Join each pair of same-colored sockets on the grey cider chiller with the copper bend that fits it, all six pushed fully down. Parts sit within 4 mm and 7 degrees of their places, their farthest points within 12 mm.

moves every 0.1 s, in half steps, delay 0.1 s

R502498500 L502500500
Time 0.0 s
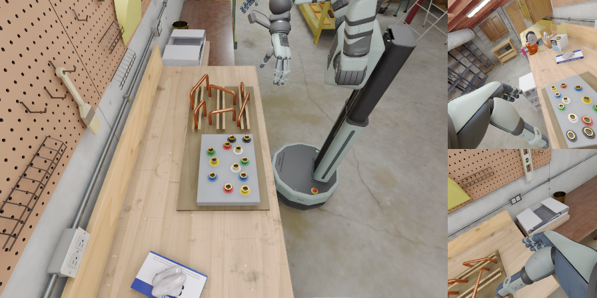C552 R533608559457551426438543566081t513490603i518589604m503590605r489590602e634578601 L539606414473596490464500593081t513510603i518411604m503410605r489410602e607555454

B500502501
B501508503
B501518507
B502527511
R498498484 L498504484 B502535515
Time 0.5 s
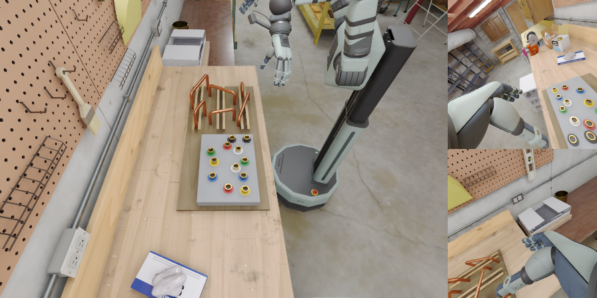C552 R530608552458551425437543564081t513490603i518589604m503590605r489590602e630578594 L538606408473596489462500593081t513510603i518411604m503410605r489410602e605555447

B503543518
B503550520
B503555522
B503560524
B503565526
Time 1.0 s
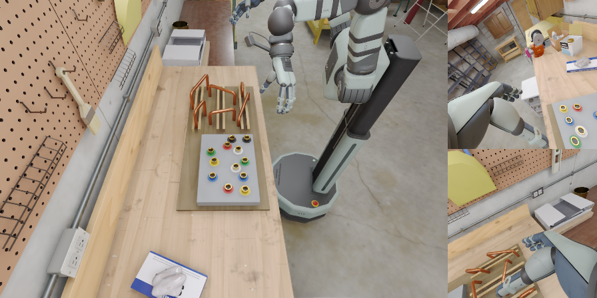C552 R517608517464551422432543559081t513490603i518589604m503590605r489590602e614578567 L536606373474596487455500589081t513510603i518411604m503410605r489410602e600555418

B503568528
B503568528
B503570529
B503569528
B503566527
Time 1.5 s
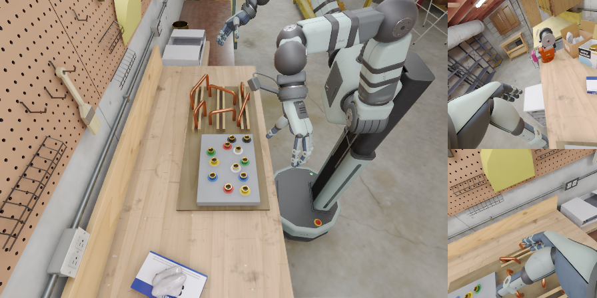C552 R504608467472551419426543552081t513490603i518589604m503590605r489590602e595578528 L538606327476596485446500584081t513510603i518411604m503410605r489410602e598555379

B504562525
B504558524
B503553522
B502546519
B502539516
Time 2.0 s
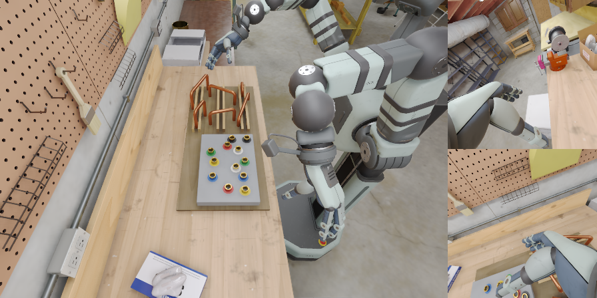C552 R497608426479551417422543546081t513490603i518589604m503590605r489590602e583578495 L543607288477596483440500580081t513510603i518411604m503410605r489410602e598555346

B502532513
B502523509
B501514506
hold
hold
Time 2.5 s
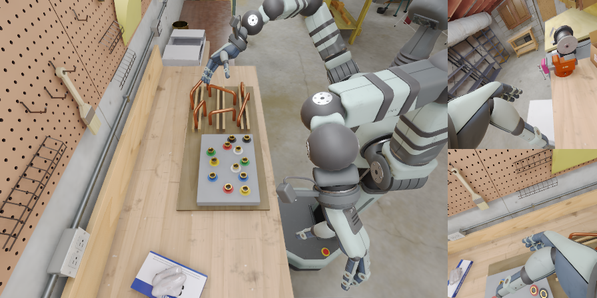C552 R496608411482551416421543544081t513490603i518589604m503590605r489590602e579578483 L545607275477596482437500578081t513510603i518411604m503410605r489410602e599555334

hold
hold
hold
hold
hold
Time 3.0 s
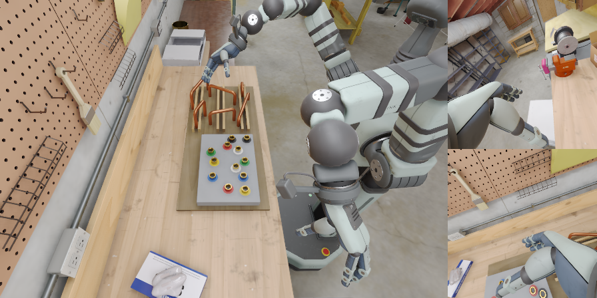C552 R496608412481551416421543543081t513490603i518589604m503590605r489590602e579578483 L545606276477596482437500578081t513510603i518411604m503410605r489410602e598555334

hold
hold
hold
R504498501502500502500t500503501i500497501m500496500r500496500
R505498505505498503500t500507501i500493501m500493500r500493500
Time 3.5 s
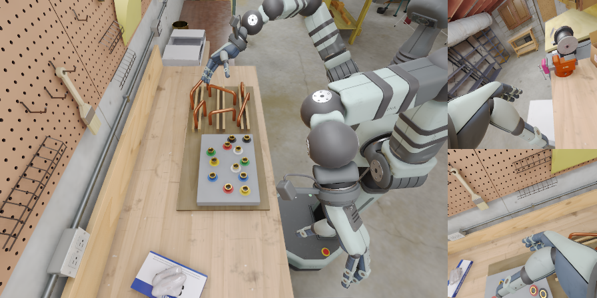C552 R496608412481551416421542544081t513490603i518589604m503589605r489589602e579578483 L545606276477596482437500578081t513510603i518411604m503410605r489410602e599555334

R509498514512494508500t500510501i500490501m500490500r500490500
R513496530519490512500t500511500i500489500m500489500r500489500
R521496548526488517500t500511500i500490500m500489500r500489500
R530498567529488518500t500511500i500489500m500488500r500489500
R538502584531488520500t500512500i500489500m500488500r500489500
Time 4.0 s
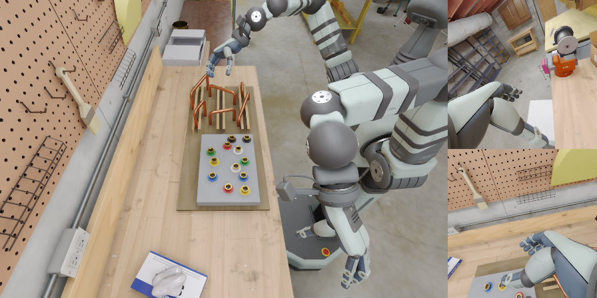C552 R500608422482564425413525543055t513505605i518573606m503573605r490573602e586577487 L545606276477596482437500578081t513510603i518411604m503410605r489410602e599555334

R540508594531486520500t500512500i500489500m500489500r500489500e545532555
R540520595531486518500i500497500m500498500r500495500e535558566
R541534597529486518500t500499500i500499500m500499500r500499500e532576569
R537548592528488516500t500499500i500498500m500498500r500498500e531586565
R538556586526488517500t500501500i500498500m500499500e532596558
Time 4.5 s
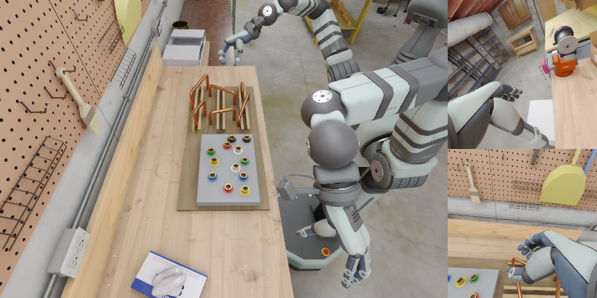C552 R509614445478577440407502536038t513515605i518565606m503565605r490565602e595588501 L546606276477596482437500578081t513510603i518411604m503410605r489410602e598555334

R537564580526490515500t501516497i500491498m500496499e536596549
R536568578526490515500t500501500i500499500m500499500e542596540
R534572576523490513500t500504500i500497500m500498500
R533574574523488513500t499494501i500503501
R533574573523490513500
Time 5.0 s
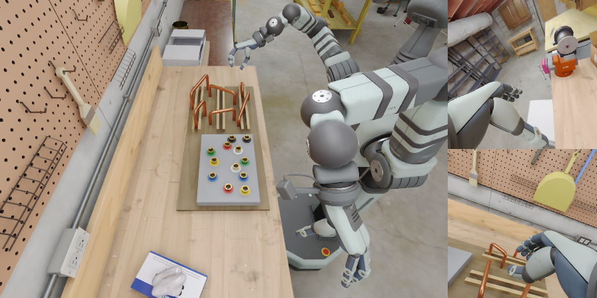C552 R518634468472586457405481524029t513520604i518560605m503562605r490562602e608620514 L546606276477596482437500578081t513510603i518411604m503410605r489410602e598555334

R533576573523490513500t500497500e561606505
R533576573523490513500e564600494
R536576576524490515500e568598483
R536574576524490515500
R534572576526490515500
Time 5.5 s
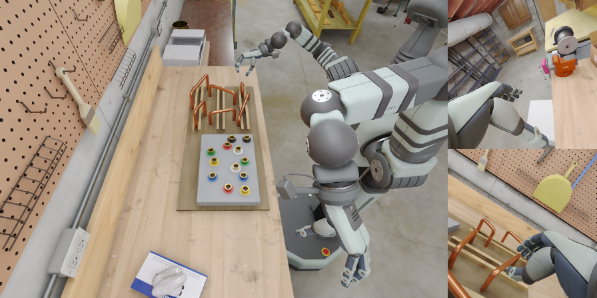C552 R525653486465589471406467512032t513517604i518561606m503562605r490562602e622642513 L546606276477596482437500578081t513510603i518411604m503410605r489410602e598555334

R533568573528488516500
R532562567531486518500
R527548553531488518500
R519532537526490515500
R513518520517492511500
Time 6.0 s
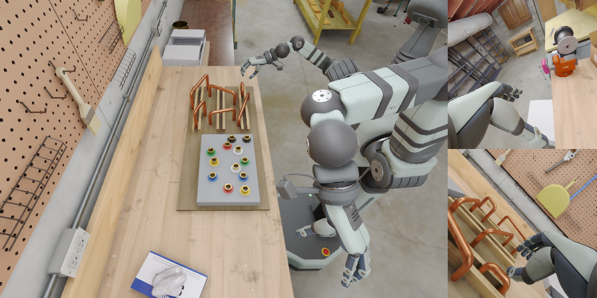C552 R532669505453588489413452490032t513517604i518561606m503562605r490562602e638660503 L546606276477596482437500578081t513510603i518411604m503410605r489410602e598555334

R506508509510496506500
hold
R502498498
hold
hold
hold
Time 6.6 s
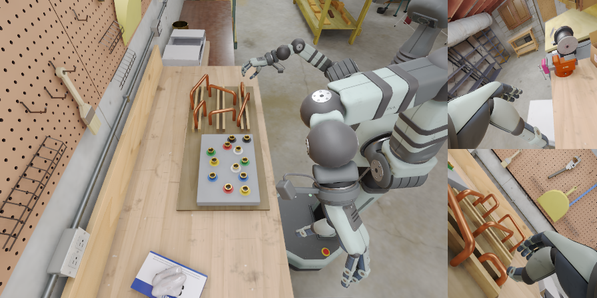C552 R533670506451587492414450487032t513517604i518561606m503562605r490562602e639661502 L546606276477596482437500578081t513510603i518411604m503410605r489410602e598555334

hold
R503496497
hold
R503496497
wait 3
R502500498500498500500t500504500i500497500m500497500r500496500
R501504496m500499500
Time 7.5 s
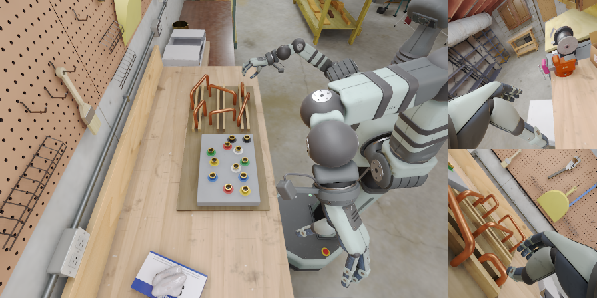C552 R533670506451587492414450487031t513517604i518561606m503561605r490562602e639661502 L546606276477596482437500578081t513510603i518411604m503410605r489410602e598555334

R499514494502496500500t500501500i500498500m500499500r500499500
R495524495t500501500i500499500r500499500
R490532494500496500500t500505499i500496499m500498499
R486534493t500501500i500498500m500499500r500498500e489514496
R484534493t500503500i500495500m500495500r500495500e487514497
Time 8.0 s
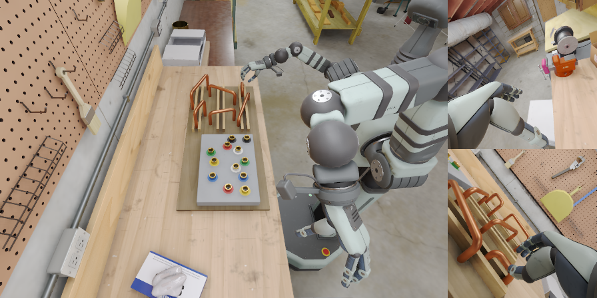C552 R531677505452587491415451484023t513522604i518557605m503559605r490559602e638662502 L546606276477596482437500578081t513510603i518411604m503410605r489410602e598555334

R485532495t500503500i500496500r500495500e489510496
R491524496i500495500m500496500r500495500e491506498
R495514497t500503500i500495500m500495500r500495500
R499506496t500503500i500501500m500495500r500495500
Ri500500499r500495500
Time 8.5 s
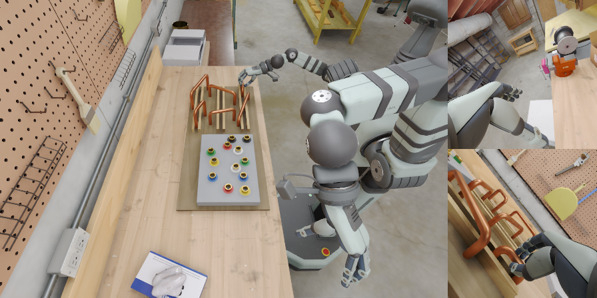C552 R528682504451587490415450484015t513525604i518553606m503552605r490551602e637664501 L546606276477596482437500578081t513510603i518411604m503410605r489410602e598555334

Rt500503500i500500499m500495500r500494500
R502500500t500503500m500501500r500494500
Rt500501500m500499500r500499500
Rt500505499i500497500m500498499
Rt500509497i500495499m500496498
Rt501510496i500494498m500496498r500499499
R502498498t500510497i500493498m500495498r500497499
R502492498
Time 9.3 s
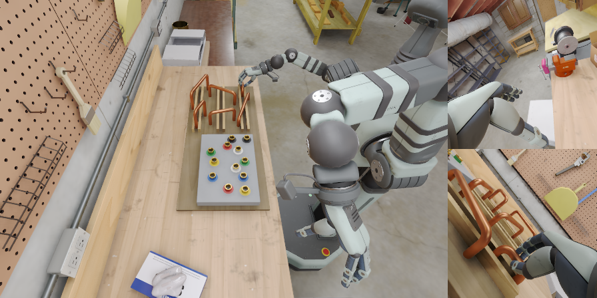C552 R528682504451587490415450484011t513528604i518553605m503551605r489548602e637664501 L545606276477596482437500578081t513510603i518411604m503410605r489410602e598555334

R502480498
R502466498
R502456498
R502456498
R502466498
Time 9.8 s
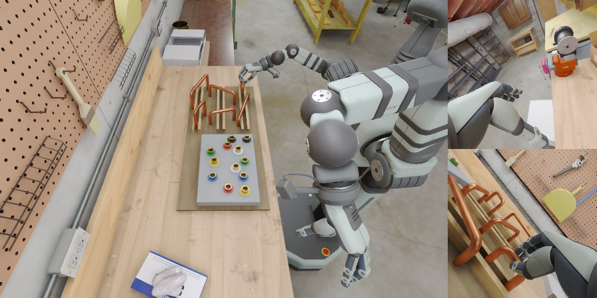C552 R528675504451587491415451484011t513527604i518552605m503550605r489546602e636661504 L546606276477596482437500578081t513510603i518411604m503410605r489410602e598555334

R502480498
R502490498
hold
hold
hold
R503490497500498500500
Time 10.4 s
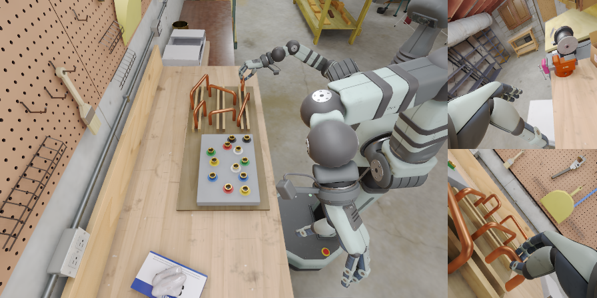C552 R527672504452587491415451484011t513527604i518552605m503550605r489546602e635660504 L545606276477596482437500578081t513510603i518411604m503410605r489410602e598555334

R503478493500494500500
R501454487500486500500e479480515
R499434478500480500500
R498424464500472498500
R497428449502466498500
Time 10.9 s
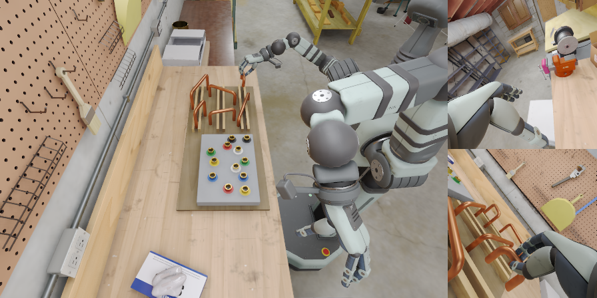C552 R527660500454587484417451472011t513527604i518552605m503550605r489546602e630653509 L545606276477596482437500578081t513510603i518411604m503410605r489410602e598555334

R496448435500462498500
R495470423500460498500
R495490415500462498500
R494496411500462500500
R496498409500462500500
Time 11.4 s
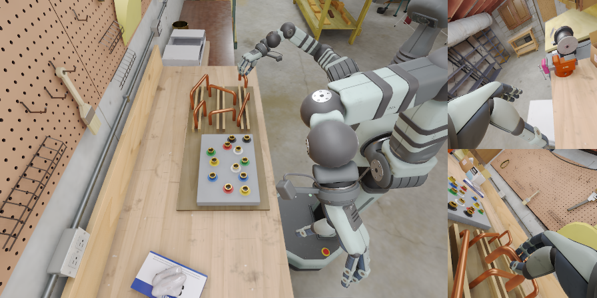C552 R526654480464588470431453445011t513527604i518552605m503550605r489546602e622643513 L545606276477596482437500578081t513510603i518411604m503410605r489410602e598555334

R494498409500462498500
R494498409502462498500
R494500409502462500500
R495500407500462500500
R495498407500462498500
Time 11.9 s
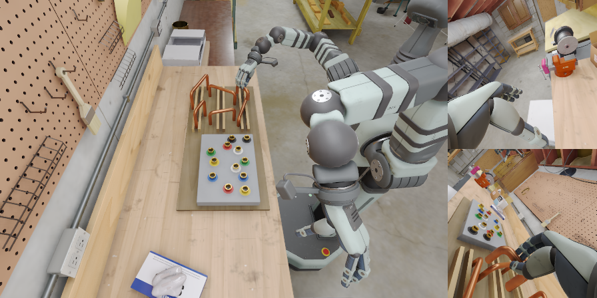C552 R524654456477589460453454425011t513527604i518552605m503550605r489546602e610627515 L545606276477596482437500578081t513510603i518411604m503410605r489410602e598555334

R493498407500462498500t500512496m500497499
R493498407500462500500
R493500407500462500500
R494498409502464500500
R494500411502462500500
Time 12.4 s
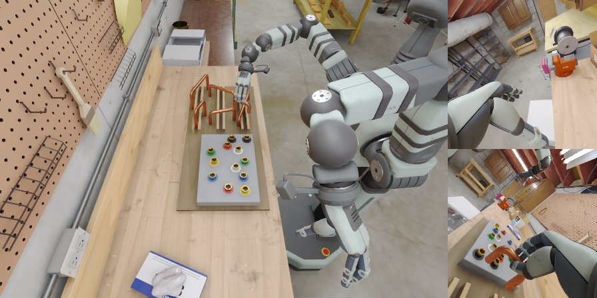C552 R522654432494590456481456412011t513527604i518552605m503550605r489546602e589608507 L545606276477596482437500578081t513510603i518411604m503410605r489410602e598555334

R495504417500462500500
R496518427500462500500
R496532439500464500500
R498542455500468500500
R500544471500476500500
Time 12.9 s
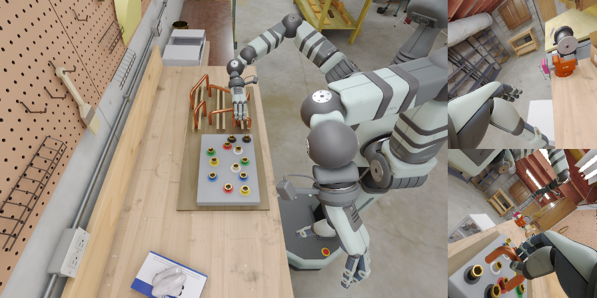C552 R521660415509590457510456411011t513527604i518552605m503550605r489546602e569605493 L545606276477596482437500578081t513510603i518411604m503410605r489410602e599555334

R501532485500484502500
R503518493500492502500
R503506497
hold
hold
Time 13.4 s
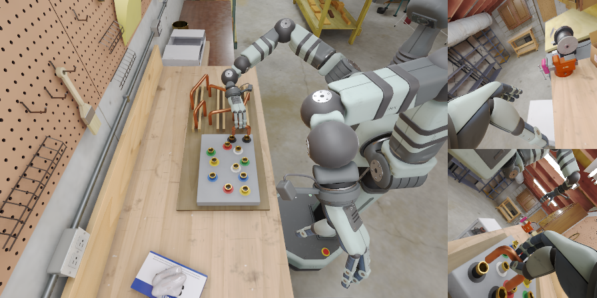C552 R521665413512590458517456412011t513527604i518552605m503550605r489546602e565607490 L546606276477596482437500578081t513510603i518411604m503410605r489410602e599555334

hold
hold
hold
R502498502
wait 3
R500500500
R500502500500498500500
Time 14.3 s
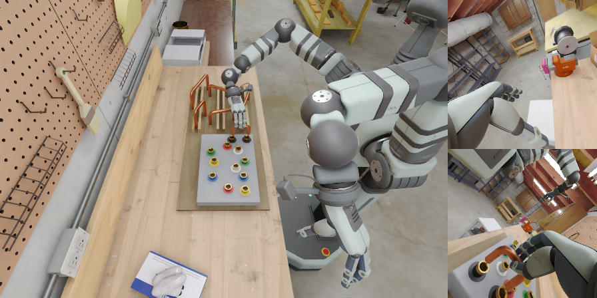C552 R521665413512590458516457411011t513527604i518552605m503550605r489546602e565607490 L545606276477596482437500578081t513510603i518411604m503410605r489410602e599555334

R498506500498498498500
R496510501498498498500
R498514500
R500514500
R502514500498500500500
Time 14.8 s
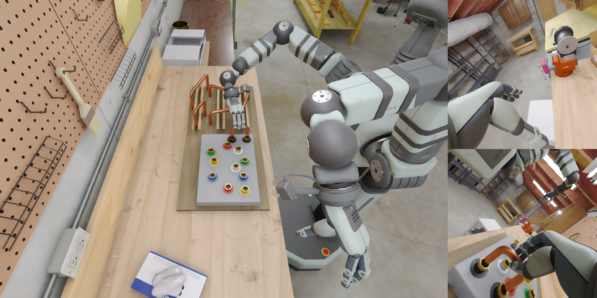C552 R519668413513589457517455412011t513527604i518552605m503550605r489546602e563609489 L545606276477596482437500578081t513510603i518411604m503410605r489410602e599555334

R504512499
R504508499
hold
R502502502
hold
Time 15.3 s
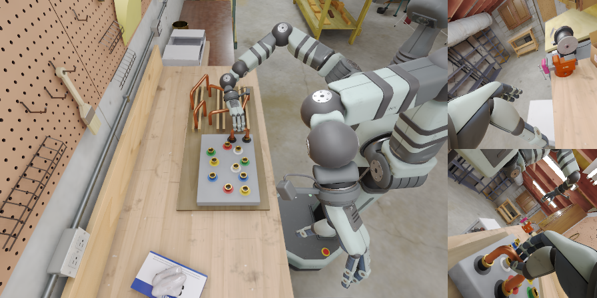C552 R519670413513589456517455413011t513528604i518552605m503550605r489547602e563610489 L546606276477596482437500578081t513510603i518411604m503410605r489410602e599555334

hold
hold
R502502500t500517494i499490497m501494498r501497499
Rt501523490i499487495m501492497r501496498
R502506500t501524490i499486495
R502510500
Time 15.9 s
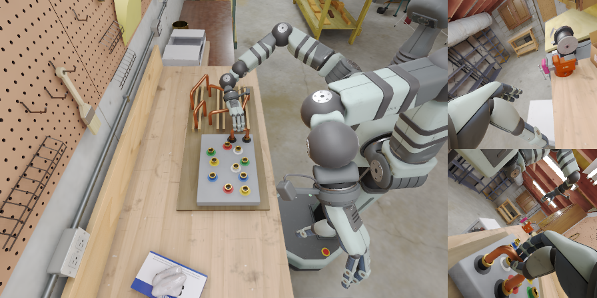C552 R519670413513589456517454413010t513528604i517552605m503550605r490547602e563610489 L546606276477596482437500578081t513510603i518411604m503410605r489410602e599555334

R502516502
R504522501
R504528501502500498500
R503532503
R503528503t502521491r500496499
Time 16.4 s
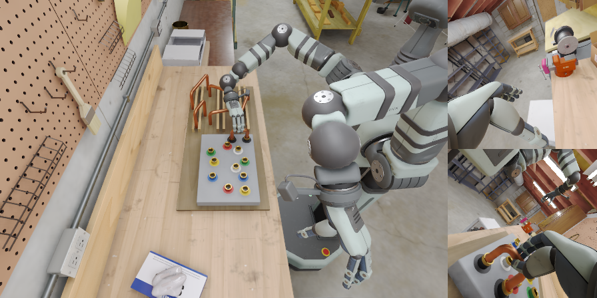C552 R519673413513589456518454413010t513530603i517554605m503552606r489548602e561612488 L546606276477596482437500578081t513510603i518411604m503410605r489410602e598555334

hold
hold
hold
hold
hold
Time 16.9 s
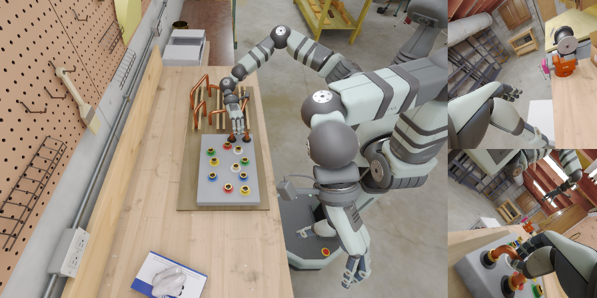C552 R519674413513589456518454413010t513530604i517553605m504551606r489547602e561612488 L546606276477596482437500578081t513510603i518411604m503410605r489410602e599555334

R504502501t501517493i500489496m500493497r501497499
R504500501t500506498i500496499m500498499r500499500
R502498502t500499500i500501500m500501500r500501500
hold
Ri500501500m500501500r500501500
Rt500499500i500501500m500501500r500501500
R502498502t500497500i500503500m500503500r500503500
R502496502t500492500i500507499m500507499r500505499
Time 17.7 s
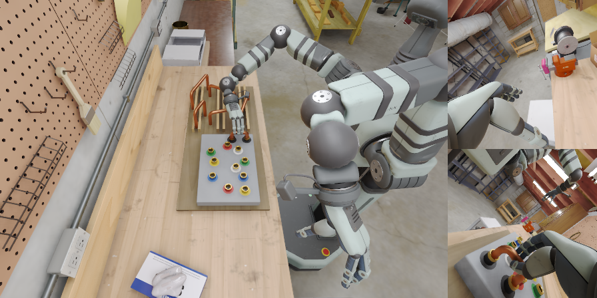C552 R519674413513589456517455413015t513528604i517556606m503554606r489549603e561612488 L545606276477596482437500578081t513510603i518411604m503410605r489410602e599555334

R503490503500502500500t500490500i500508499m500508499r500514499
R501484506500504500500i500505500r500512500
R502484508502510502500t499495500i500501500m500503500r501508500
R502488510504516501500
R505494513506526501500
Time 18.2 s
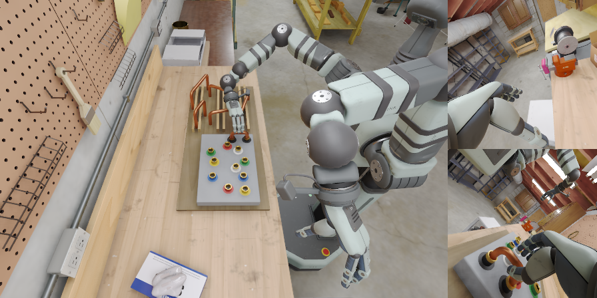C552 R519672415511589457513456411032t513518604i517563605m503562605r489562602e565610491 L545606276477596482437500578081t513510603i518411604m503410605r489410602e599555334

R508496517508532500500i500499500
R509496523508536500500
R509496529510536498500e545500537
R508498533510536498500e547504536
R508498537510538498500
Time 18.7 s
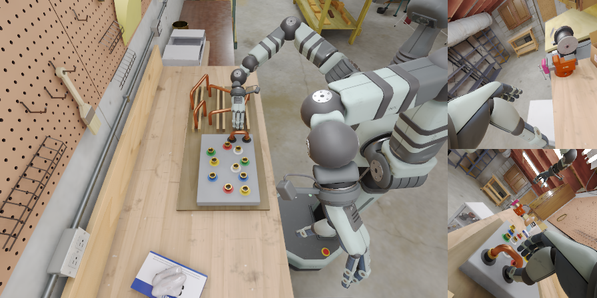C552 R520671421499593462486462408032t513517604i517562605m503562605r490562602e576608500 L546606276477596482437500578081t513510603i518411604m503410605r489410602e599555334

R511498539510538498500
R511496541509538496500
R509496541507536496500
R509498539507538496500
R509498539509538494500
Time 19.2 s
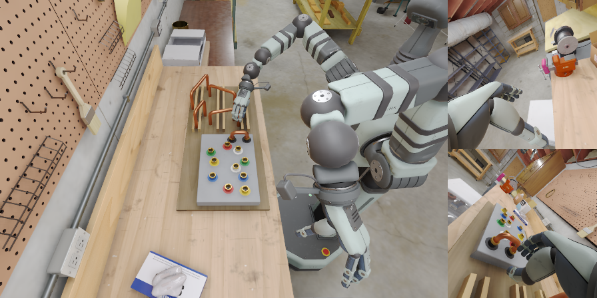C552 R522671432491595471455470416032t513517604i517562605m503562605r490562602e590610508 L546606276477596482437500578081t513510603i518411604m503410605r489410602e598555334

R509498539509538494500
R509498541507536494500
R511498541506536492500
R509498539506538492500
R509498539506538492500
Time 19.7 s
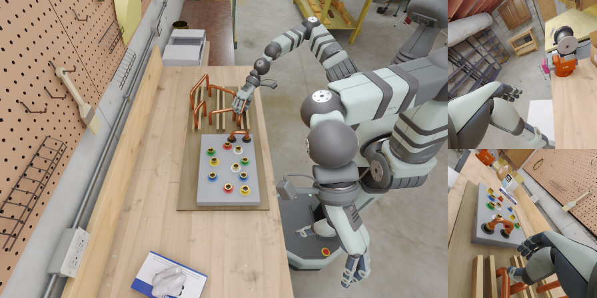C552 R524671443488597481428478435032t513517604i517562605m503562605r490562602e600615512 L546606276477596482437500578081t513510603i518411604m503410605r489410602e598555334

R509498539506538492500
R509496539505536493500
R509496539504536491500
R507498539504536491500
R506498537504536491500
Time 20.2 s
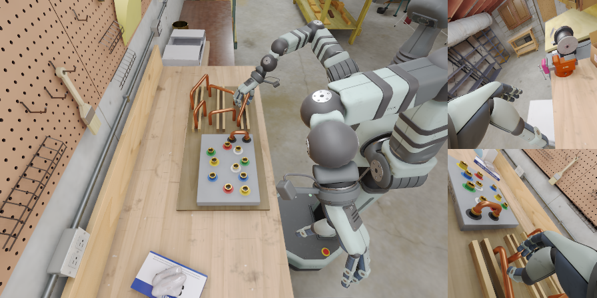C552 R525671454490599489408487462032t513517604i517562605m503562605r490562602e604618513 L546606276477596482437500578081t513510603i518411604m503410605r489410602e598555334

R508498537502538491500
R508498533502538491500
R507498529502538491500
R505498523500536492500
R506498517500532492500
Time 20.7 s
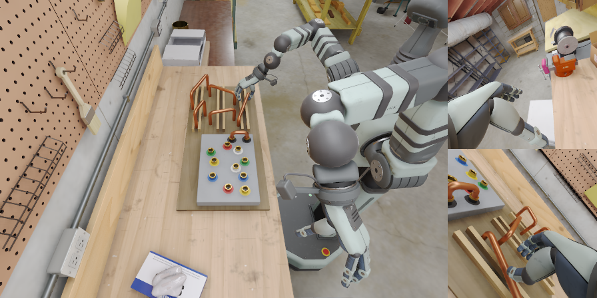C552 R527671463495600493400494495032t513517604i517562605m503562605r490562602e603614513 L546606276477596482437500578081t513510603i518411604m503410605r489410602e598555334

R505498511500526492500
R504498507501520494500
R503500503500514498500
hold
R502498500500502500500
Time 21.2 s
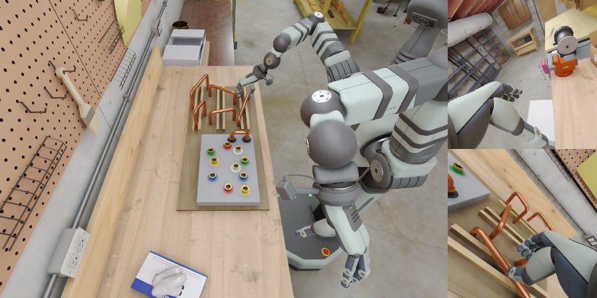C552 R527671466498600493401499514032t513517604i517562605m503562605r490562602e600608511 L545606276477596482437500578081t513510603i518411604m503410605r489410602e598555334

R502498500
hold
hold
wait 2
R503500497t500502500i500497500m500496500r500497500
R503504497i500499500m500499500
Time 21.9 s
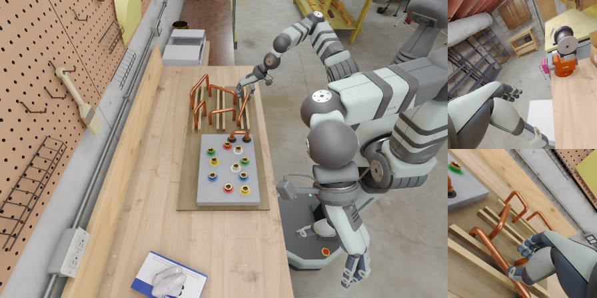C552 R527671466498600493401499515032t513517604i517561605m503561605r490562602e599608511 L545606276477596482437500578081t513510603i518411604m503410605r489410602e598555334

R502512498t500506500i500497500m500498500r500497500
R502520498498500500500t500501500m500498500
R502530500i500499500m500499500
R503534497500502498500t500504499i500497499m500497499r500495500
R503534497t500502500i500498500m500497500r500497500
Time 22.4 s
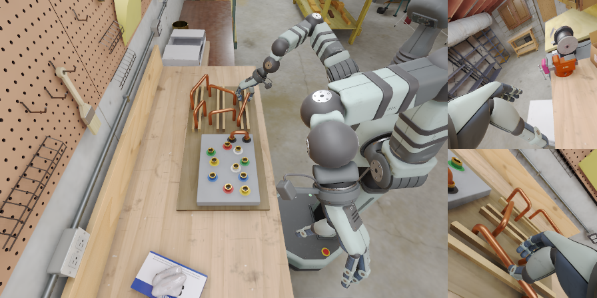C552 R527677466499600492401500515026t513520604i517558605m503559605r490558602e598610511 L546606276477596482437500578081t513510603i518411604m503410605r489410602e598555334

R501530496t500503500i500496500m500495500r500495500
R502522498t500502501r500495500
R502512498i500496500m500495500
R502504498t500503500i500496500m500495500r500495500
Rt500504500i500496500m500495500r500495500
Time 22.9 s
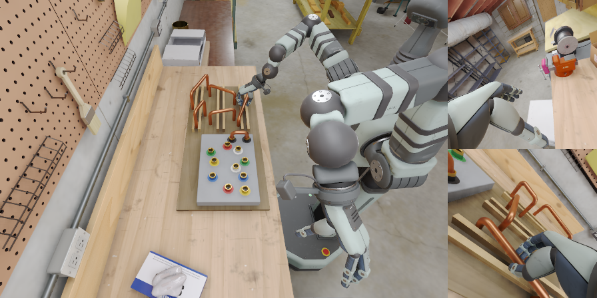C552 R527682465499600492401500515016t513524604i517553605m503552605r490551602e597611510 L545606276477596482437500578081t513510603i518411604m503410605r489410602e598555334

Rt500504500i500496500m500495500r500495500
Rt500499500i500501500m500495500r500495500
Rt500503499i500499499m500499499r500498500
Rt501509498i500497499m500499499
Rt501515495i500494498m500499498r500499499
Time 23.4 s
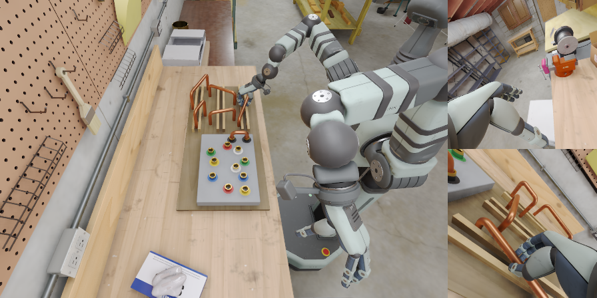C552 R527682465499600492401500515013t513524604i517551605m503549605r490547603e597611510 L545606276477596482437500578081t513510603i518411604m503410605r489410602e598555334

Rt501513496
Rt500513496i500493498m500496498r500498499
Rt500511497
R504496499
R504492499
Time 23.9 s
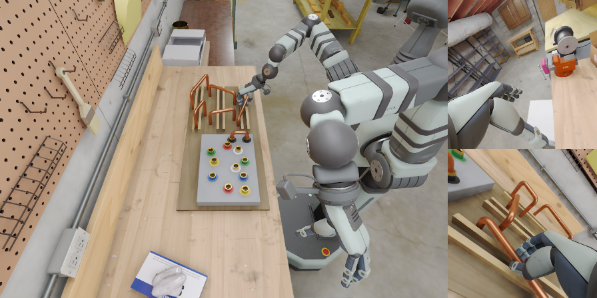C552 R527682465499600492401500515011t513526604i518551605m503549605r489547602e597611511 L545606276477596482437500578081t513510603i518411604m503410605r489410602e598555334

R502480500
R502468498e504496501
R502458498
R503456497
R502464498
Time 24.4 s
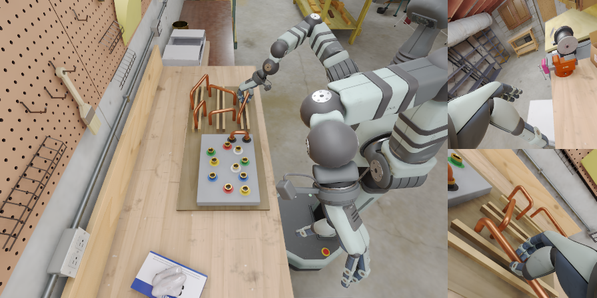C552 R527675466499600492401500515011t513526604i518551605m503549605r489547602e598609511 L545606276477596482437500578081t513510603i518411604m503410605r489410602e598555334

R502480498
R502490498
hold
hold
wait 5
R501488494500498500500
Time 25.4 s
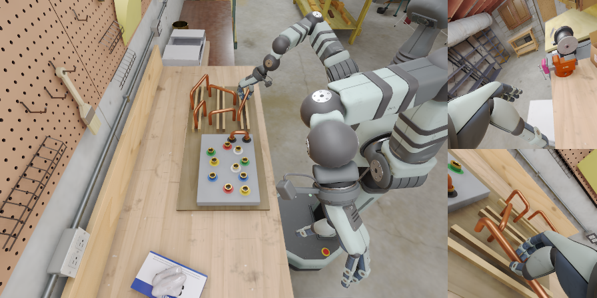C552 R527672465499600492401500515011t513526604i518551605m503549605r489547602e598608510 L545606276477596482437500578081t513510603i518411604m503410605r489410602e598555334

R501476485
R494450464500494500500
R489430443498490500500t499512496m501497499
R484428420500490500500
R480440404500490500500
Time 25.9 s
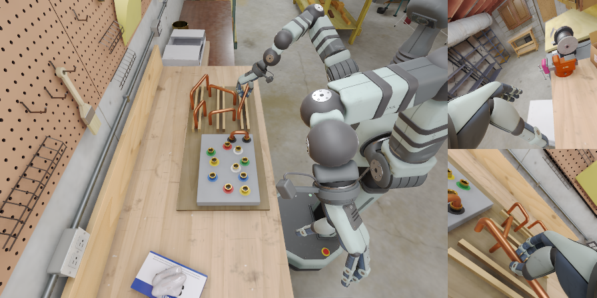C552 R525660455499600492400500510011t513526604i518551605m503549605r489547602e593595503 L546606276477596482437500578081t513510603i518411604m503410605r489410602e598555334

R478462392500490500500
R476482386498490500500e430444417
R476494384500490498500e427458412
R476498384500490498500e430468407
R476500386498490500500
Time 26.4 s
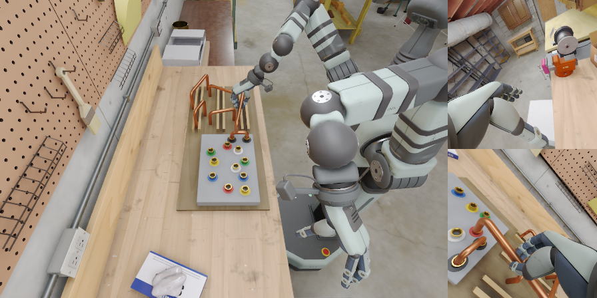C552 R518655426501600492400502501011t513526604i518551605m504549605r489547602e575580481 L545606276477596482437500578081t513510603i518411604m503410605r489410602e598555334

R476498386498490500500
R476498384498490500500
R476498386500490500500
R476498386500490500500
R477502390500490500500
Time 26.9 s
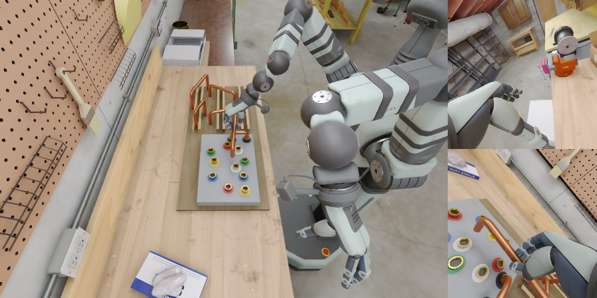C552 R511655396503600492400502492011t513526604i518551605m504549605r489547602e563577455 L545606276477596482437500578081t513510603i518411604m503410605r489410602e599555334

R479514400498488500500
R483528418498488500500
R487540443498492500500e469536452
R493544471500494502500e473536471
R498534490e483526488
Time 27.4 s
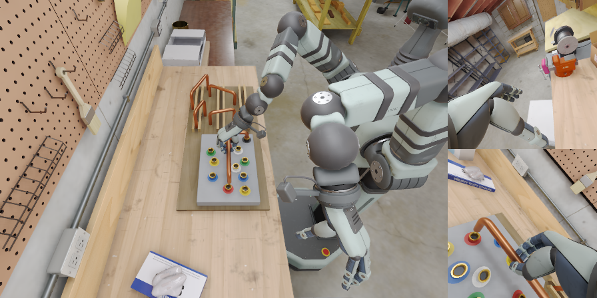C552 R506663377504600492401503484011t513526604i518551605m504549605r489547602e556584439 L545607275477596482437500578081t513510603i518411604m503410605r489410602e599555334

R502520500e491514496
R503506503498500500500e496506499
hold
R502498502
hold
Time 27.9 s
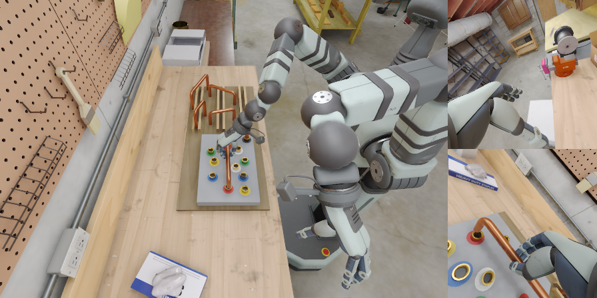C552 R506666376504600492401502483011t513526604i518551605m504549605r489547602e555585438 L546606276477596482437500578081t513510603i518411604m503410605r489410602e599555334

hold
hold
R503498505
hold
hold
R503498503
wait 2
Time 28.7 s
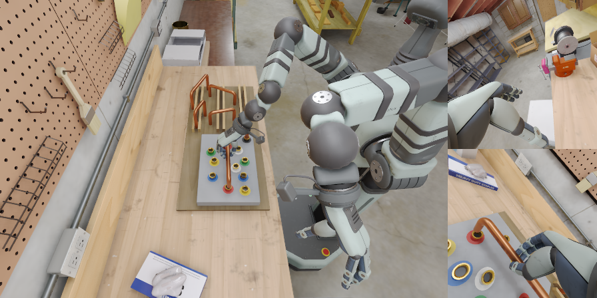C552 R506666377504600492401502483011t513526604i518551605m504549605r489547602e555585439 L545606276477596482437500578081t513510603i518411604m503410605r489410602e599555334

R501498504
R501498506500502502500i499492498r501497499
R504500507501502504500
R504504509499502506500
R504510507499502504500
R503514505i500493497m500498499r500498499
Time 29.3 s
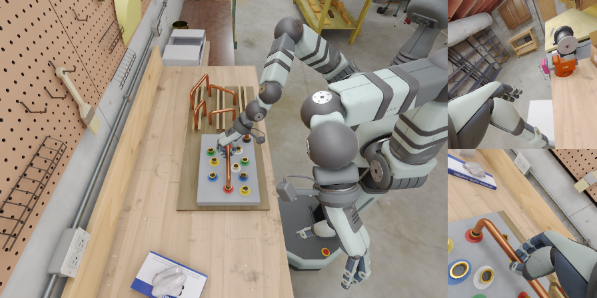C552 R506667378500600492401499484011t513526604i517550605m504549605r490547602e555585439 L545606276477596482437500578081t513510603i518411604m503410605r489410602e599555334

R502514502
R502510502
R502506502
hold
R502500502
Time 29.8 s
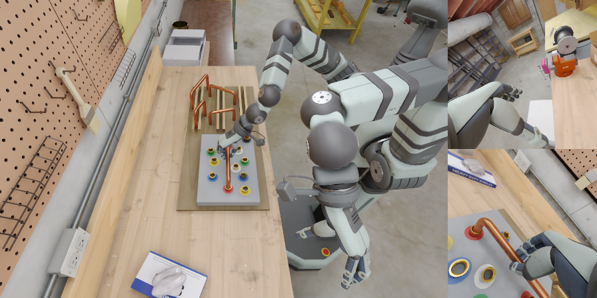C552 R506670378500600492401499485011t513526604i517550605m504549605r490547602e554587439 L545606276477596482437500578081t513510603i518411604m503410605r489410602e599555334

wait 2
Rt501515495i500491497m500497499
Rt502524491i499487495m500494498r500496498
R502502502t503527489i499485494
R502506500m500493498
R502514502i500484493m500493497
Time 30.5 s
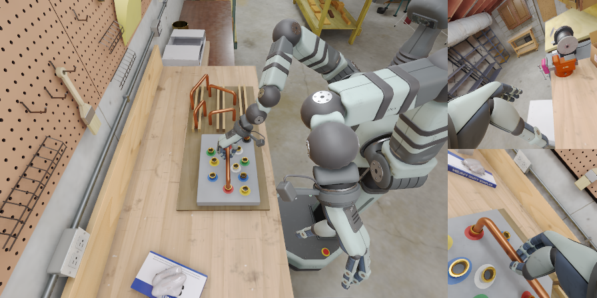C552 R506671378500600492401499484010t513527604i516550605m503549605r489547602e554587439 L546606276477596482437500578081t513510603i518411604m503410605r489410602e599555334

R500516502
R502516502502502500500
R502514502
R503510503
hold
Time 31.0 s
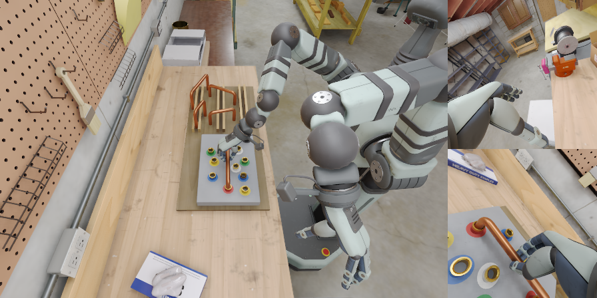C552 R506674378500600492401499485010t513527604i516550604m503548605r489547602e553589437 L546606276477596482437500578081t513510603i518411604m503410605r489410602e599555334

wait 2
R500502502t501514496i501492498m501497499r501498499
R500498502t500501500i500500501m500500501r500500501
Rt500499500i500501500m500501500r500501500
hold
Rt500500499i500501499m500501499r500501499
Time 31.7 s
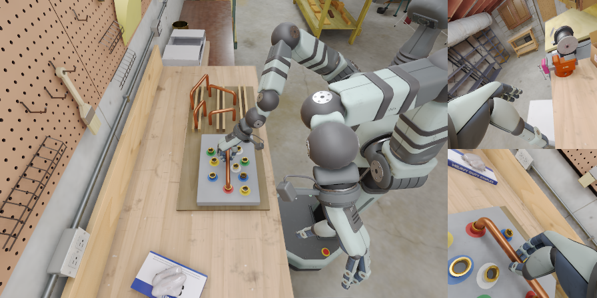C552 R506674378501600493401500485014t513524605i516551605m503549606r489547602e553589437 L545607276477596482437500578081t513510603i518411604m503410605r489410602e598555334

R503498503i500501500m500502500r500502500
R503496503t500496499i499505500m500505500r500506500
R503490503t500493500i500509501m500510500r500509500
R503480505498498500500t500491500i501510500m500511500r500512500
R503468512498494502500t500495500i501507500
R500458527500486502500t500498500i501502500r500506500
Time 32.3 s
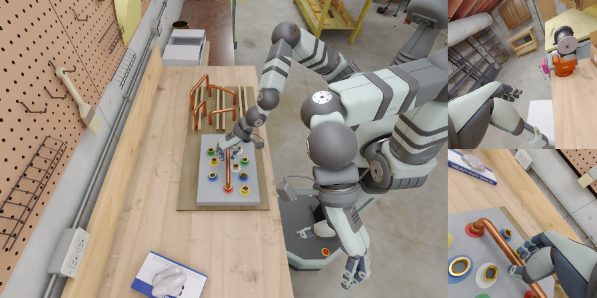C552 R506672379500600492401499484030t513517604i517560605m503560605r489558602e554586440 L545607276477596482437500578081t513510603i518411604m503410605r489410602e599555334

R500456543500480502500t500501500
R499470566499474504500
R497484587499472504500e517508611
R495494606499472504500
R497498613499472504500
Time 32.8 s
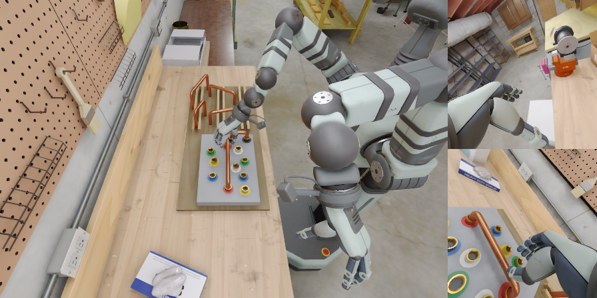C552 R505664394499600492407496464032t513517604i517561605m503562605r489562602e560585464 L546606276477596482437500578081t513510603i518411604m503410605r489410602e599555334

R497498613499472504500
R497498613499472504500
R495498614499474504500
R496500616498474502500
R495498614498474502500e547538569
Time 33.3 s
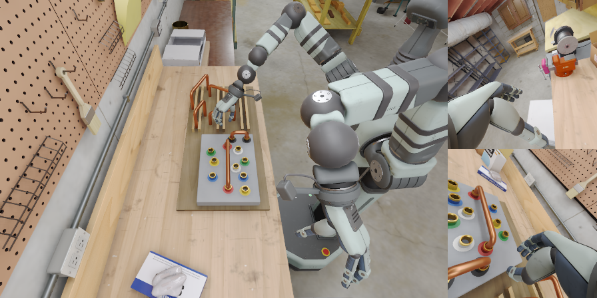C552 R504664424498599490418493443032t513517604i517561605m503562605r489562602e573593490 L546606276477596482437500578081t513510603i518411604m503410605r489410602e599555334

R497498613501474504500e541538556
R497498613501474504500
R495498614499472504500
R495498612498472502500
R497498612498472502500
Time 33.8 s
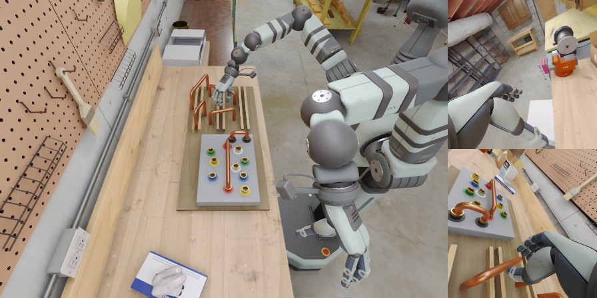C552 R502664453498599487434489425032t513517604i517561605m503562605r489562602e582600501 L546606276477596482437500578081t513510603i518411604m503410605r489410602e599555334

R496498610498474502500
R498498609499472504500
R498498601498470502500
R500498590498470502500
R499498568498472502500
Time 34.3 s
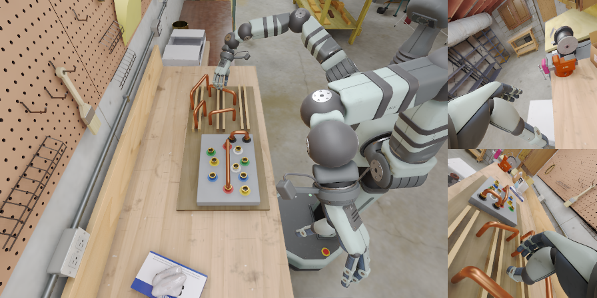C552 R501664481499599484455486412032t513517604i517561605m503562605r489562602e577602499 L546606276477596482437500578081t513510603i518411604m503410605r489410602e599555334

R500498545500476502500
R501498524500484500500
R502496510
R502496502500498500500
R504498499
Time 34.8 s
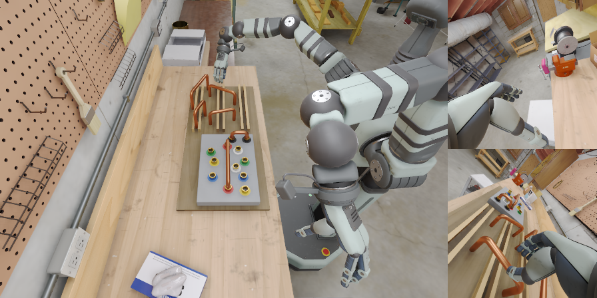C552 R500664491500599483469484406032t513517604i517561605m503562605r489562602e572606496 L545606276477596482437500578081t513510603i518411604m503410605r489410602e599555334

hold
hold
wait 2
R503496495
R503496493
hold
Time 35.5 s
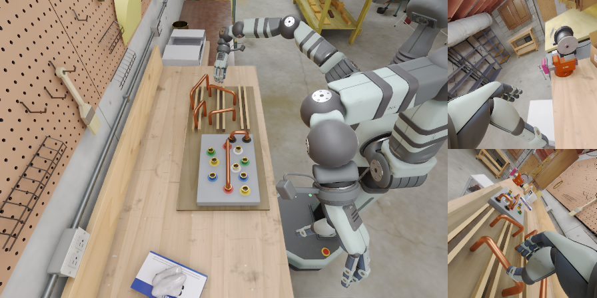C552 R501664490500599483469484406032t513517604i517561605m503562605r489562602e572605496 L545606276477596482437500578081t513510603i518411604m503410605r489410602e599555334

R503498495
hold
hold
R503500497t500502500i500498500m500497500r500498500
R501502496i500499500m501499500r500497500
R501510494t500506499i500497499m501498499
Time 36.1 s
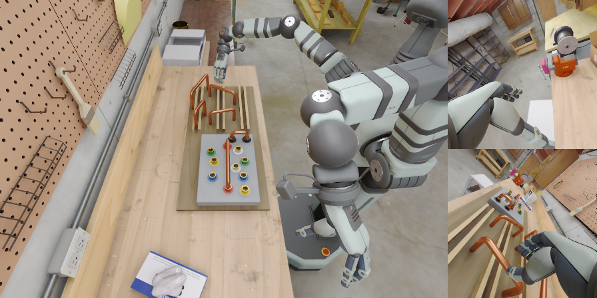C552 R501665490500599483469484406030t513518604i517560605m503561605r489561602e572606496 L545606276477596482437500578081t513510603i518411604m503410605r489410602e599555334

R500520492500502500500t500502500i500498500m500498500
R502530491i500499500m500499500
R502532491t500504500i500497500m500498500r500495500
R502532489t500500501i500499500m500498500r500498500
R502530491t500503500i500496500m500495500r500496500
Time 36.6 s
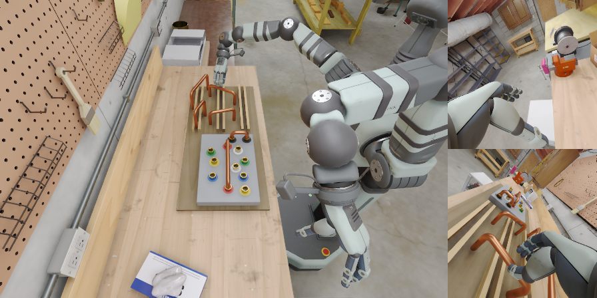C552 R500671489500599483468484407023t513522604i517557605m503559605r489557602e571609497 L545606276477596482437500578081t513510603i518411604m503410605r489410602e599555334

R503522493t500503500r500496500
R503510495t500504500i500496500m500495500
R503504497i500496500m500495500r500496500
R503500497t499503500i500496500m500495500r500496500
Rt499504500i501500500m500495500r500496500
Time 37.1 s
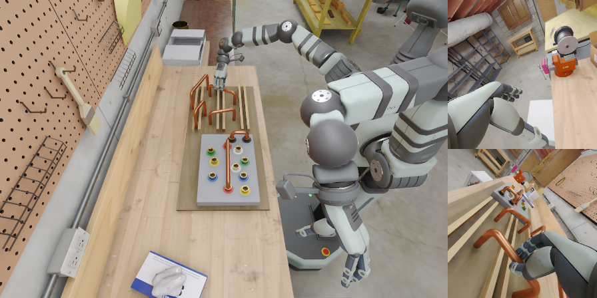C552 R500676488500599483468484407015t513525604i517553605m503552605r489552602e571611497 L545606276477596482437500578081t513510603i518411604m503410605r489410602e599555334

Rt500499500i500501500m500495500r500496500
Rt500502500i500499500m500499500r500496500
Rt501507498i500495499m500498498
Rt501513496i500493498m500498498
Rt501514496i500493498m500497498
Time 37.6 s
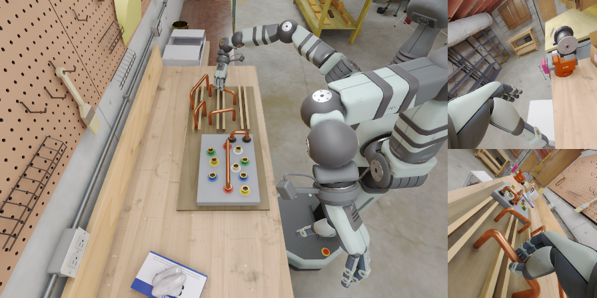C552 R500676488500599483468484407013t513526605i518552605m503550605r489547602e571611497 L545606276477596482437500578081t513510603i518411604m503410605r489410602e599555334

Rm500496499
Rr501498499
R502496498
R502492498i500493498
R502480498
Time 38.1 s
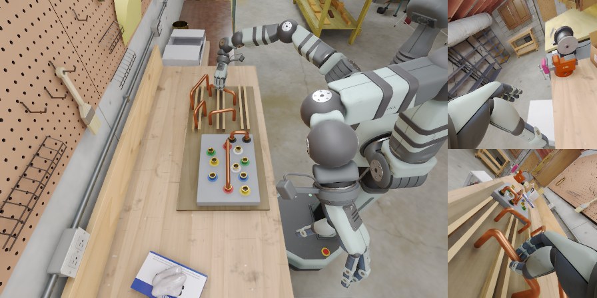C552 R500676488500599483468484407011t513527604i518552605m503550606r490547602e571610497 L545606276477596482437500578081t513510603i518411604m503410605r489410602e599555334

R503466497
R503456497
R503454497
R503466497
R503480497
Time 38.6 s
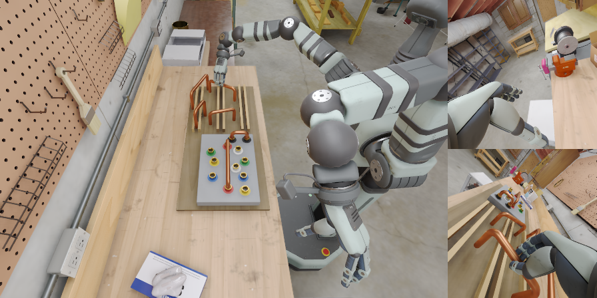C552 R500667488500599483468484407011t514527604i518552605m503550606r490547602e572606496 L546606276477596482437500578081t513510603i518411604m503410605r489410602e599555334

R503490497
hold
hold
hold
R503490495
R504478489
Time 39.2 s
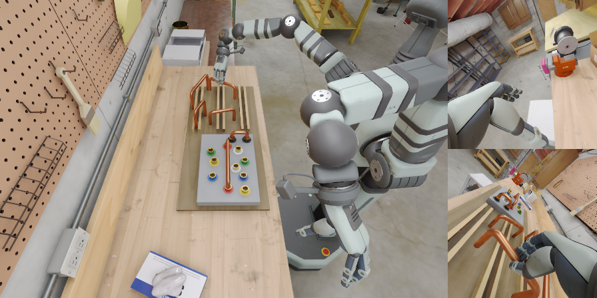C552 R500666488500599483468484407011t514527604i518552605m503550606r490547602e572605496 L545606276477596482437500578081t513510603i518411604m503410605r489410602e599555334

R504456474500498500500
R506436455
R508428435500496500500t499512496i499493498
R508434418500496500500
R508454402500496500500
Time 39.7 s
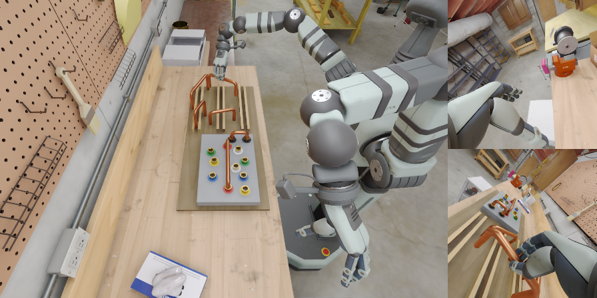C552 R501653477501599483470484406011t513527604i518552605m503549606r490547602e576595494 L546606276477596482437500578081t513510603i518411604m503410605r489410602e599555334

R509474395500496500500e503488495
R511490393498496500500e497496495
R510496391498496500500e492498492
R510498391500496500500e485498487
R511496387500496500500
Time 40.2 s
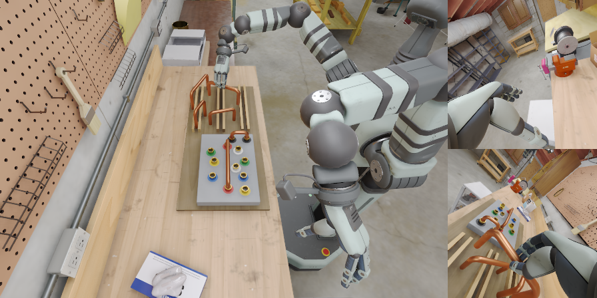C552 R503648450501599483474484405011t513527604i517552605m503550606r490547602e575593492 L545606276477596482437500578081t513510603i518411604m503410605r489410602e599555334

R510496389498496502500
R510498389498496502500
R510498391500496500500
R512498391500496500500
R510500391498496500500
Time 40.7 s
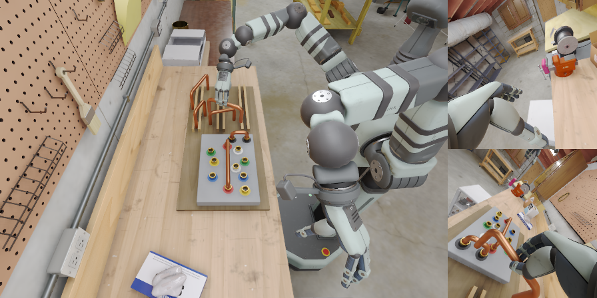C552 R505648422502599484477485404011t513527604i517552605m503550606r490547602e568591485 L545606276477596482437500578081t513510603i518411604m503410605r489410602e599555334

R511506393498496500500
R509520397500496500500
R511532405500494500500
R509540424
R506542445498496502500e468526468
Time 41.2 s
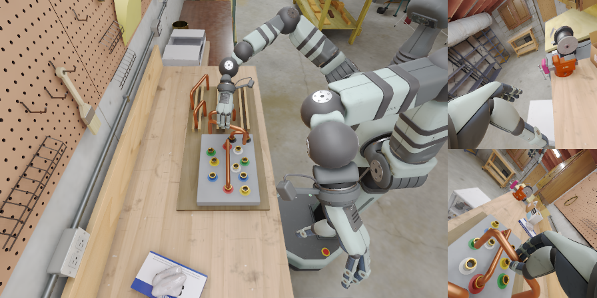C552 R507653395502599484482485403011t513527604i517552605m503550606r490547602e559592472 L545606276477596482437500578081t513510603i518411604m503410605r489410602e599555334

R505532468e478524483
R503516487
R503504497500500500500
hold
hold
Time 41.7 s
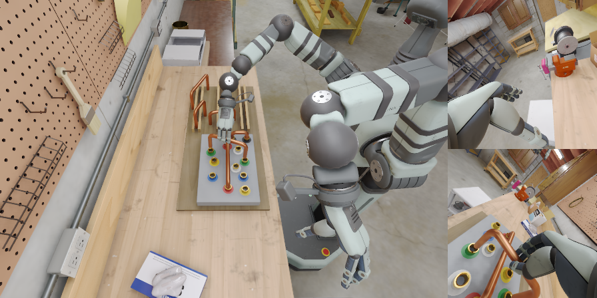C552 R507659389502599484483484403011t513527604i517552605m503550606r490547602e556595469 L545606276477596482437500578081t513510603i518411604m503410605r489410602e599555334

hold
hold
hold
R503498503
R503498505
hold
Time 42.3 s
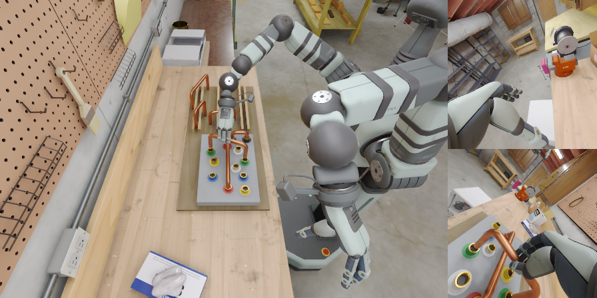C552 R507659390502599484483484403011t513527604i517552605m503550606r490547602e556595470 L545606276477596482437500578081t513510603i518411604m503410605r489410602e599555334

R502498502
hold
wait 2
R502500498500498500500
R503504495
R503508495500498498500
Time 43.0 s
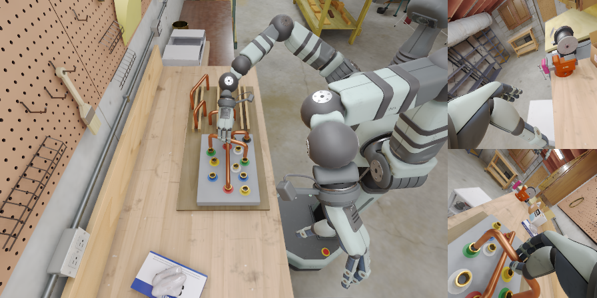C552 R507660389502599484484485403011t513527604i517552605m503550606r490547602e556595469 L545606276477596482437500578081t513510603i518411604m503410605r489410602e599555334

R502510498
R502512500
R502514500t498512497m501496498r499499500
R504512499
R502506500
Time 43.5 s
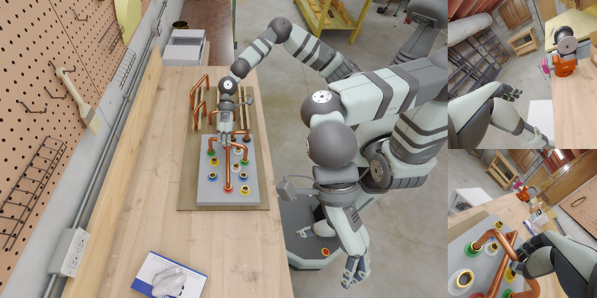C552 R507663389503599484484484403011t512526605i517551605m504549605r489547602e554597469 L545606276477596482437500578081t513510603i518411604m503410605r489410602e599555334

R502502502
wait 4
Rt500515495i500492497m500495498r501498499
R504500499t501524490i500487495m500493497r501496499
R504502499t502527488i500485494m500492496
R504506499t502528487i499483493m500490495
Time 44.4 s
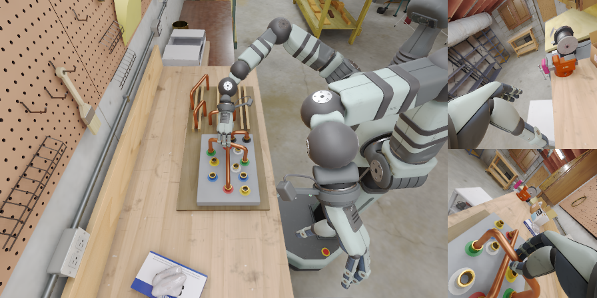C552 R507664389503599484484484403010t513527605i518551605m504549605r489547602e554598469 L545606276477596482437500578081t513510603i518411604m503410605r489410602e599555334

R504512499r501495498
R504516499
R504518499m501490496
R502518500
R502514502500502500500
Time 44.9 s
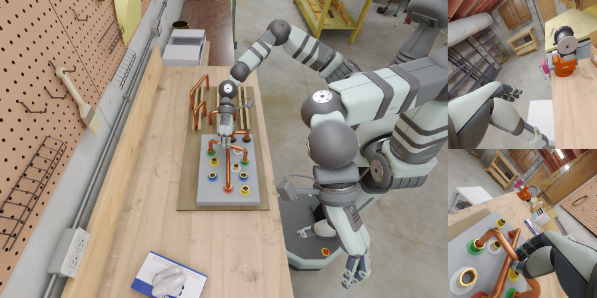C552 R507667389503599484484484403010t513528604i517551605m503549605r490547602e553599468 L546606276477596482437500578081t513510603i518411604m503410605r489410602e599555334

hold
R504508501
hold
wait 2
R502504502t500515495i500492497m500495498r500498499
R502500502t500500501i500499500m500499500r500499500
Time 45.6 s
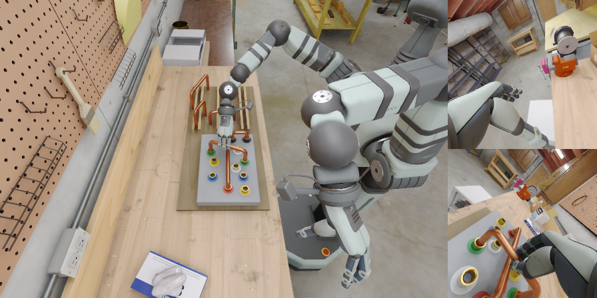C552 R507668389503599483483484403010t513527604i517551605m504549605r490547602e553599469 L546606276477596482437500578081t513510603i518411604m503410605r489410602e599555334

Rt500499500i500501500m500501500r500501500
hold
Rt500500499i500501500m500501500r500502500
Ri500501500m500501500r500502500
R502496502t500496500i500505500m500506500r500505500
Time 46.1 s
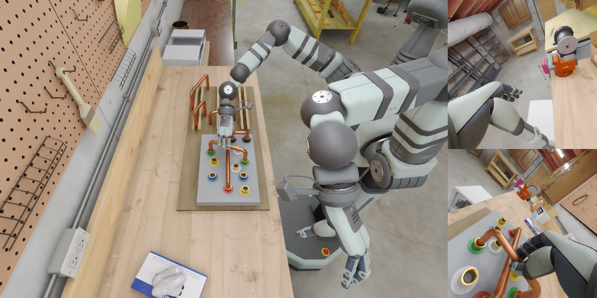C552 R507668389503599484483485403014t513525604i517553605m504551606r489549602e553599468 L545606276477596482437500578081t513510603i518411604m503410605r489410602e599555334

R503490503500498502500t500492500i500510500m500510499r500511500
R499480515497492503500t500492500i501511500m500511499r500509500
R497474533494486501500i501506500m500507500r500509500
R492474565490482502500i501501500m500503500r500505500
R489476595488476503500i500498500
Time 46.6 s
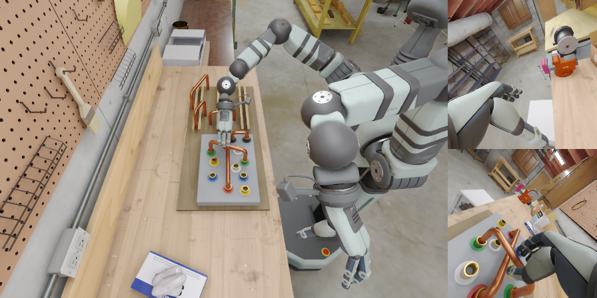C552 R506664395503598480492481402033t513517604i518563605m504562605r489561602e556599473 L546606276477596482437500578081t513510603i518411604m503410605r489410602e599555334

R487484614488474503500
R486494618490474502500
R487500616490476500500
R487502614490476500500
R487504616490476500500
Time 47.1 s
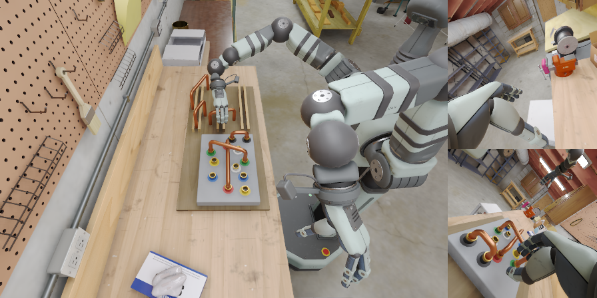C552 R502662422507596472512471405032t513517604i517561605m504562605r489562602e559602481 L545606276477596482437500578081t513510603i518411604m503410605r489410602e599555334

R487508614489474498500
R488514607489472496500
R491518594489474496500
R494514565491478498500
R499508533496486499500
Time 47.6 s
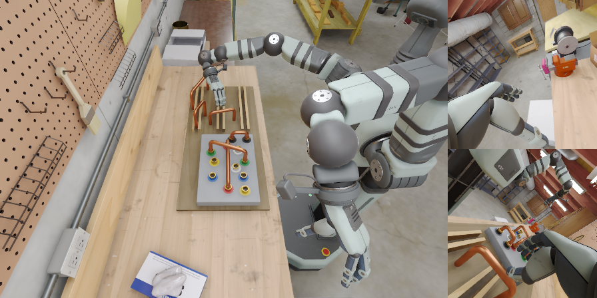C552 R498665451516592463533460414032t513517604i517561605m504562605r489562602e553619478 L545606276477596482437500578081t513510603i518411604m503410605r489410602e599555334

R502502510498492500500
hold
hold
hold
hold
hold
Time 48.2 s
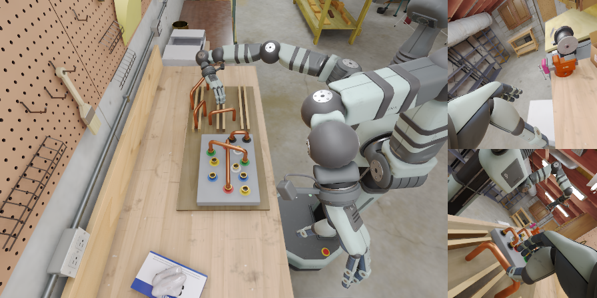C552 R498666452517591463536459416032t513517604i517561605m504562605r489562602e551622476 L546606276477596482437500578081t513510603i518411604m503410605r489410602e599555334

R505498495
hold
R505498497
hold
hold
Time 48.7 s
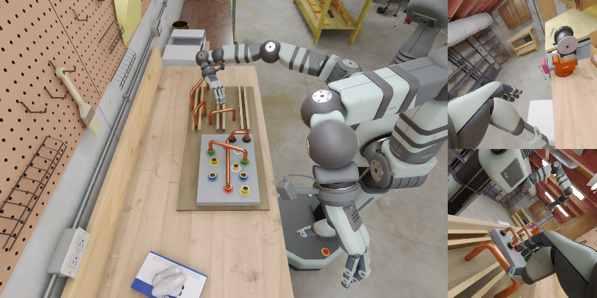C552 R498666452517591463536459416032t513517604i517561605m504562605r489562602e552621476 L546606276477596482437500578081t513510603i518411604m503410605r489410602e599555334

R505500497t500504500i500497500m500497500r500497500
R505504497500502500500i500498500m500499500
R507510494t500508499i500495499m500498500
R508518490t500502500i500498500m500498500
R509526486500502498500t500503500i500497500m500499500
R511530485t500499500i500500501r500498500
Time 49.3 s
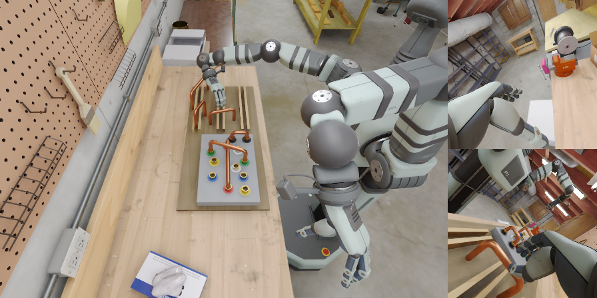C552 R499670450517591463535459416024t513522604i517557605m504559605r489559602e552622477 L546606276477596482437500578081t513510603i518411604m503410605r489410602e599555334

R509528488t500503500i500497500m500496500r500495500
R510524490t500504500i500495500m500495500r500494500
R508516490i500494499r500494500
R505508495t500503500i500494500m500495500r500494500
Rt500503500i500495500m500495500r500494500
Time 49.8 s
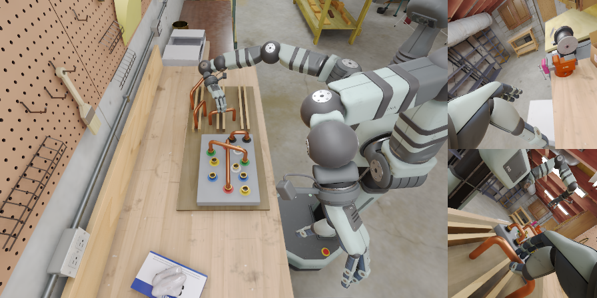C552 R500675448518591463534459415015t513526604i517552605m504554605r489552602e553624478 L545606276477596482437500578081t513510603i518411604m503410605r489410602e599555334

Rt499499500i501500500m500495500r500494500
Ri500501499m500495500r500494500
Rm500495500r500499499
Rt500504499i500496499m500500499r500498499
Rt501510498i500493499m500500499r500498499
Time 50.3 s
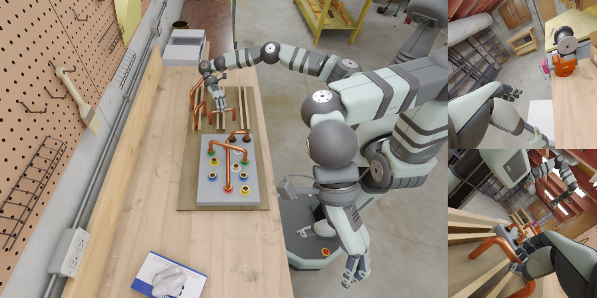C552 R500675448517591463534459416014t513524605i518552605m504549606r489547602e553624478 L546606276477596482437500578081t513510603i518411604m503410605r489410602e599555334

Rt501515496i500491498m500499498r500499500
hold
Rm500497499r501498499
R503496497
R504484499
R504470499
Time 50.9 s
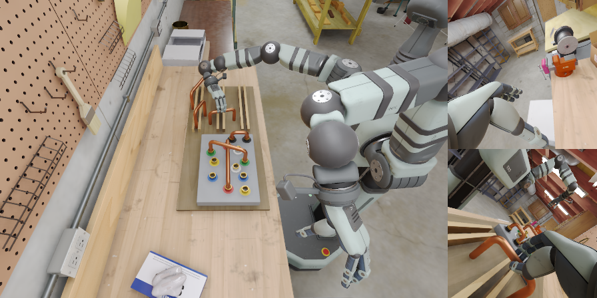C552 R500674448518591463534459415011t513526604i518551605m503549605r490547602e553623478 L545606276477596482437500578081t513510603i518411604m503410605r489410602e599555334

R504458499
R503452497
R503462497
R503476497
hold
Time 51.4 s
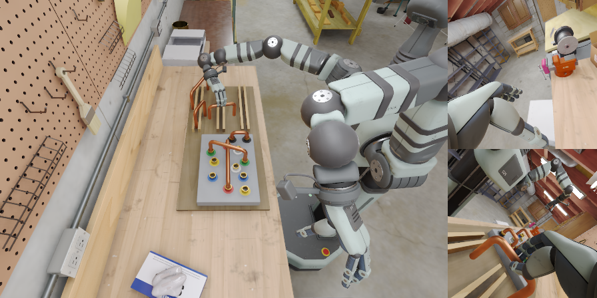C552 R501666448518591463534459416011t513526604i518551605m503549605r490547602e554618479 L546606276477596482437500578081t513510603i518411604m503410605r489410602e599555334

hold
R502498500
hold
hold
R505490493
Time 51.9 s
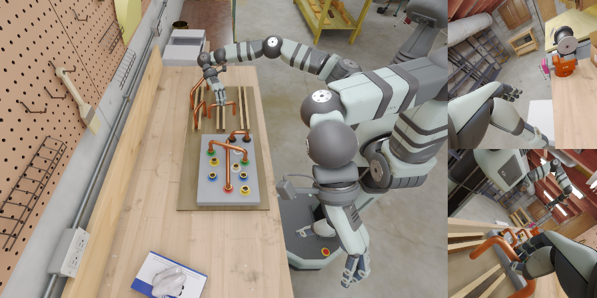C552 R500665448518591463534459416011t513526604i518551605m503549605r490547602e554618479 L545606276477596482437500578081t513510603i518411604m503410605r489410602e599555334

R505478485500502500500
R507456466500504502500
R508436447502506502500
R510424428502508500500
R512424415500508500500i499491497m500498499r500499500
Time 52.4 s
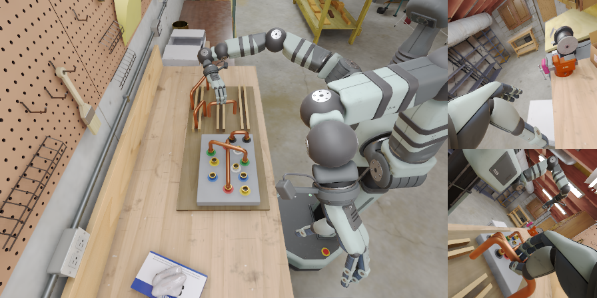C552 R501654437516592463531460414011t513526604i518551605m503549605r490547602e556609480 L545606276477596482437500578081t513510603i518411604m503410605r489410602e599555334

R512432407498506500500
R510440401500506500500
R511460395500506500500
R512476389500506500500
R513488386500506500500
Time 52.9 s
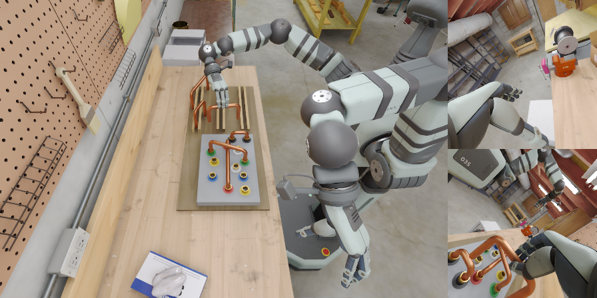C552 R503641412514592463526460412011t513526604i518550605m503549605r490547603e556601476 L545606276477596482437500578081t513510603i518411604m503410605r489410602e599555334

R513494386500508500500e479506462
R514500388498508500500e477512460
R514506390498506500500
R512516391500506500500
R513528395500508500500
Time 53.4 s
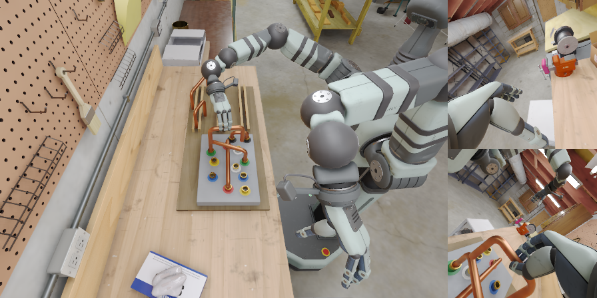C552 R506643382512592462521461411011t513526604i518550605m503549605r490547603e551602464 L545606276477596482437500578081t513510603i518411604m503410605r489410602e599555334

R512546407500508500500
R511560424498508500500
R508562453
R505556476500504500500
R503538493
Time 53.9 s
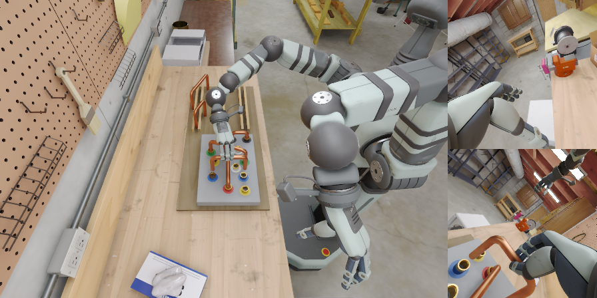C552 R507657365510592462516461409011t513526604i518550605m503549605r490547603e546609455 L545606276477596482437500578081t513510603i518411604m503410605r489410602e599555334

R502520502
R503506503
hold
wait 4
R501496504
hold
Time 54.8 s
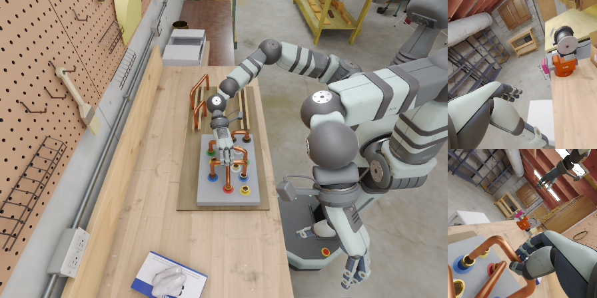C552 R507660365510592462516461409011t513526604i518550605m503549605r490547603e546610455 L545606276477596482437500578081t513510603i518411604m503410605r489410602e599555334

R503498503
hold
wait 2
R502498502498500500500
R502500502
R502504502497500503500
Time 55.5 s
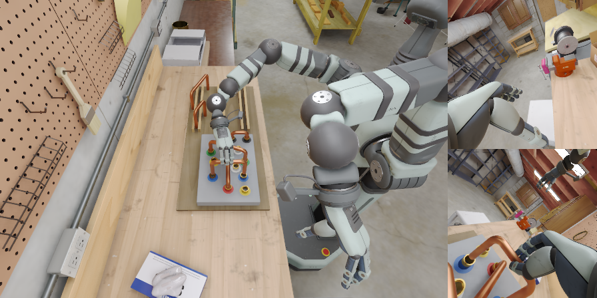C552 R507660365510592461516460410011t513526604i518550605m503549605r490547603e546611455 L545606276477596482437500578081t513510603i518411604m503410605r489410602e599555334

R502508502
R502512502
R504512501m500499500r500498499
R504512501
R502506502
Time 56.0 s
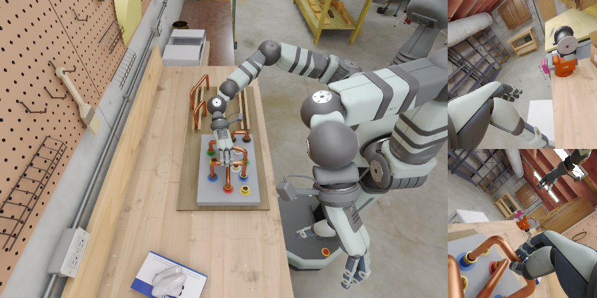C552 R507663365509591460516459410011t513526604i518550605m503550605r489547603e545612456 L545606276477596482437500578081t513510603i518411604m503410605r489410602e599555334

R502502502
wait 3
Rt500515495i499489496m500497499
R502500502t501523491i499484494m500495498r500497499
R502502500t502526489i499482492m500494497
R500506500t502527488i500482492m501494497r501496499
R500514502t502526489
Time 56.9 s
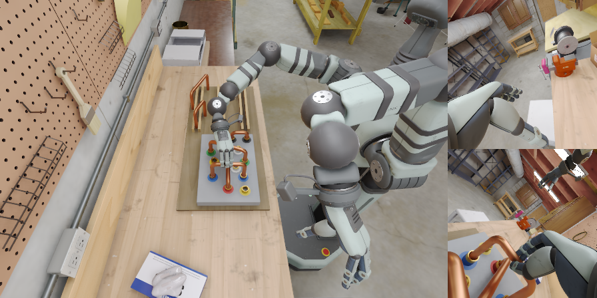C552 R507664365509591460516459410010t513527604i516550605m503549605r489547603e545613455 L546606276477596482437500578081t513510603i518411604m503410605r489410602e599555334

R500518502i501482492
R504520501
R504518501
R504514501
hold
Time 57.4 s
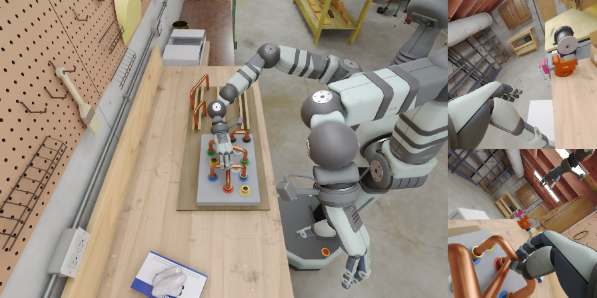C552 R507667365509591460516459410010t513527604i516550605m504549605r490546603e545615455 L546606276477596482437500578081t513510603i518411604m503410605r489410602e599555334

R502506502
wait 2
R502502502t500514496i501490497m500497499r500498499
R502498502t500499500i500499500m500499500r500499500
Ri500501500m500501500r500501500
hold
Rt500500499i499501500m500501500r500502500
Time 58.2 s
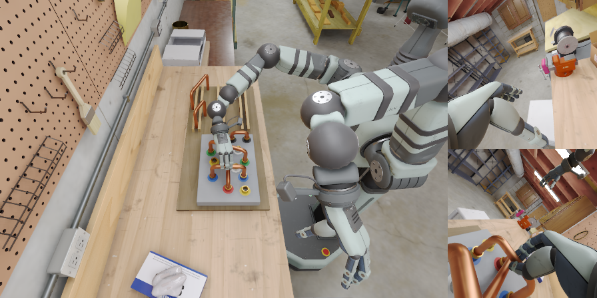C552 R507667365509591460516459410014t514525605i517552605m504550605r490547603e545615455 L545606276477596482437500578081t513510603i518411604m503410605r489410602e599555334

Rt500499500m500502500
R502496502t500496500i499505500m500506500r500506500
R503492503t499492500i501509499m500510500r500510499
R501480506500502500500i501509499m500510500r500513499
R500468510500504500500i502506500
R500462516500512500500t500498500m499503500e508488525
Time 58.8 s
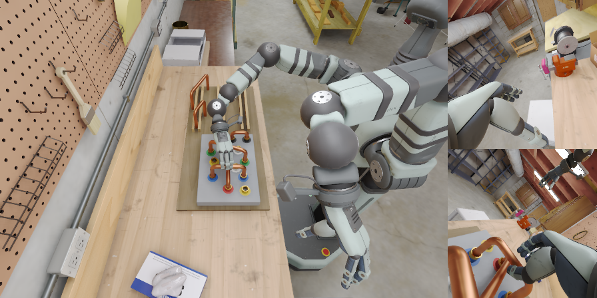C552 R507664366508591460515459410031t513517604i517561605m504561605r490560602e546612456 L545606276477596482437500578081t513510603i518411604m503410605r489410602e599555334

R499464523500518500500
R496476536498526500500
R492488547498534500500
R489496560498538500500
R485498571498538500500
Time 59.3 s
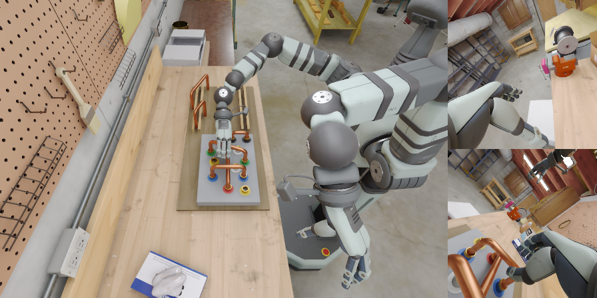C552 R504659376498591459492459409033t513516604i518562605m503562605r490562602e551610470 L545606276477596482437500578081t513510603i518411604m503410605r489410602e599555334

R484500584496540501500
R482500590496540501500
R481500597498540500500
R479500599498538500500e547512563
R479498599498538500500e548514559
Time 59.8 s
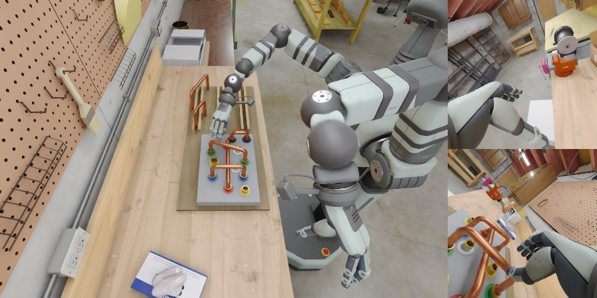C552 R499659400482590460461456419033t513516604i518562605m503562605r490562602e563611489 L546606276477596482437500578081t513510603i518411604m503410605r489410602e599555334

R479500599498538500500e549514552
R478498599500540502500e549508546
R479500599500540502500e546510539
R479498599498540502500e542512533
R479500597498538500500e542514531
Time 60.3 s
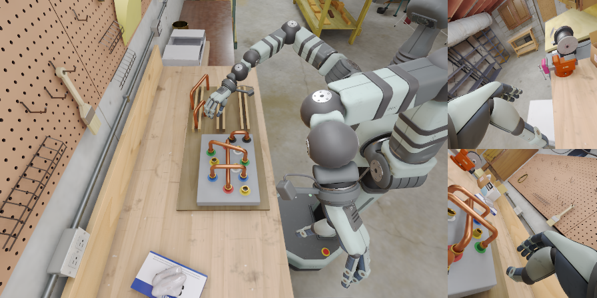C552 R492659426468589467436454438033t513516604i518562605m503562605r490562602e576614501 L546606276477596482437500578081t513510603i518411604m503410605r489410602e599555334

R477498598500538502500
R477498598500538502500
R479498595498540502500
R479500595500540502500
R479498597500540502500
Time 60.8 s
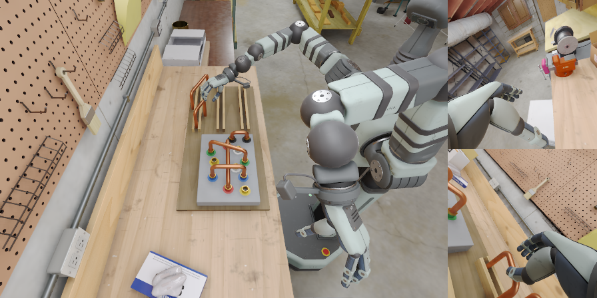C552 R486659452457588480419453464033t513516604i518562605m503562605r490562602e585616507 L545606276477596482437500578081t513510603i518411604m503410605r489410602e598555334

R479498597500540502500
R478500593500540502500
R479500589500540502500
R481498578500538502500
R484496567501538504500
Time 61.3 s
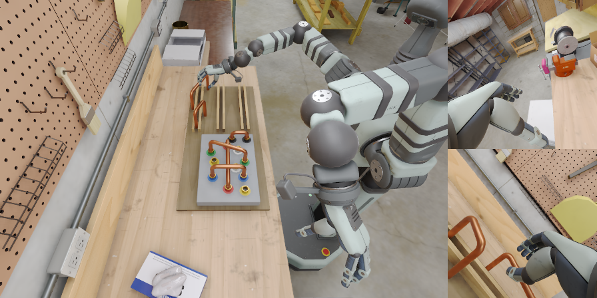C552 R480660477452587496413452495033t513516604i518562605m503562605r490562602e588617509 L545606276477596482437500578081t513510603i518411604m503410605r489410602e598555334

R488496554501538504500
R491498541502536502500e486502493
R494498528502528502500e482500492
R496500519500522500500
R498498511500514500500
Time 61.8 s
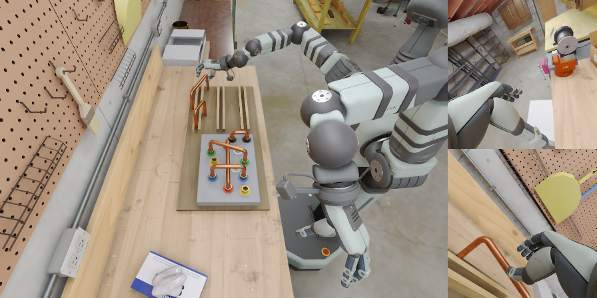C552 R477660488451587510415450519033t513516604i518562605m503562605r490562602e585617507 L545606276477596482437500578081t513510603i518411604m503410605r489410602e598555334

hold
hold
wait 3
R503498495
R503498493
hold
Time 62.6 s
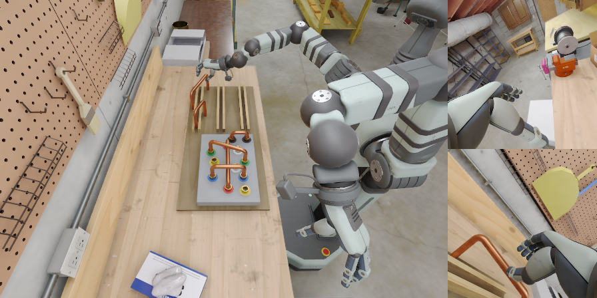C552 R477660488451587511416450521033t513516604i518562605m503562605r490562602e585616507 L545606276477596482437500578081t513510603i518411604m503410605r489410602e598555334

hold
hold
R502500500t500503500i500497500m500497500r500497500
R500504502500502502500i500498500m500499500
R499512504t500507499i500496499m500498499r500497500
R497520507t500502500i500498500m500498500
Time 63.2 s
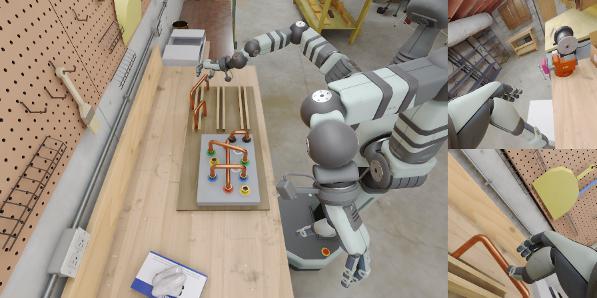C552 R476661489451586512416449522028t513519604i518560605m503560605r490559602e584617507 L546606276477596482437500578081t513510603i518411604m503410605r489410602e598555334

R491526506t500502500i500498500m500499500
R489530507502500500500t500505499i500496500m500498500r500495500
R488528503t500501500i500498500m500498500r500497500
R490524502t500503500i500496500m500496500r500495500
R492514500t500502501i500496500m500496500r500495500
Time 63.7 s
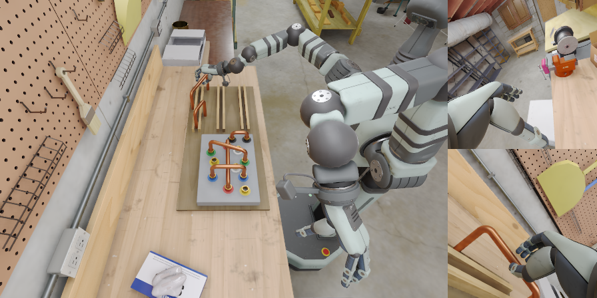C552 R473668490451586512416450521020t513523604i518556605m503557605r490555602e581618505 L545606276477596482437500578081t513510603i518411604m503410605r489410602e598555334

Ri500496500m500496500
Rt500503500i500495500m500496500r500495500
R504498499t500504500i500501500m500496500r500495500
Rt499500500i500501500m500496500r500495500
Rm500496500r500495500
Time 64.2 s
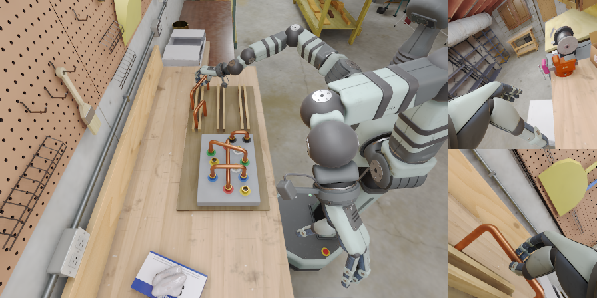C552 R472669491451586512416450521014t513526605i518553605m503551605r489548602e581619505 L546606276477596482437500578081t513510603i518411604m503410605r489410602e599555334

Rt500501500i500499500m501500500r500499500
Rt500507498i500496499r500499500
Rt501513496i500494498m500499499
Rt501515496i500493498m500497499r500498499
Rt501513496
Rr501497499
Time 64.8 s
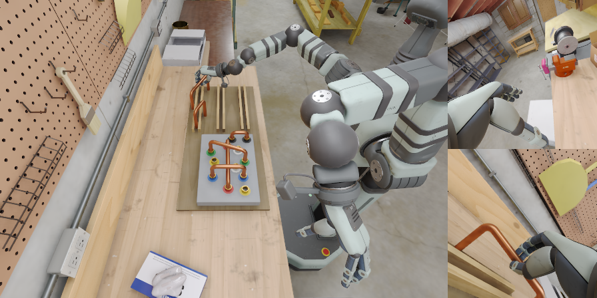C552 R472669491451586513416450521011t513528604i518552605m503551605r489548603e581619505 L545606276477596482437500578081t513510603i518411604m503410605r489410602e598555334

R502498498
R502496498m500497498
R502484498r500496498
R502470498
R502454498
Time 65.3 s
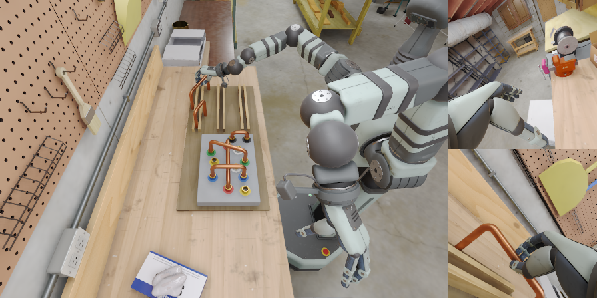C552 R472669491452587513416450521011t514527604i518552605m504550605r490547603e581618505 L545606276477596482437500578081t513510603i518411604m503410605r489410602e598555334

R503450497r500498499
R503460497
R503476497
hold
hold
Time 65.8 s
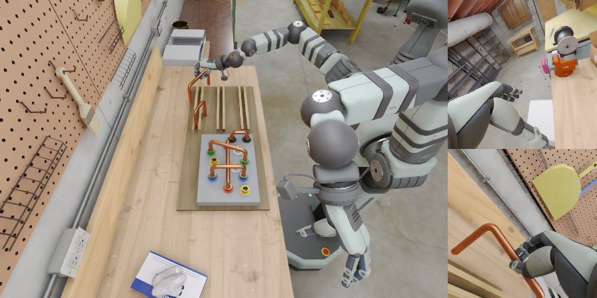C552 R473659491451586513416450521011t514527604i518552605m503550604r489547602e582615505 L546606276477596482437500578081t513510603i518411604m503410605r489410602e599555334

R502496498
hold
R503494497t499512496i499492497
R503488497
R505478493500498500500
R506454482500490500500
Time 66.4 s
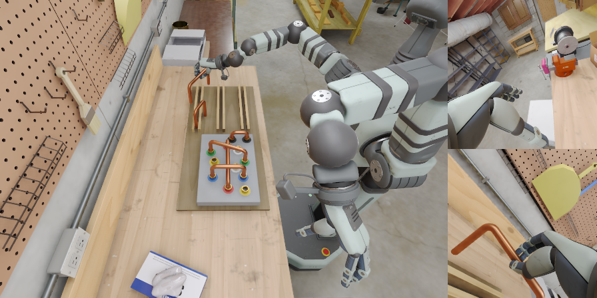C552 R472658490451586512416450521011t514527604i517552605m503550604r489547602e582615505 L545606276477596482437500578081t513510603i518411604m503410605r489410602e599555334

R510430471500484500500
R516412455500480500500e511480502
R521410438500476500500
R525422420500474500500
R528442407500474500500
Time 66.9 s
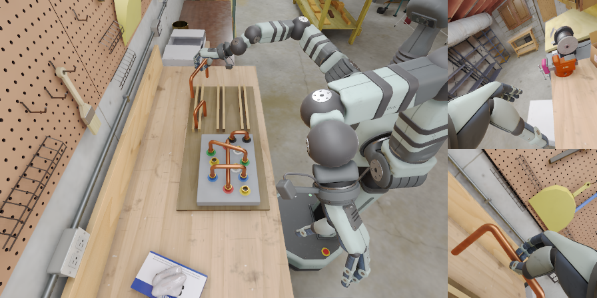C552 R476640480450586504414450507011t513527604i517552605m503550604r489547602e585609506 L546606276477596482437500578081t513510603i518411604m503410605r489410602e599555334

R530464397500474500500t499513496i500494498m500498500
R533484394500474498500
R534494390500474498500
R535498392500474500500
R532496390500474500500e476492483
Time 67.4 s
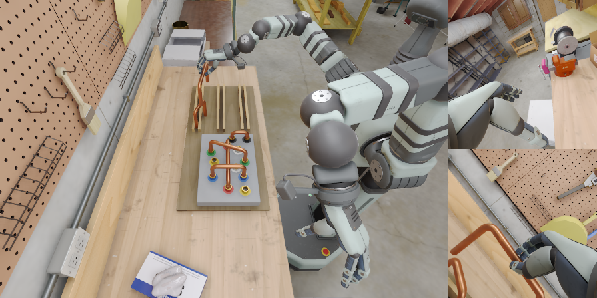C552 R483634453451587493414450487011t513527604i518552605m503550605r489547602e582605503 L545606276477596482437500578081t513510603i518411604m503410605r489410602e599555334

R532496390500474500500
R533498392500474500500
R533498392500474500500
R535498392500474500500
R534498390498474500500
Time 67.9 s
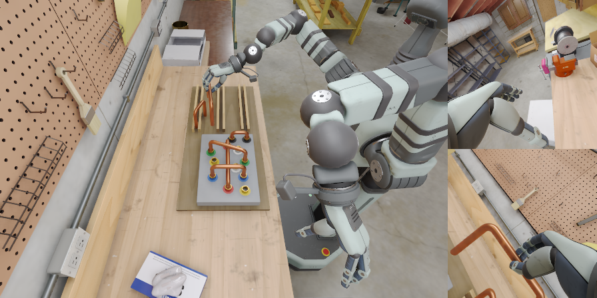C552 R491634424454587482420450467011t513527604i518552605m503550605r489547602e574600496 L545606276477596482437500578081t513510603i518411604m503410605r489410602e599555334

R533496392498476500500
R533496392500476500500e459486454
R535498392500474500500e458490450
R533498394500474498500e459490448
R533498394500474500500
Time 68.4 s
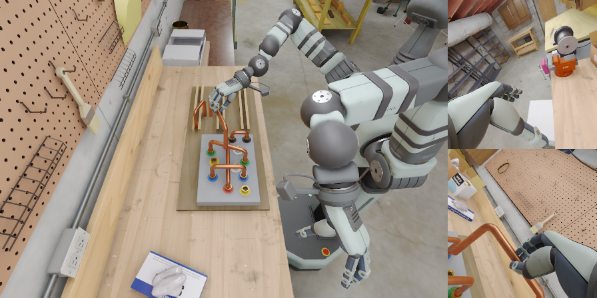C552 R499634396459587472429450450011t513527604i518552605m503550605r489547602e564596484 L545606276477596482437500578081t513510603i518411604m503410605r489410602e599555334

R532500396500472500500
R528512407500472500500
R525528420500472500500
R520548442498474500500
R514560462498480500500e470550484
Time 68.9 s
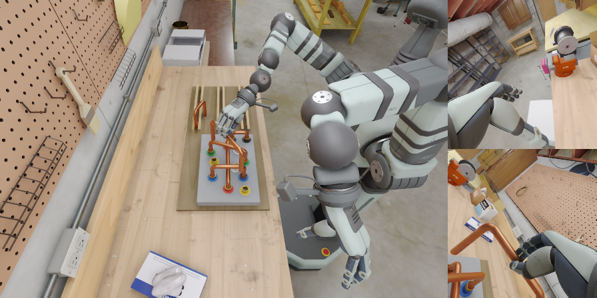C552 R506638371468587463443451434011t513527604i518552605m503550605r489547602e556598471 L546606276477596482437500578081t513510603i518411604m503410605r489410602e599555334

R508564480500486500500
R506556490
R503536497
R504520499
hold
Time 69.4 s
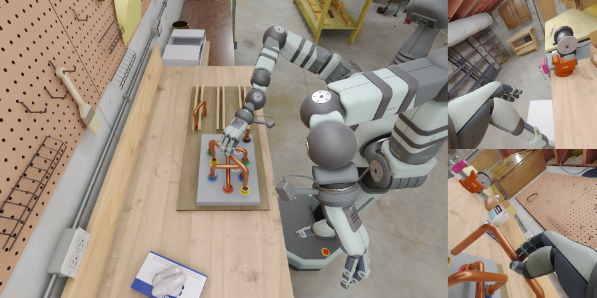C552 R507652367471587460449451429011t513527604i518552605m503550605r489547602e552606470 L545606276477596482437500578081t513510603i518411604m503410605r489410602e599555334

R502500502
hold
hold
hold
hold
R503498503
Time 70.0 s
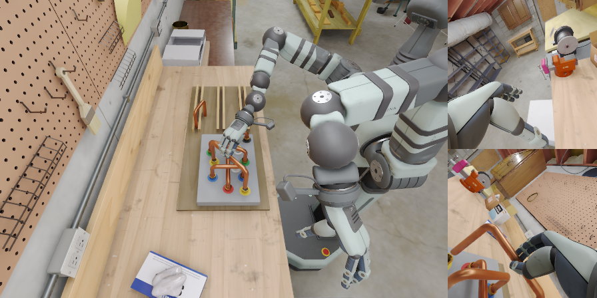C552 R507653367471587460449451429011t513527604i518552605m503550605r489547602e552606470 L545606276477596482437500578081t513510603i518411604m503410605r489410602e599555334

R503498505
hold
hold
hold
R504498501500498502500
hold
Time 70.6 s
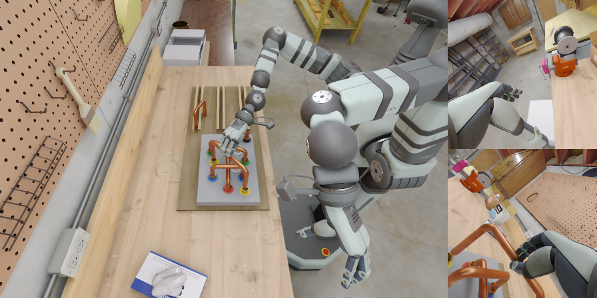C552 R507653367471587460449451429011t513527604i518552605m503550605r489547602e552606470 L545606276477596482437500578081t513510603i518411604m503410605r489410602e599555334

R507504503
R507510505
R505514503
R502514502
R502514502t498512496m500497498
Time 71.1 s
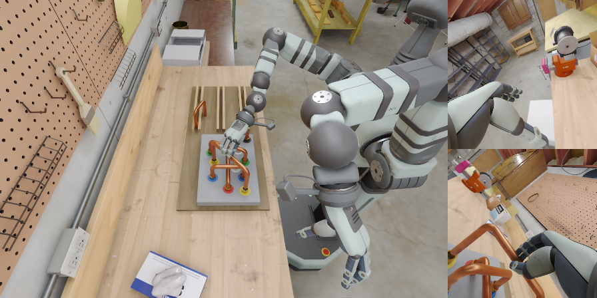C552 R508655368471587460450451429011t513527604i518552605m503550605r489547602e552608471 L545606276477596482437500578081t513510603i518411604m503410605r489410602e599555334

R502510502
R502506502
hold
R504500499
hold
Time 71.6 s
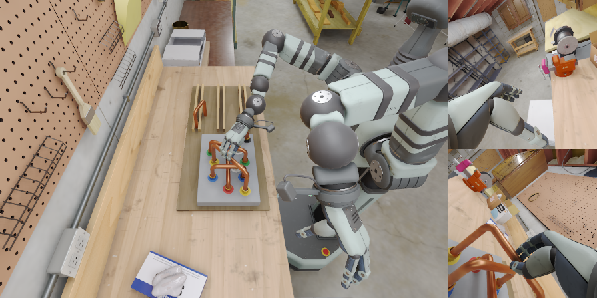C552 R508657368471587460450451429011t513527604i518552605m503550604r489547602e551609471 L546606276477596482437500578081t513510603i518411604m503410605r489410602e599555334

R502498502500498500500
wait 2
R502498500t500515495i500492498r501498499
R502500500t501523491i500487496m500494498r501497499
R502502500t501526489i499486495m500494497
R502506500m501493497
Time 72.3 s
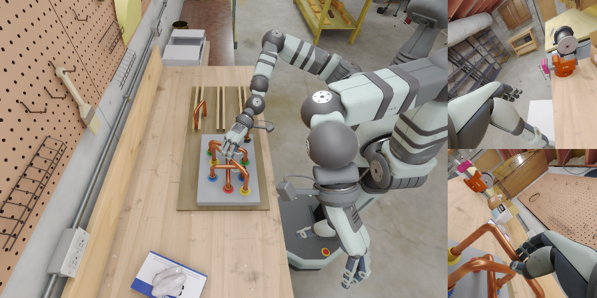C552 R508657367471587460451451428010t513528604i518552605m503550604r490547602e551609471 L545606276477596482437500578081t513510603i518411604m503410605r489410602e599555334

R502514500i499485494m501493497
R502518500r501496498
R502520502
R504518501
R502516502
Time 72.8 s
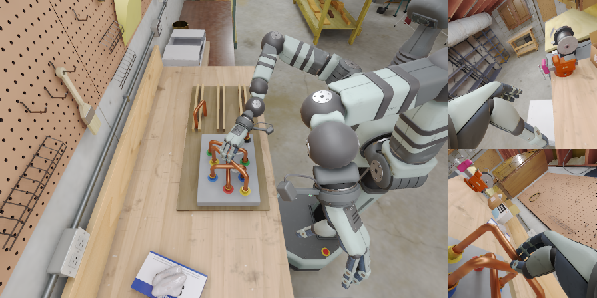C552 R508661367471587460451451428010t513528604i518552605m503550605r490547602e550611470 L546606276477596482437500578081t513510603i518411604m503410605r489410602e599555334

R502508500
R502506500502500498500
hold
Rr500497499
hold
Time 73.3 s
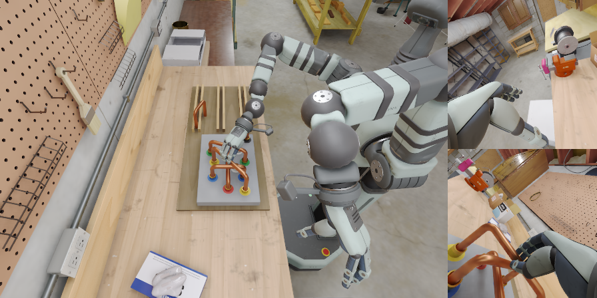C552 R508661367472587460450451428010t513528604i518552605m503550604r490547602e550611470 L546606276477596482437500578081t513510603i518411604m503410605r489410602e598555334

Rt500519493i499488496m500494498r500498499
R502502502t500507498i500496499m500498499r500499500
R502498502t500499500i500501500m500501500r501500500
Rr500501500
Rt500499500i500501500m500501500
Rm500501500r500501500
Rt500497500i500503500m500503500r500503500
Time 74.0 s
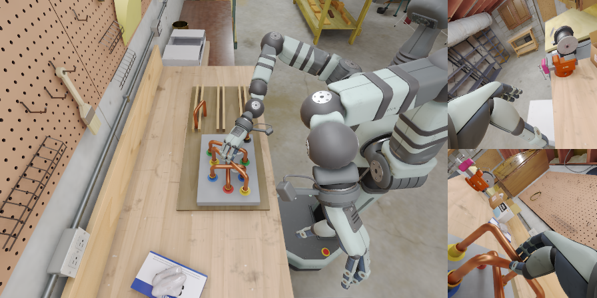C552 R508661367472588460450452428015t514526605i518554606m503552605r490549602e550611470 L545606276477596482437500578081t513510603i518411604m503410605r489410602e599555334

R504496501t499492500i500507500m500507500r500509500
R505492503t499490499i500510499m500509500r500511500
R502486510500506500500t499493500i500506500
R500484518500512500500i500502500r500506500
R494486536502524498500e509490514
R485492553503532495500r499502500e512486518
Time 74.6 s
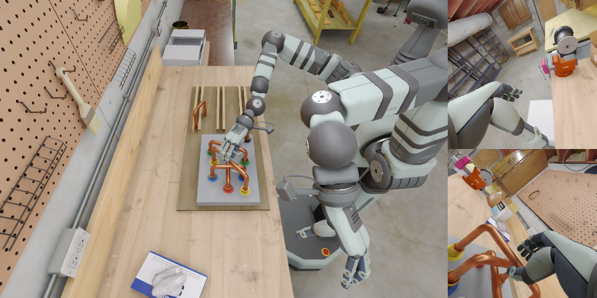C552 R508659370470588462446452431032t512517604i518563605m503561605r490561602e552609472 L545606276477596482437500578081t513510603i518411604m503410605r489410602e599555334

R474496576505538493500e518484525
R467498590505540493500e521486530
R461498601505540493500
R461498607503540493500
R461500607503540493500
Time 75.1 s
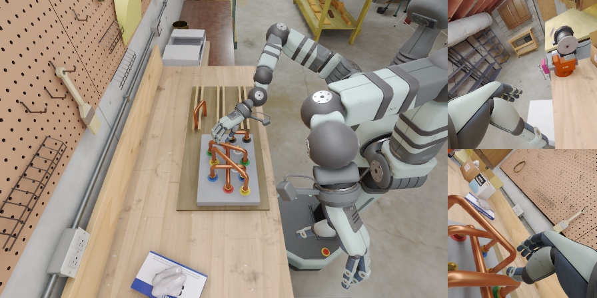C552 R499658392465591476423458452032t512517605i518562605m503561605r489562602e558605481 L545606276477596482437500578081t513510603i518411604m503410605r489410602e599555334

R460500605503540495500
R459498608503540493500e517500523
R461498607503540493500
R460500605501540494500
R458500606501540494500
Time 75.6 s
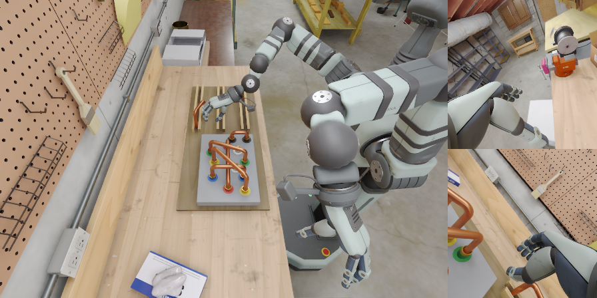C552 R489658421464593490409463483032t512517605i518562605m503561605r489562602e564604487 L545606276477596482437500578081t513510603i518411604m503410605r489410602e599555334

R461498599501540494500
R466498592501540494500
R473498572499536494500
R481498552499534494500e486500483
R490498529499524496500
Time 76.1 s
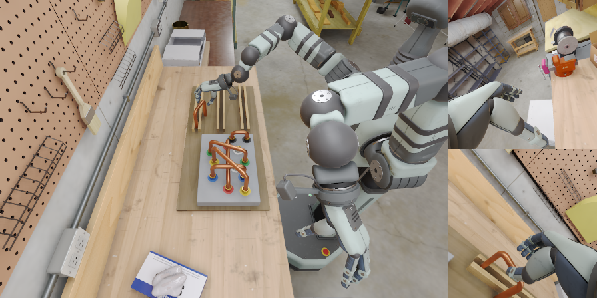C552 R480659444469595501406469516032t512517605i518562605m503561605r489562602e563603486 L545606276477596482437500578081t513510603i518411604m503410605r489410602e599555334

R497498513500514498500
hold
hold
R502498500
hold
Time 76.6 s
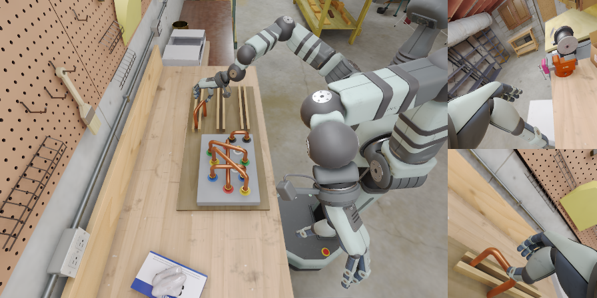C552 R478658447470595503408470524032t512517605i518562605m503561605r489562602e562603485 L546606276477596482437500578081t513510603i518411604m503410605r489410602e599555334

Rt500502500i500498500m500499500r500498500
R502502500i500499500m500500501r500496500
R502504502502502500500t501506499i500497499m500499500
R498512502t500501500i500499500r500499500
R497518503t500501500r500499500
R495526503500502500500t500504499i500498500m500498500
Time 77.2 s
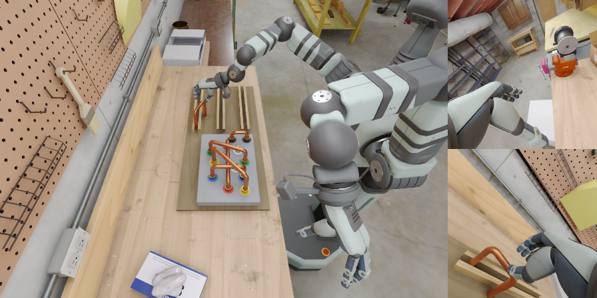C552 R478660448470595504408470525027t513520604i518560605m503561605r489559602e561603484 L546606276477596482437500578081t513510603i518411604m503410605r489410602e599555334

R493530504t500501500i500499500m500499500r500499500
R492532502t500504500i500496500m500496500r500496500
R494528501i500496500m500496500r500495500
R498520500t500503500i500496500m500496500r500495500
R498510500t500503500i500495500m500496500r500495500
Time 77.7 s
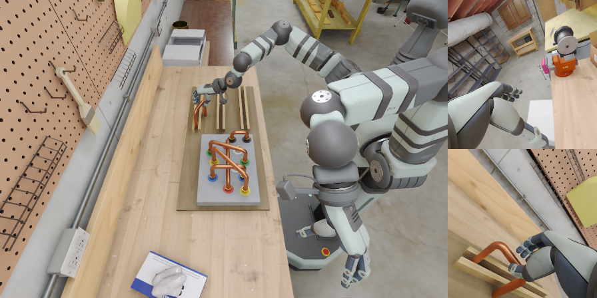C552 R476668449471596505408471526020t513524604i518556605m503557605r489555602e559607484 L545606276477596482437500578081t513510603i518411604m503410605r489410602e599555334

R500504500t500503500i500496500m500496500r500495500
Rt500503500i500495500m500496500r500495500
Rt500499500i499500500m500496500r500495500
Rm500495500r500495500
Ri500501500r500499500
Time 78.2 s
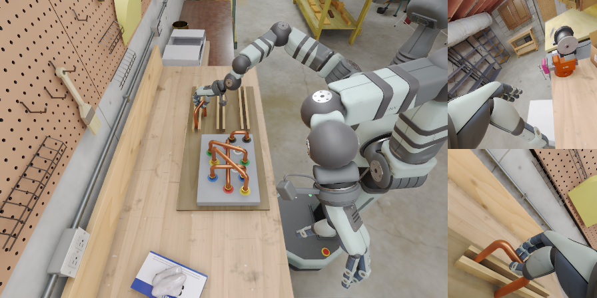C552 R475669449471595505408470526014t513525605i517552606m503551605r489548602e559607483 L546606276477596482437500578081t513510603i518411604m503410605r489410602e599555334

Rm500495500
Rt500504500i501498500m500501500r500499500
Rt500509498i500495499m500500499r501498499
Rt501513496i500493497m500499498
Rm500496498r501497499
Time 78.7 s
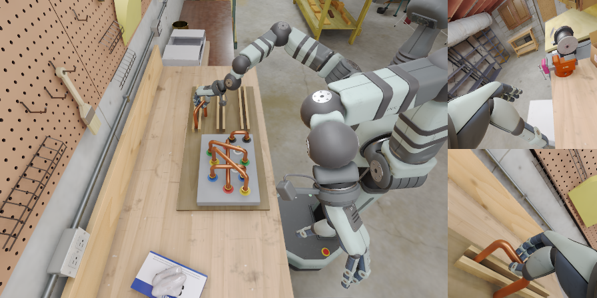C552 R475669449471596505408471526012t513526604i518551605m503549605r490547602e559607483 L545606276477596482437500578081t513510603i518411604m503410605r489410602e599555334

R502496500t500512497i499493498m500495499r500498499
R502492500
R502480500t500512497
R504466499i500493498
R504456499
R502454498
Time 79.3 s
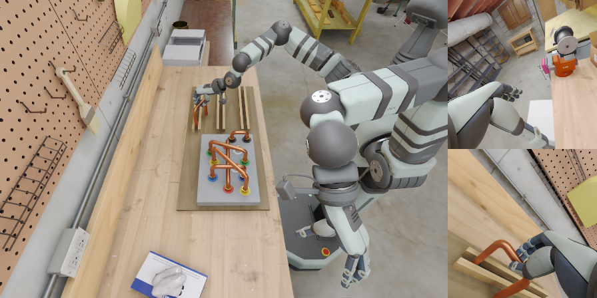C552 R475665449471596505408471526011t513526605i517551605m503548605r489546602e560604483 L545606276477596482437500578081t513510603i518411604m503410605r489410602e599555334

R502466498
R502480498
R502490500
hold
hold
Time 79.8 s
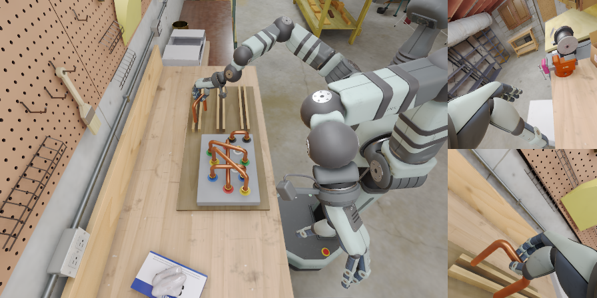C552 R475659449471595505408471526011t513526605i518551605m503548605r489546602e561602483 L545606276477596482437500578081t513510603i518411604m503410605r489410602e599555334

hold
hold
hold
R504500499
hold
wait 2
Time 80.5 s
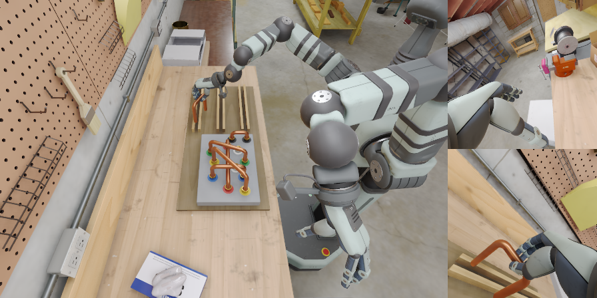C552 R475659449471595505408470526011t513526605i518551605m503548605r489546602e561602483 L545606276477596482437500578081t513510603i518411604m503410605r489410602e599555334

R506490492t499512496m501496498r500499500
R511478485500496500500
R523456466500492500500e503484493
R536436449500490498500e503472487
R544424433500488500500
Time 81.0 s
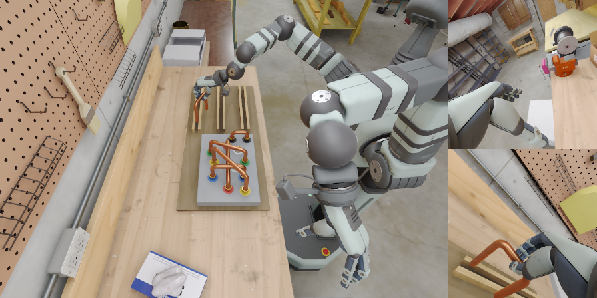C552 R479652442471596503407471522011t513526604i518551605m504549605r489547602e562599482 L545606276477596482437500578081t513510603i518411604m503410605r489410602e599555334

R551426425500490500500
R554434420500490498500e510436455
R555440416500490498500e518424445
R558454413500488500500e521426440
R560472411500488498500e517440439
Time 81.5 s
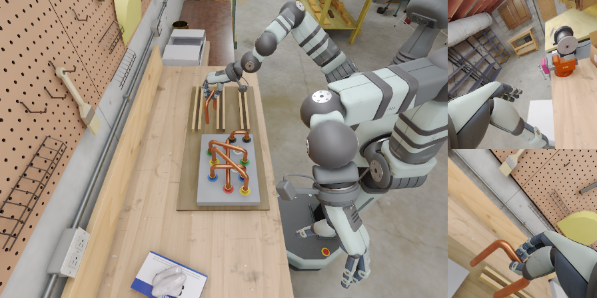C552 R492636421471596500405471512011t513526604i518551605m504549605r489547602e565582470 L545606276477596482437500578081t513510603i518411604m503410605r489410602e599555334

R563488408500488498500e516448433
R563502408500488498500e512458427
R563516408500488498500
R562530410500488498500
R556546420500488500500
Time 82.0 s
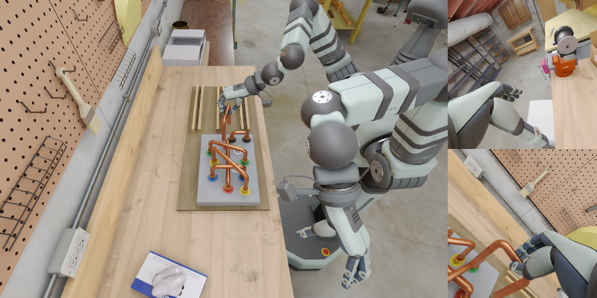C552 R508638397472596497404472502011t513526604i518551605m504549605r489547602e568572452 L546606276477596482437500578081t513510603i518411604m503410605r489410602e598555334

R548560432500488500500
R534562453498490498500
R521558475498494498500
R509538494
R504520501500498500500
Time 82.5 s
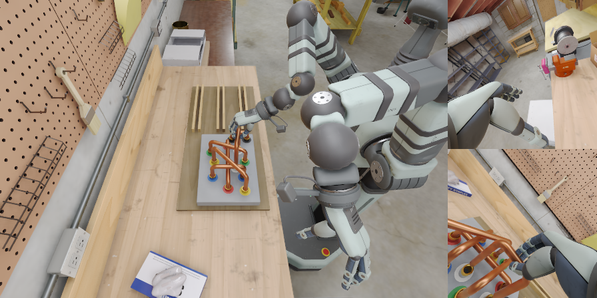C552 R515652386473596495404473496011t513526604i518551605m504549605r489547602e563575440 L545607276477596482437500578081t513510603i518411604m503410605r489410602e598555334

R503506503
hold
hold
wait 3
R501498504
hold
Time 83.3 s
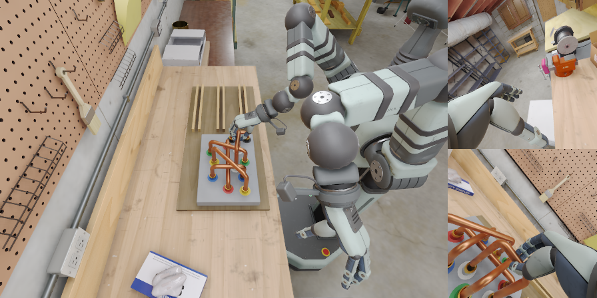C552 R515653386473596495404473495011t513526604i518551605m504549605r489547602e562576440 L545606276477596482437500578081t513510603i518411604m503410605r489410602e599555334

hold
hold
R505498503500500502500
R505498505
R506502507499502504500
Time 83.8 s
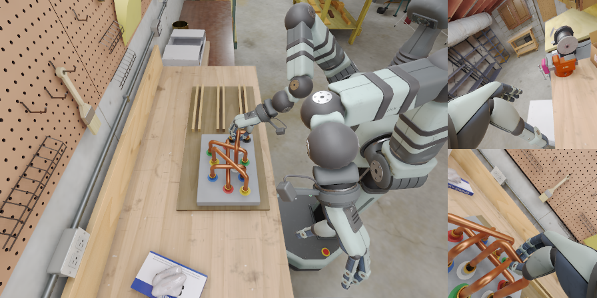C552 R515653387472596495404472495011t513526604i518551605m504549605r489547602e562576440 L545606276477596482437500578081t513510603i518411604m503410605r489410602e599555334

R506504507499502504500
R505510505e505496485
R505514503500502502500e506494482
R505512503e501500485
R504510501e496504493
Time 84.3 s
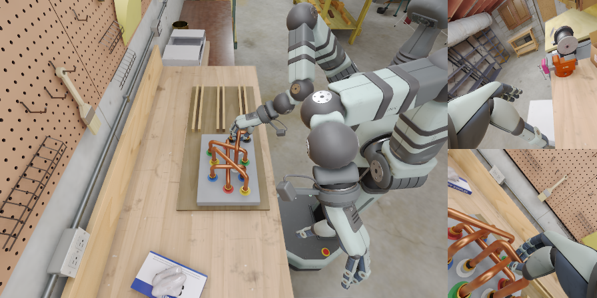C552 R516656388470595495405470496011t513526604i518551605m504549605r489547602e563575437 L545606276477596482437500578081t513510603i518411604m503410605r489410602e599555334

R500506502
R500504502
R502500502
hold
hold
hold
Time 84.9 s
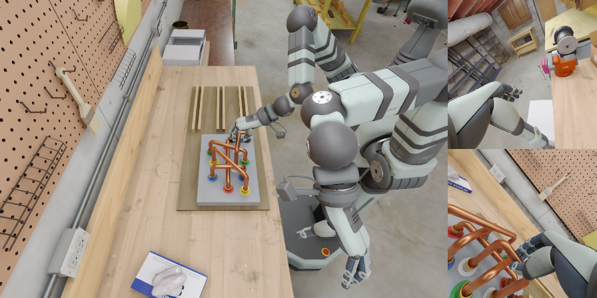C552 R516657387470595495405470497011t513526604i518551605m504549605r489547602e563576436 L546606276477596482437500578081t513510603i518411604m503410605r489410602e598555334

Rt500515495m500495497
R504500501500498500500t501524491i500488496m500492496r500497499
R504502501500498502500t502527488i499486494m500491495
R504506501t502527488i499485494m501490495r501496499
R502512502t502527488
R502518502
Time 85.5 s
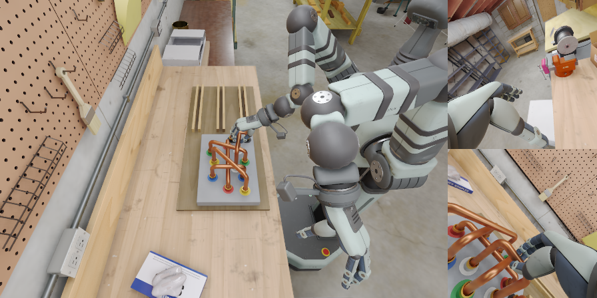C552 R516658387469595495405469496010t513527604i517551605m504548605r489546602e562576435 L546606276477596482437500578081t513510603i518411604m503410605r489410602e598555334

R502520502
R503520503
R502516502
R502510502
hold
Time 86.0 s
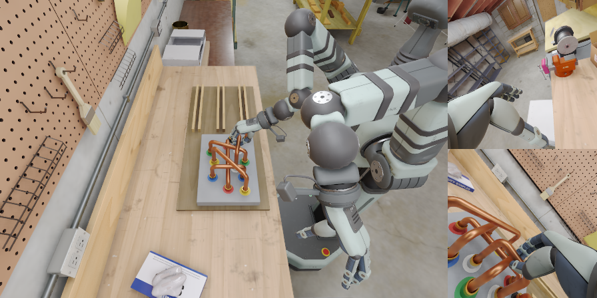C552 R516661387469595495405468496010t514527604i517551605m505548605r490546603e561578434 L546606276477596482437500578081t513510603i518411604m503410605r489410602e598555334

hold
R502502502t500514496i500492498m500495498r500498499
R502500502t499500500i500499500m500499500r500499500
R502498502t500499500i500501500m500501500r500501500
hold
R502496502t500500499i500501500m500501500r500502500
R502492502i500501500m500501500r500502500
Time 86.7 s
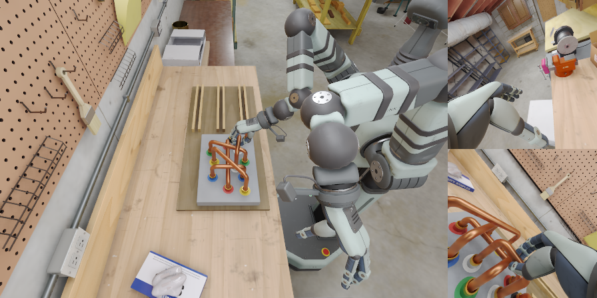C552 R516661387469595495405469496014t514525604i518552606m505550605r490547603e562577434 L545607276477596482437500578081t513510603i518411604m503410605r489410602e598555334

R507480503t500496500i500505500m500506500r500505500
R509468504t499492500i500508500m500510500r500507499
R511456504t499491500i500508500m499510500r500511499
R513446503t499500500i500500499m499502500r500506500
R515440503t499500500i500501500m499502500r500506500
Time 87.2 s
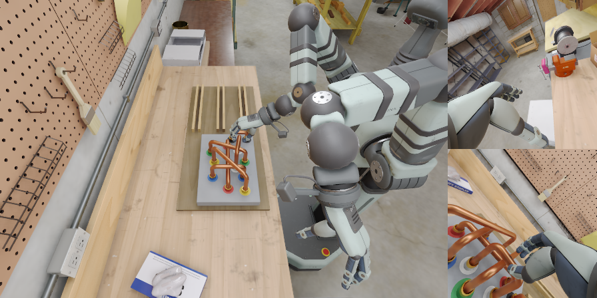C552 R517654388469595495405469496030t513517604i518560606m504560605r490556602e566572438 L546606276477596482437500578081t513510603i518411604m503410605r489410602e599555334

R515436503t500498500i500503500m500504500r500506500
R515432503t500493500i500508500m500508500r500509500
R513428503t500490500i500511500m500511500r500511500e530478532
R513426505t500488500i500512500m500511500r500512500
R513430505t500488500i500512500m500512500r500512500
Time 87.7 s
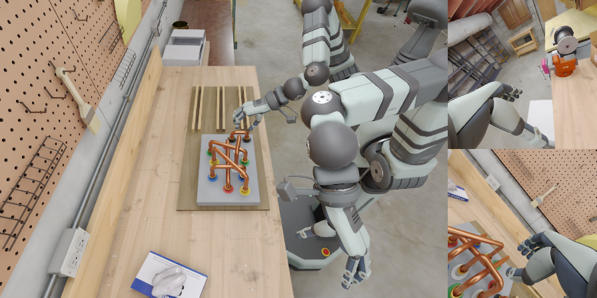C552 R521637388469595495405469496043t513512604i518568605m504568605r489568602e575565445 L546606276477596482437500578081t513510603i518411604m503410605r489410602e598555334

R513440503t500487500i500511500m500512500r500512500
R511454502500498500500t500488500i500511500m500512500r500511500
R506472501t500488499i500509500m500511500r500511500
R504486501t500491499i500507499m500509500r500507500
Ri500505499r500506500
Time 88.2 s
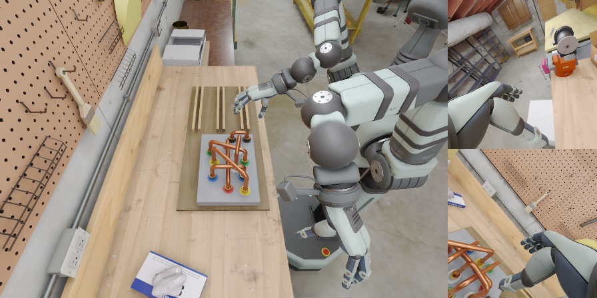C552 R523625388469595495405469495079t512494604i518585605m504585606r489586602e580562448 L546606276477596482437500578081t513510603i518411604m503410605r489410602e598555334

Ri500503499
hold
hold
hold
R502498502
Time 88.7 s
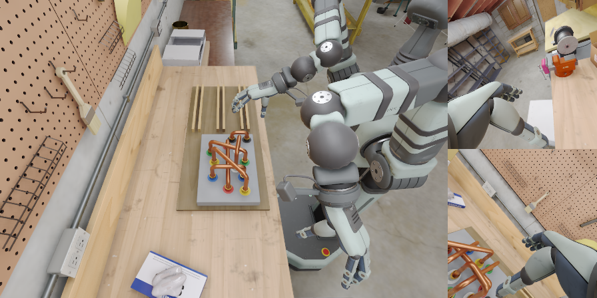C552 R523625388469595495405469495081t512490603i518589604m504589605r489590602e581562448 L546606276477596482437500578081t513510603i518411604m503410605r489410602e598555334

hold
hold
hold
hold
hold
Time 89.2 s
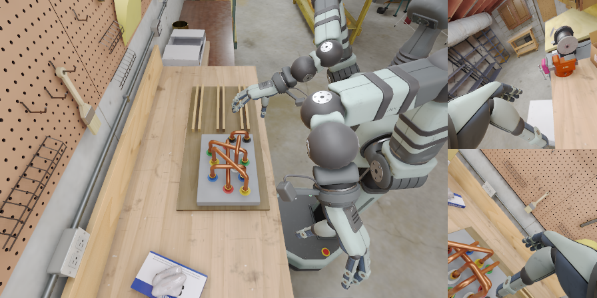C552 R523624388469595495405469495081t512490603i518589604m504589605r489590602e581562448 L545606276477596482437500578081t513510603i518411604m503410605r489410602e598555334

done
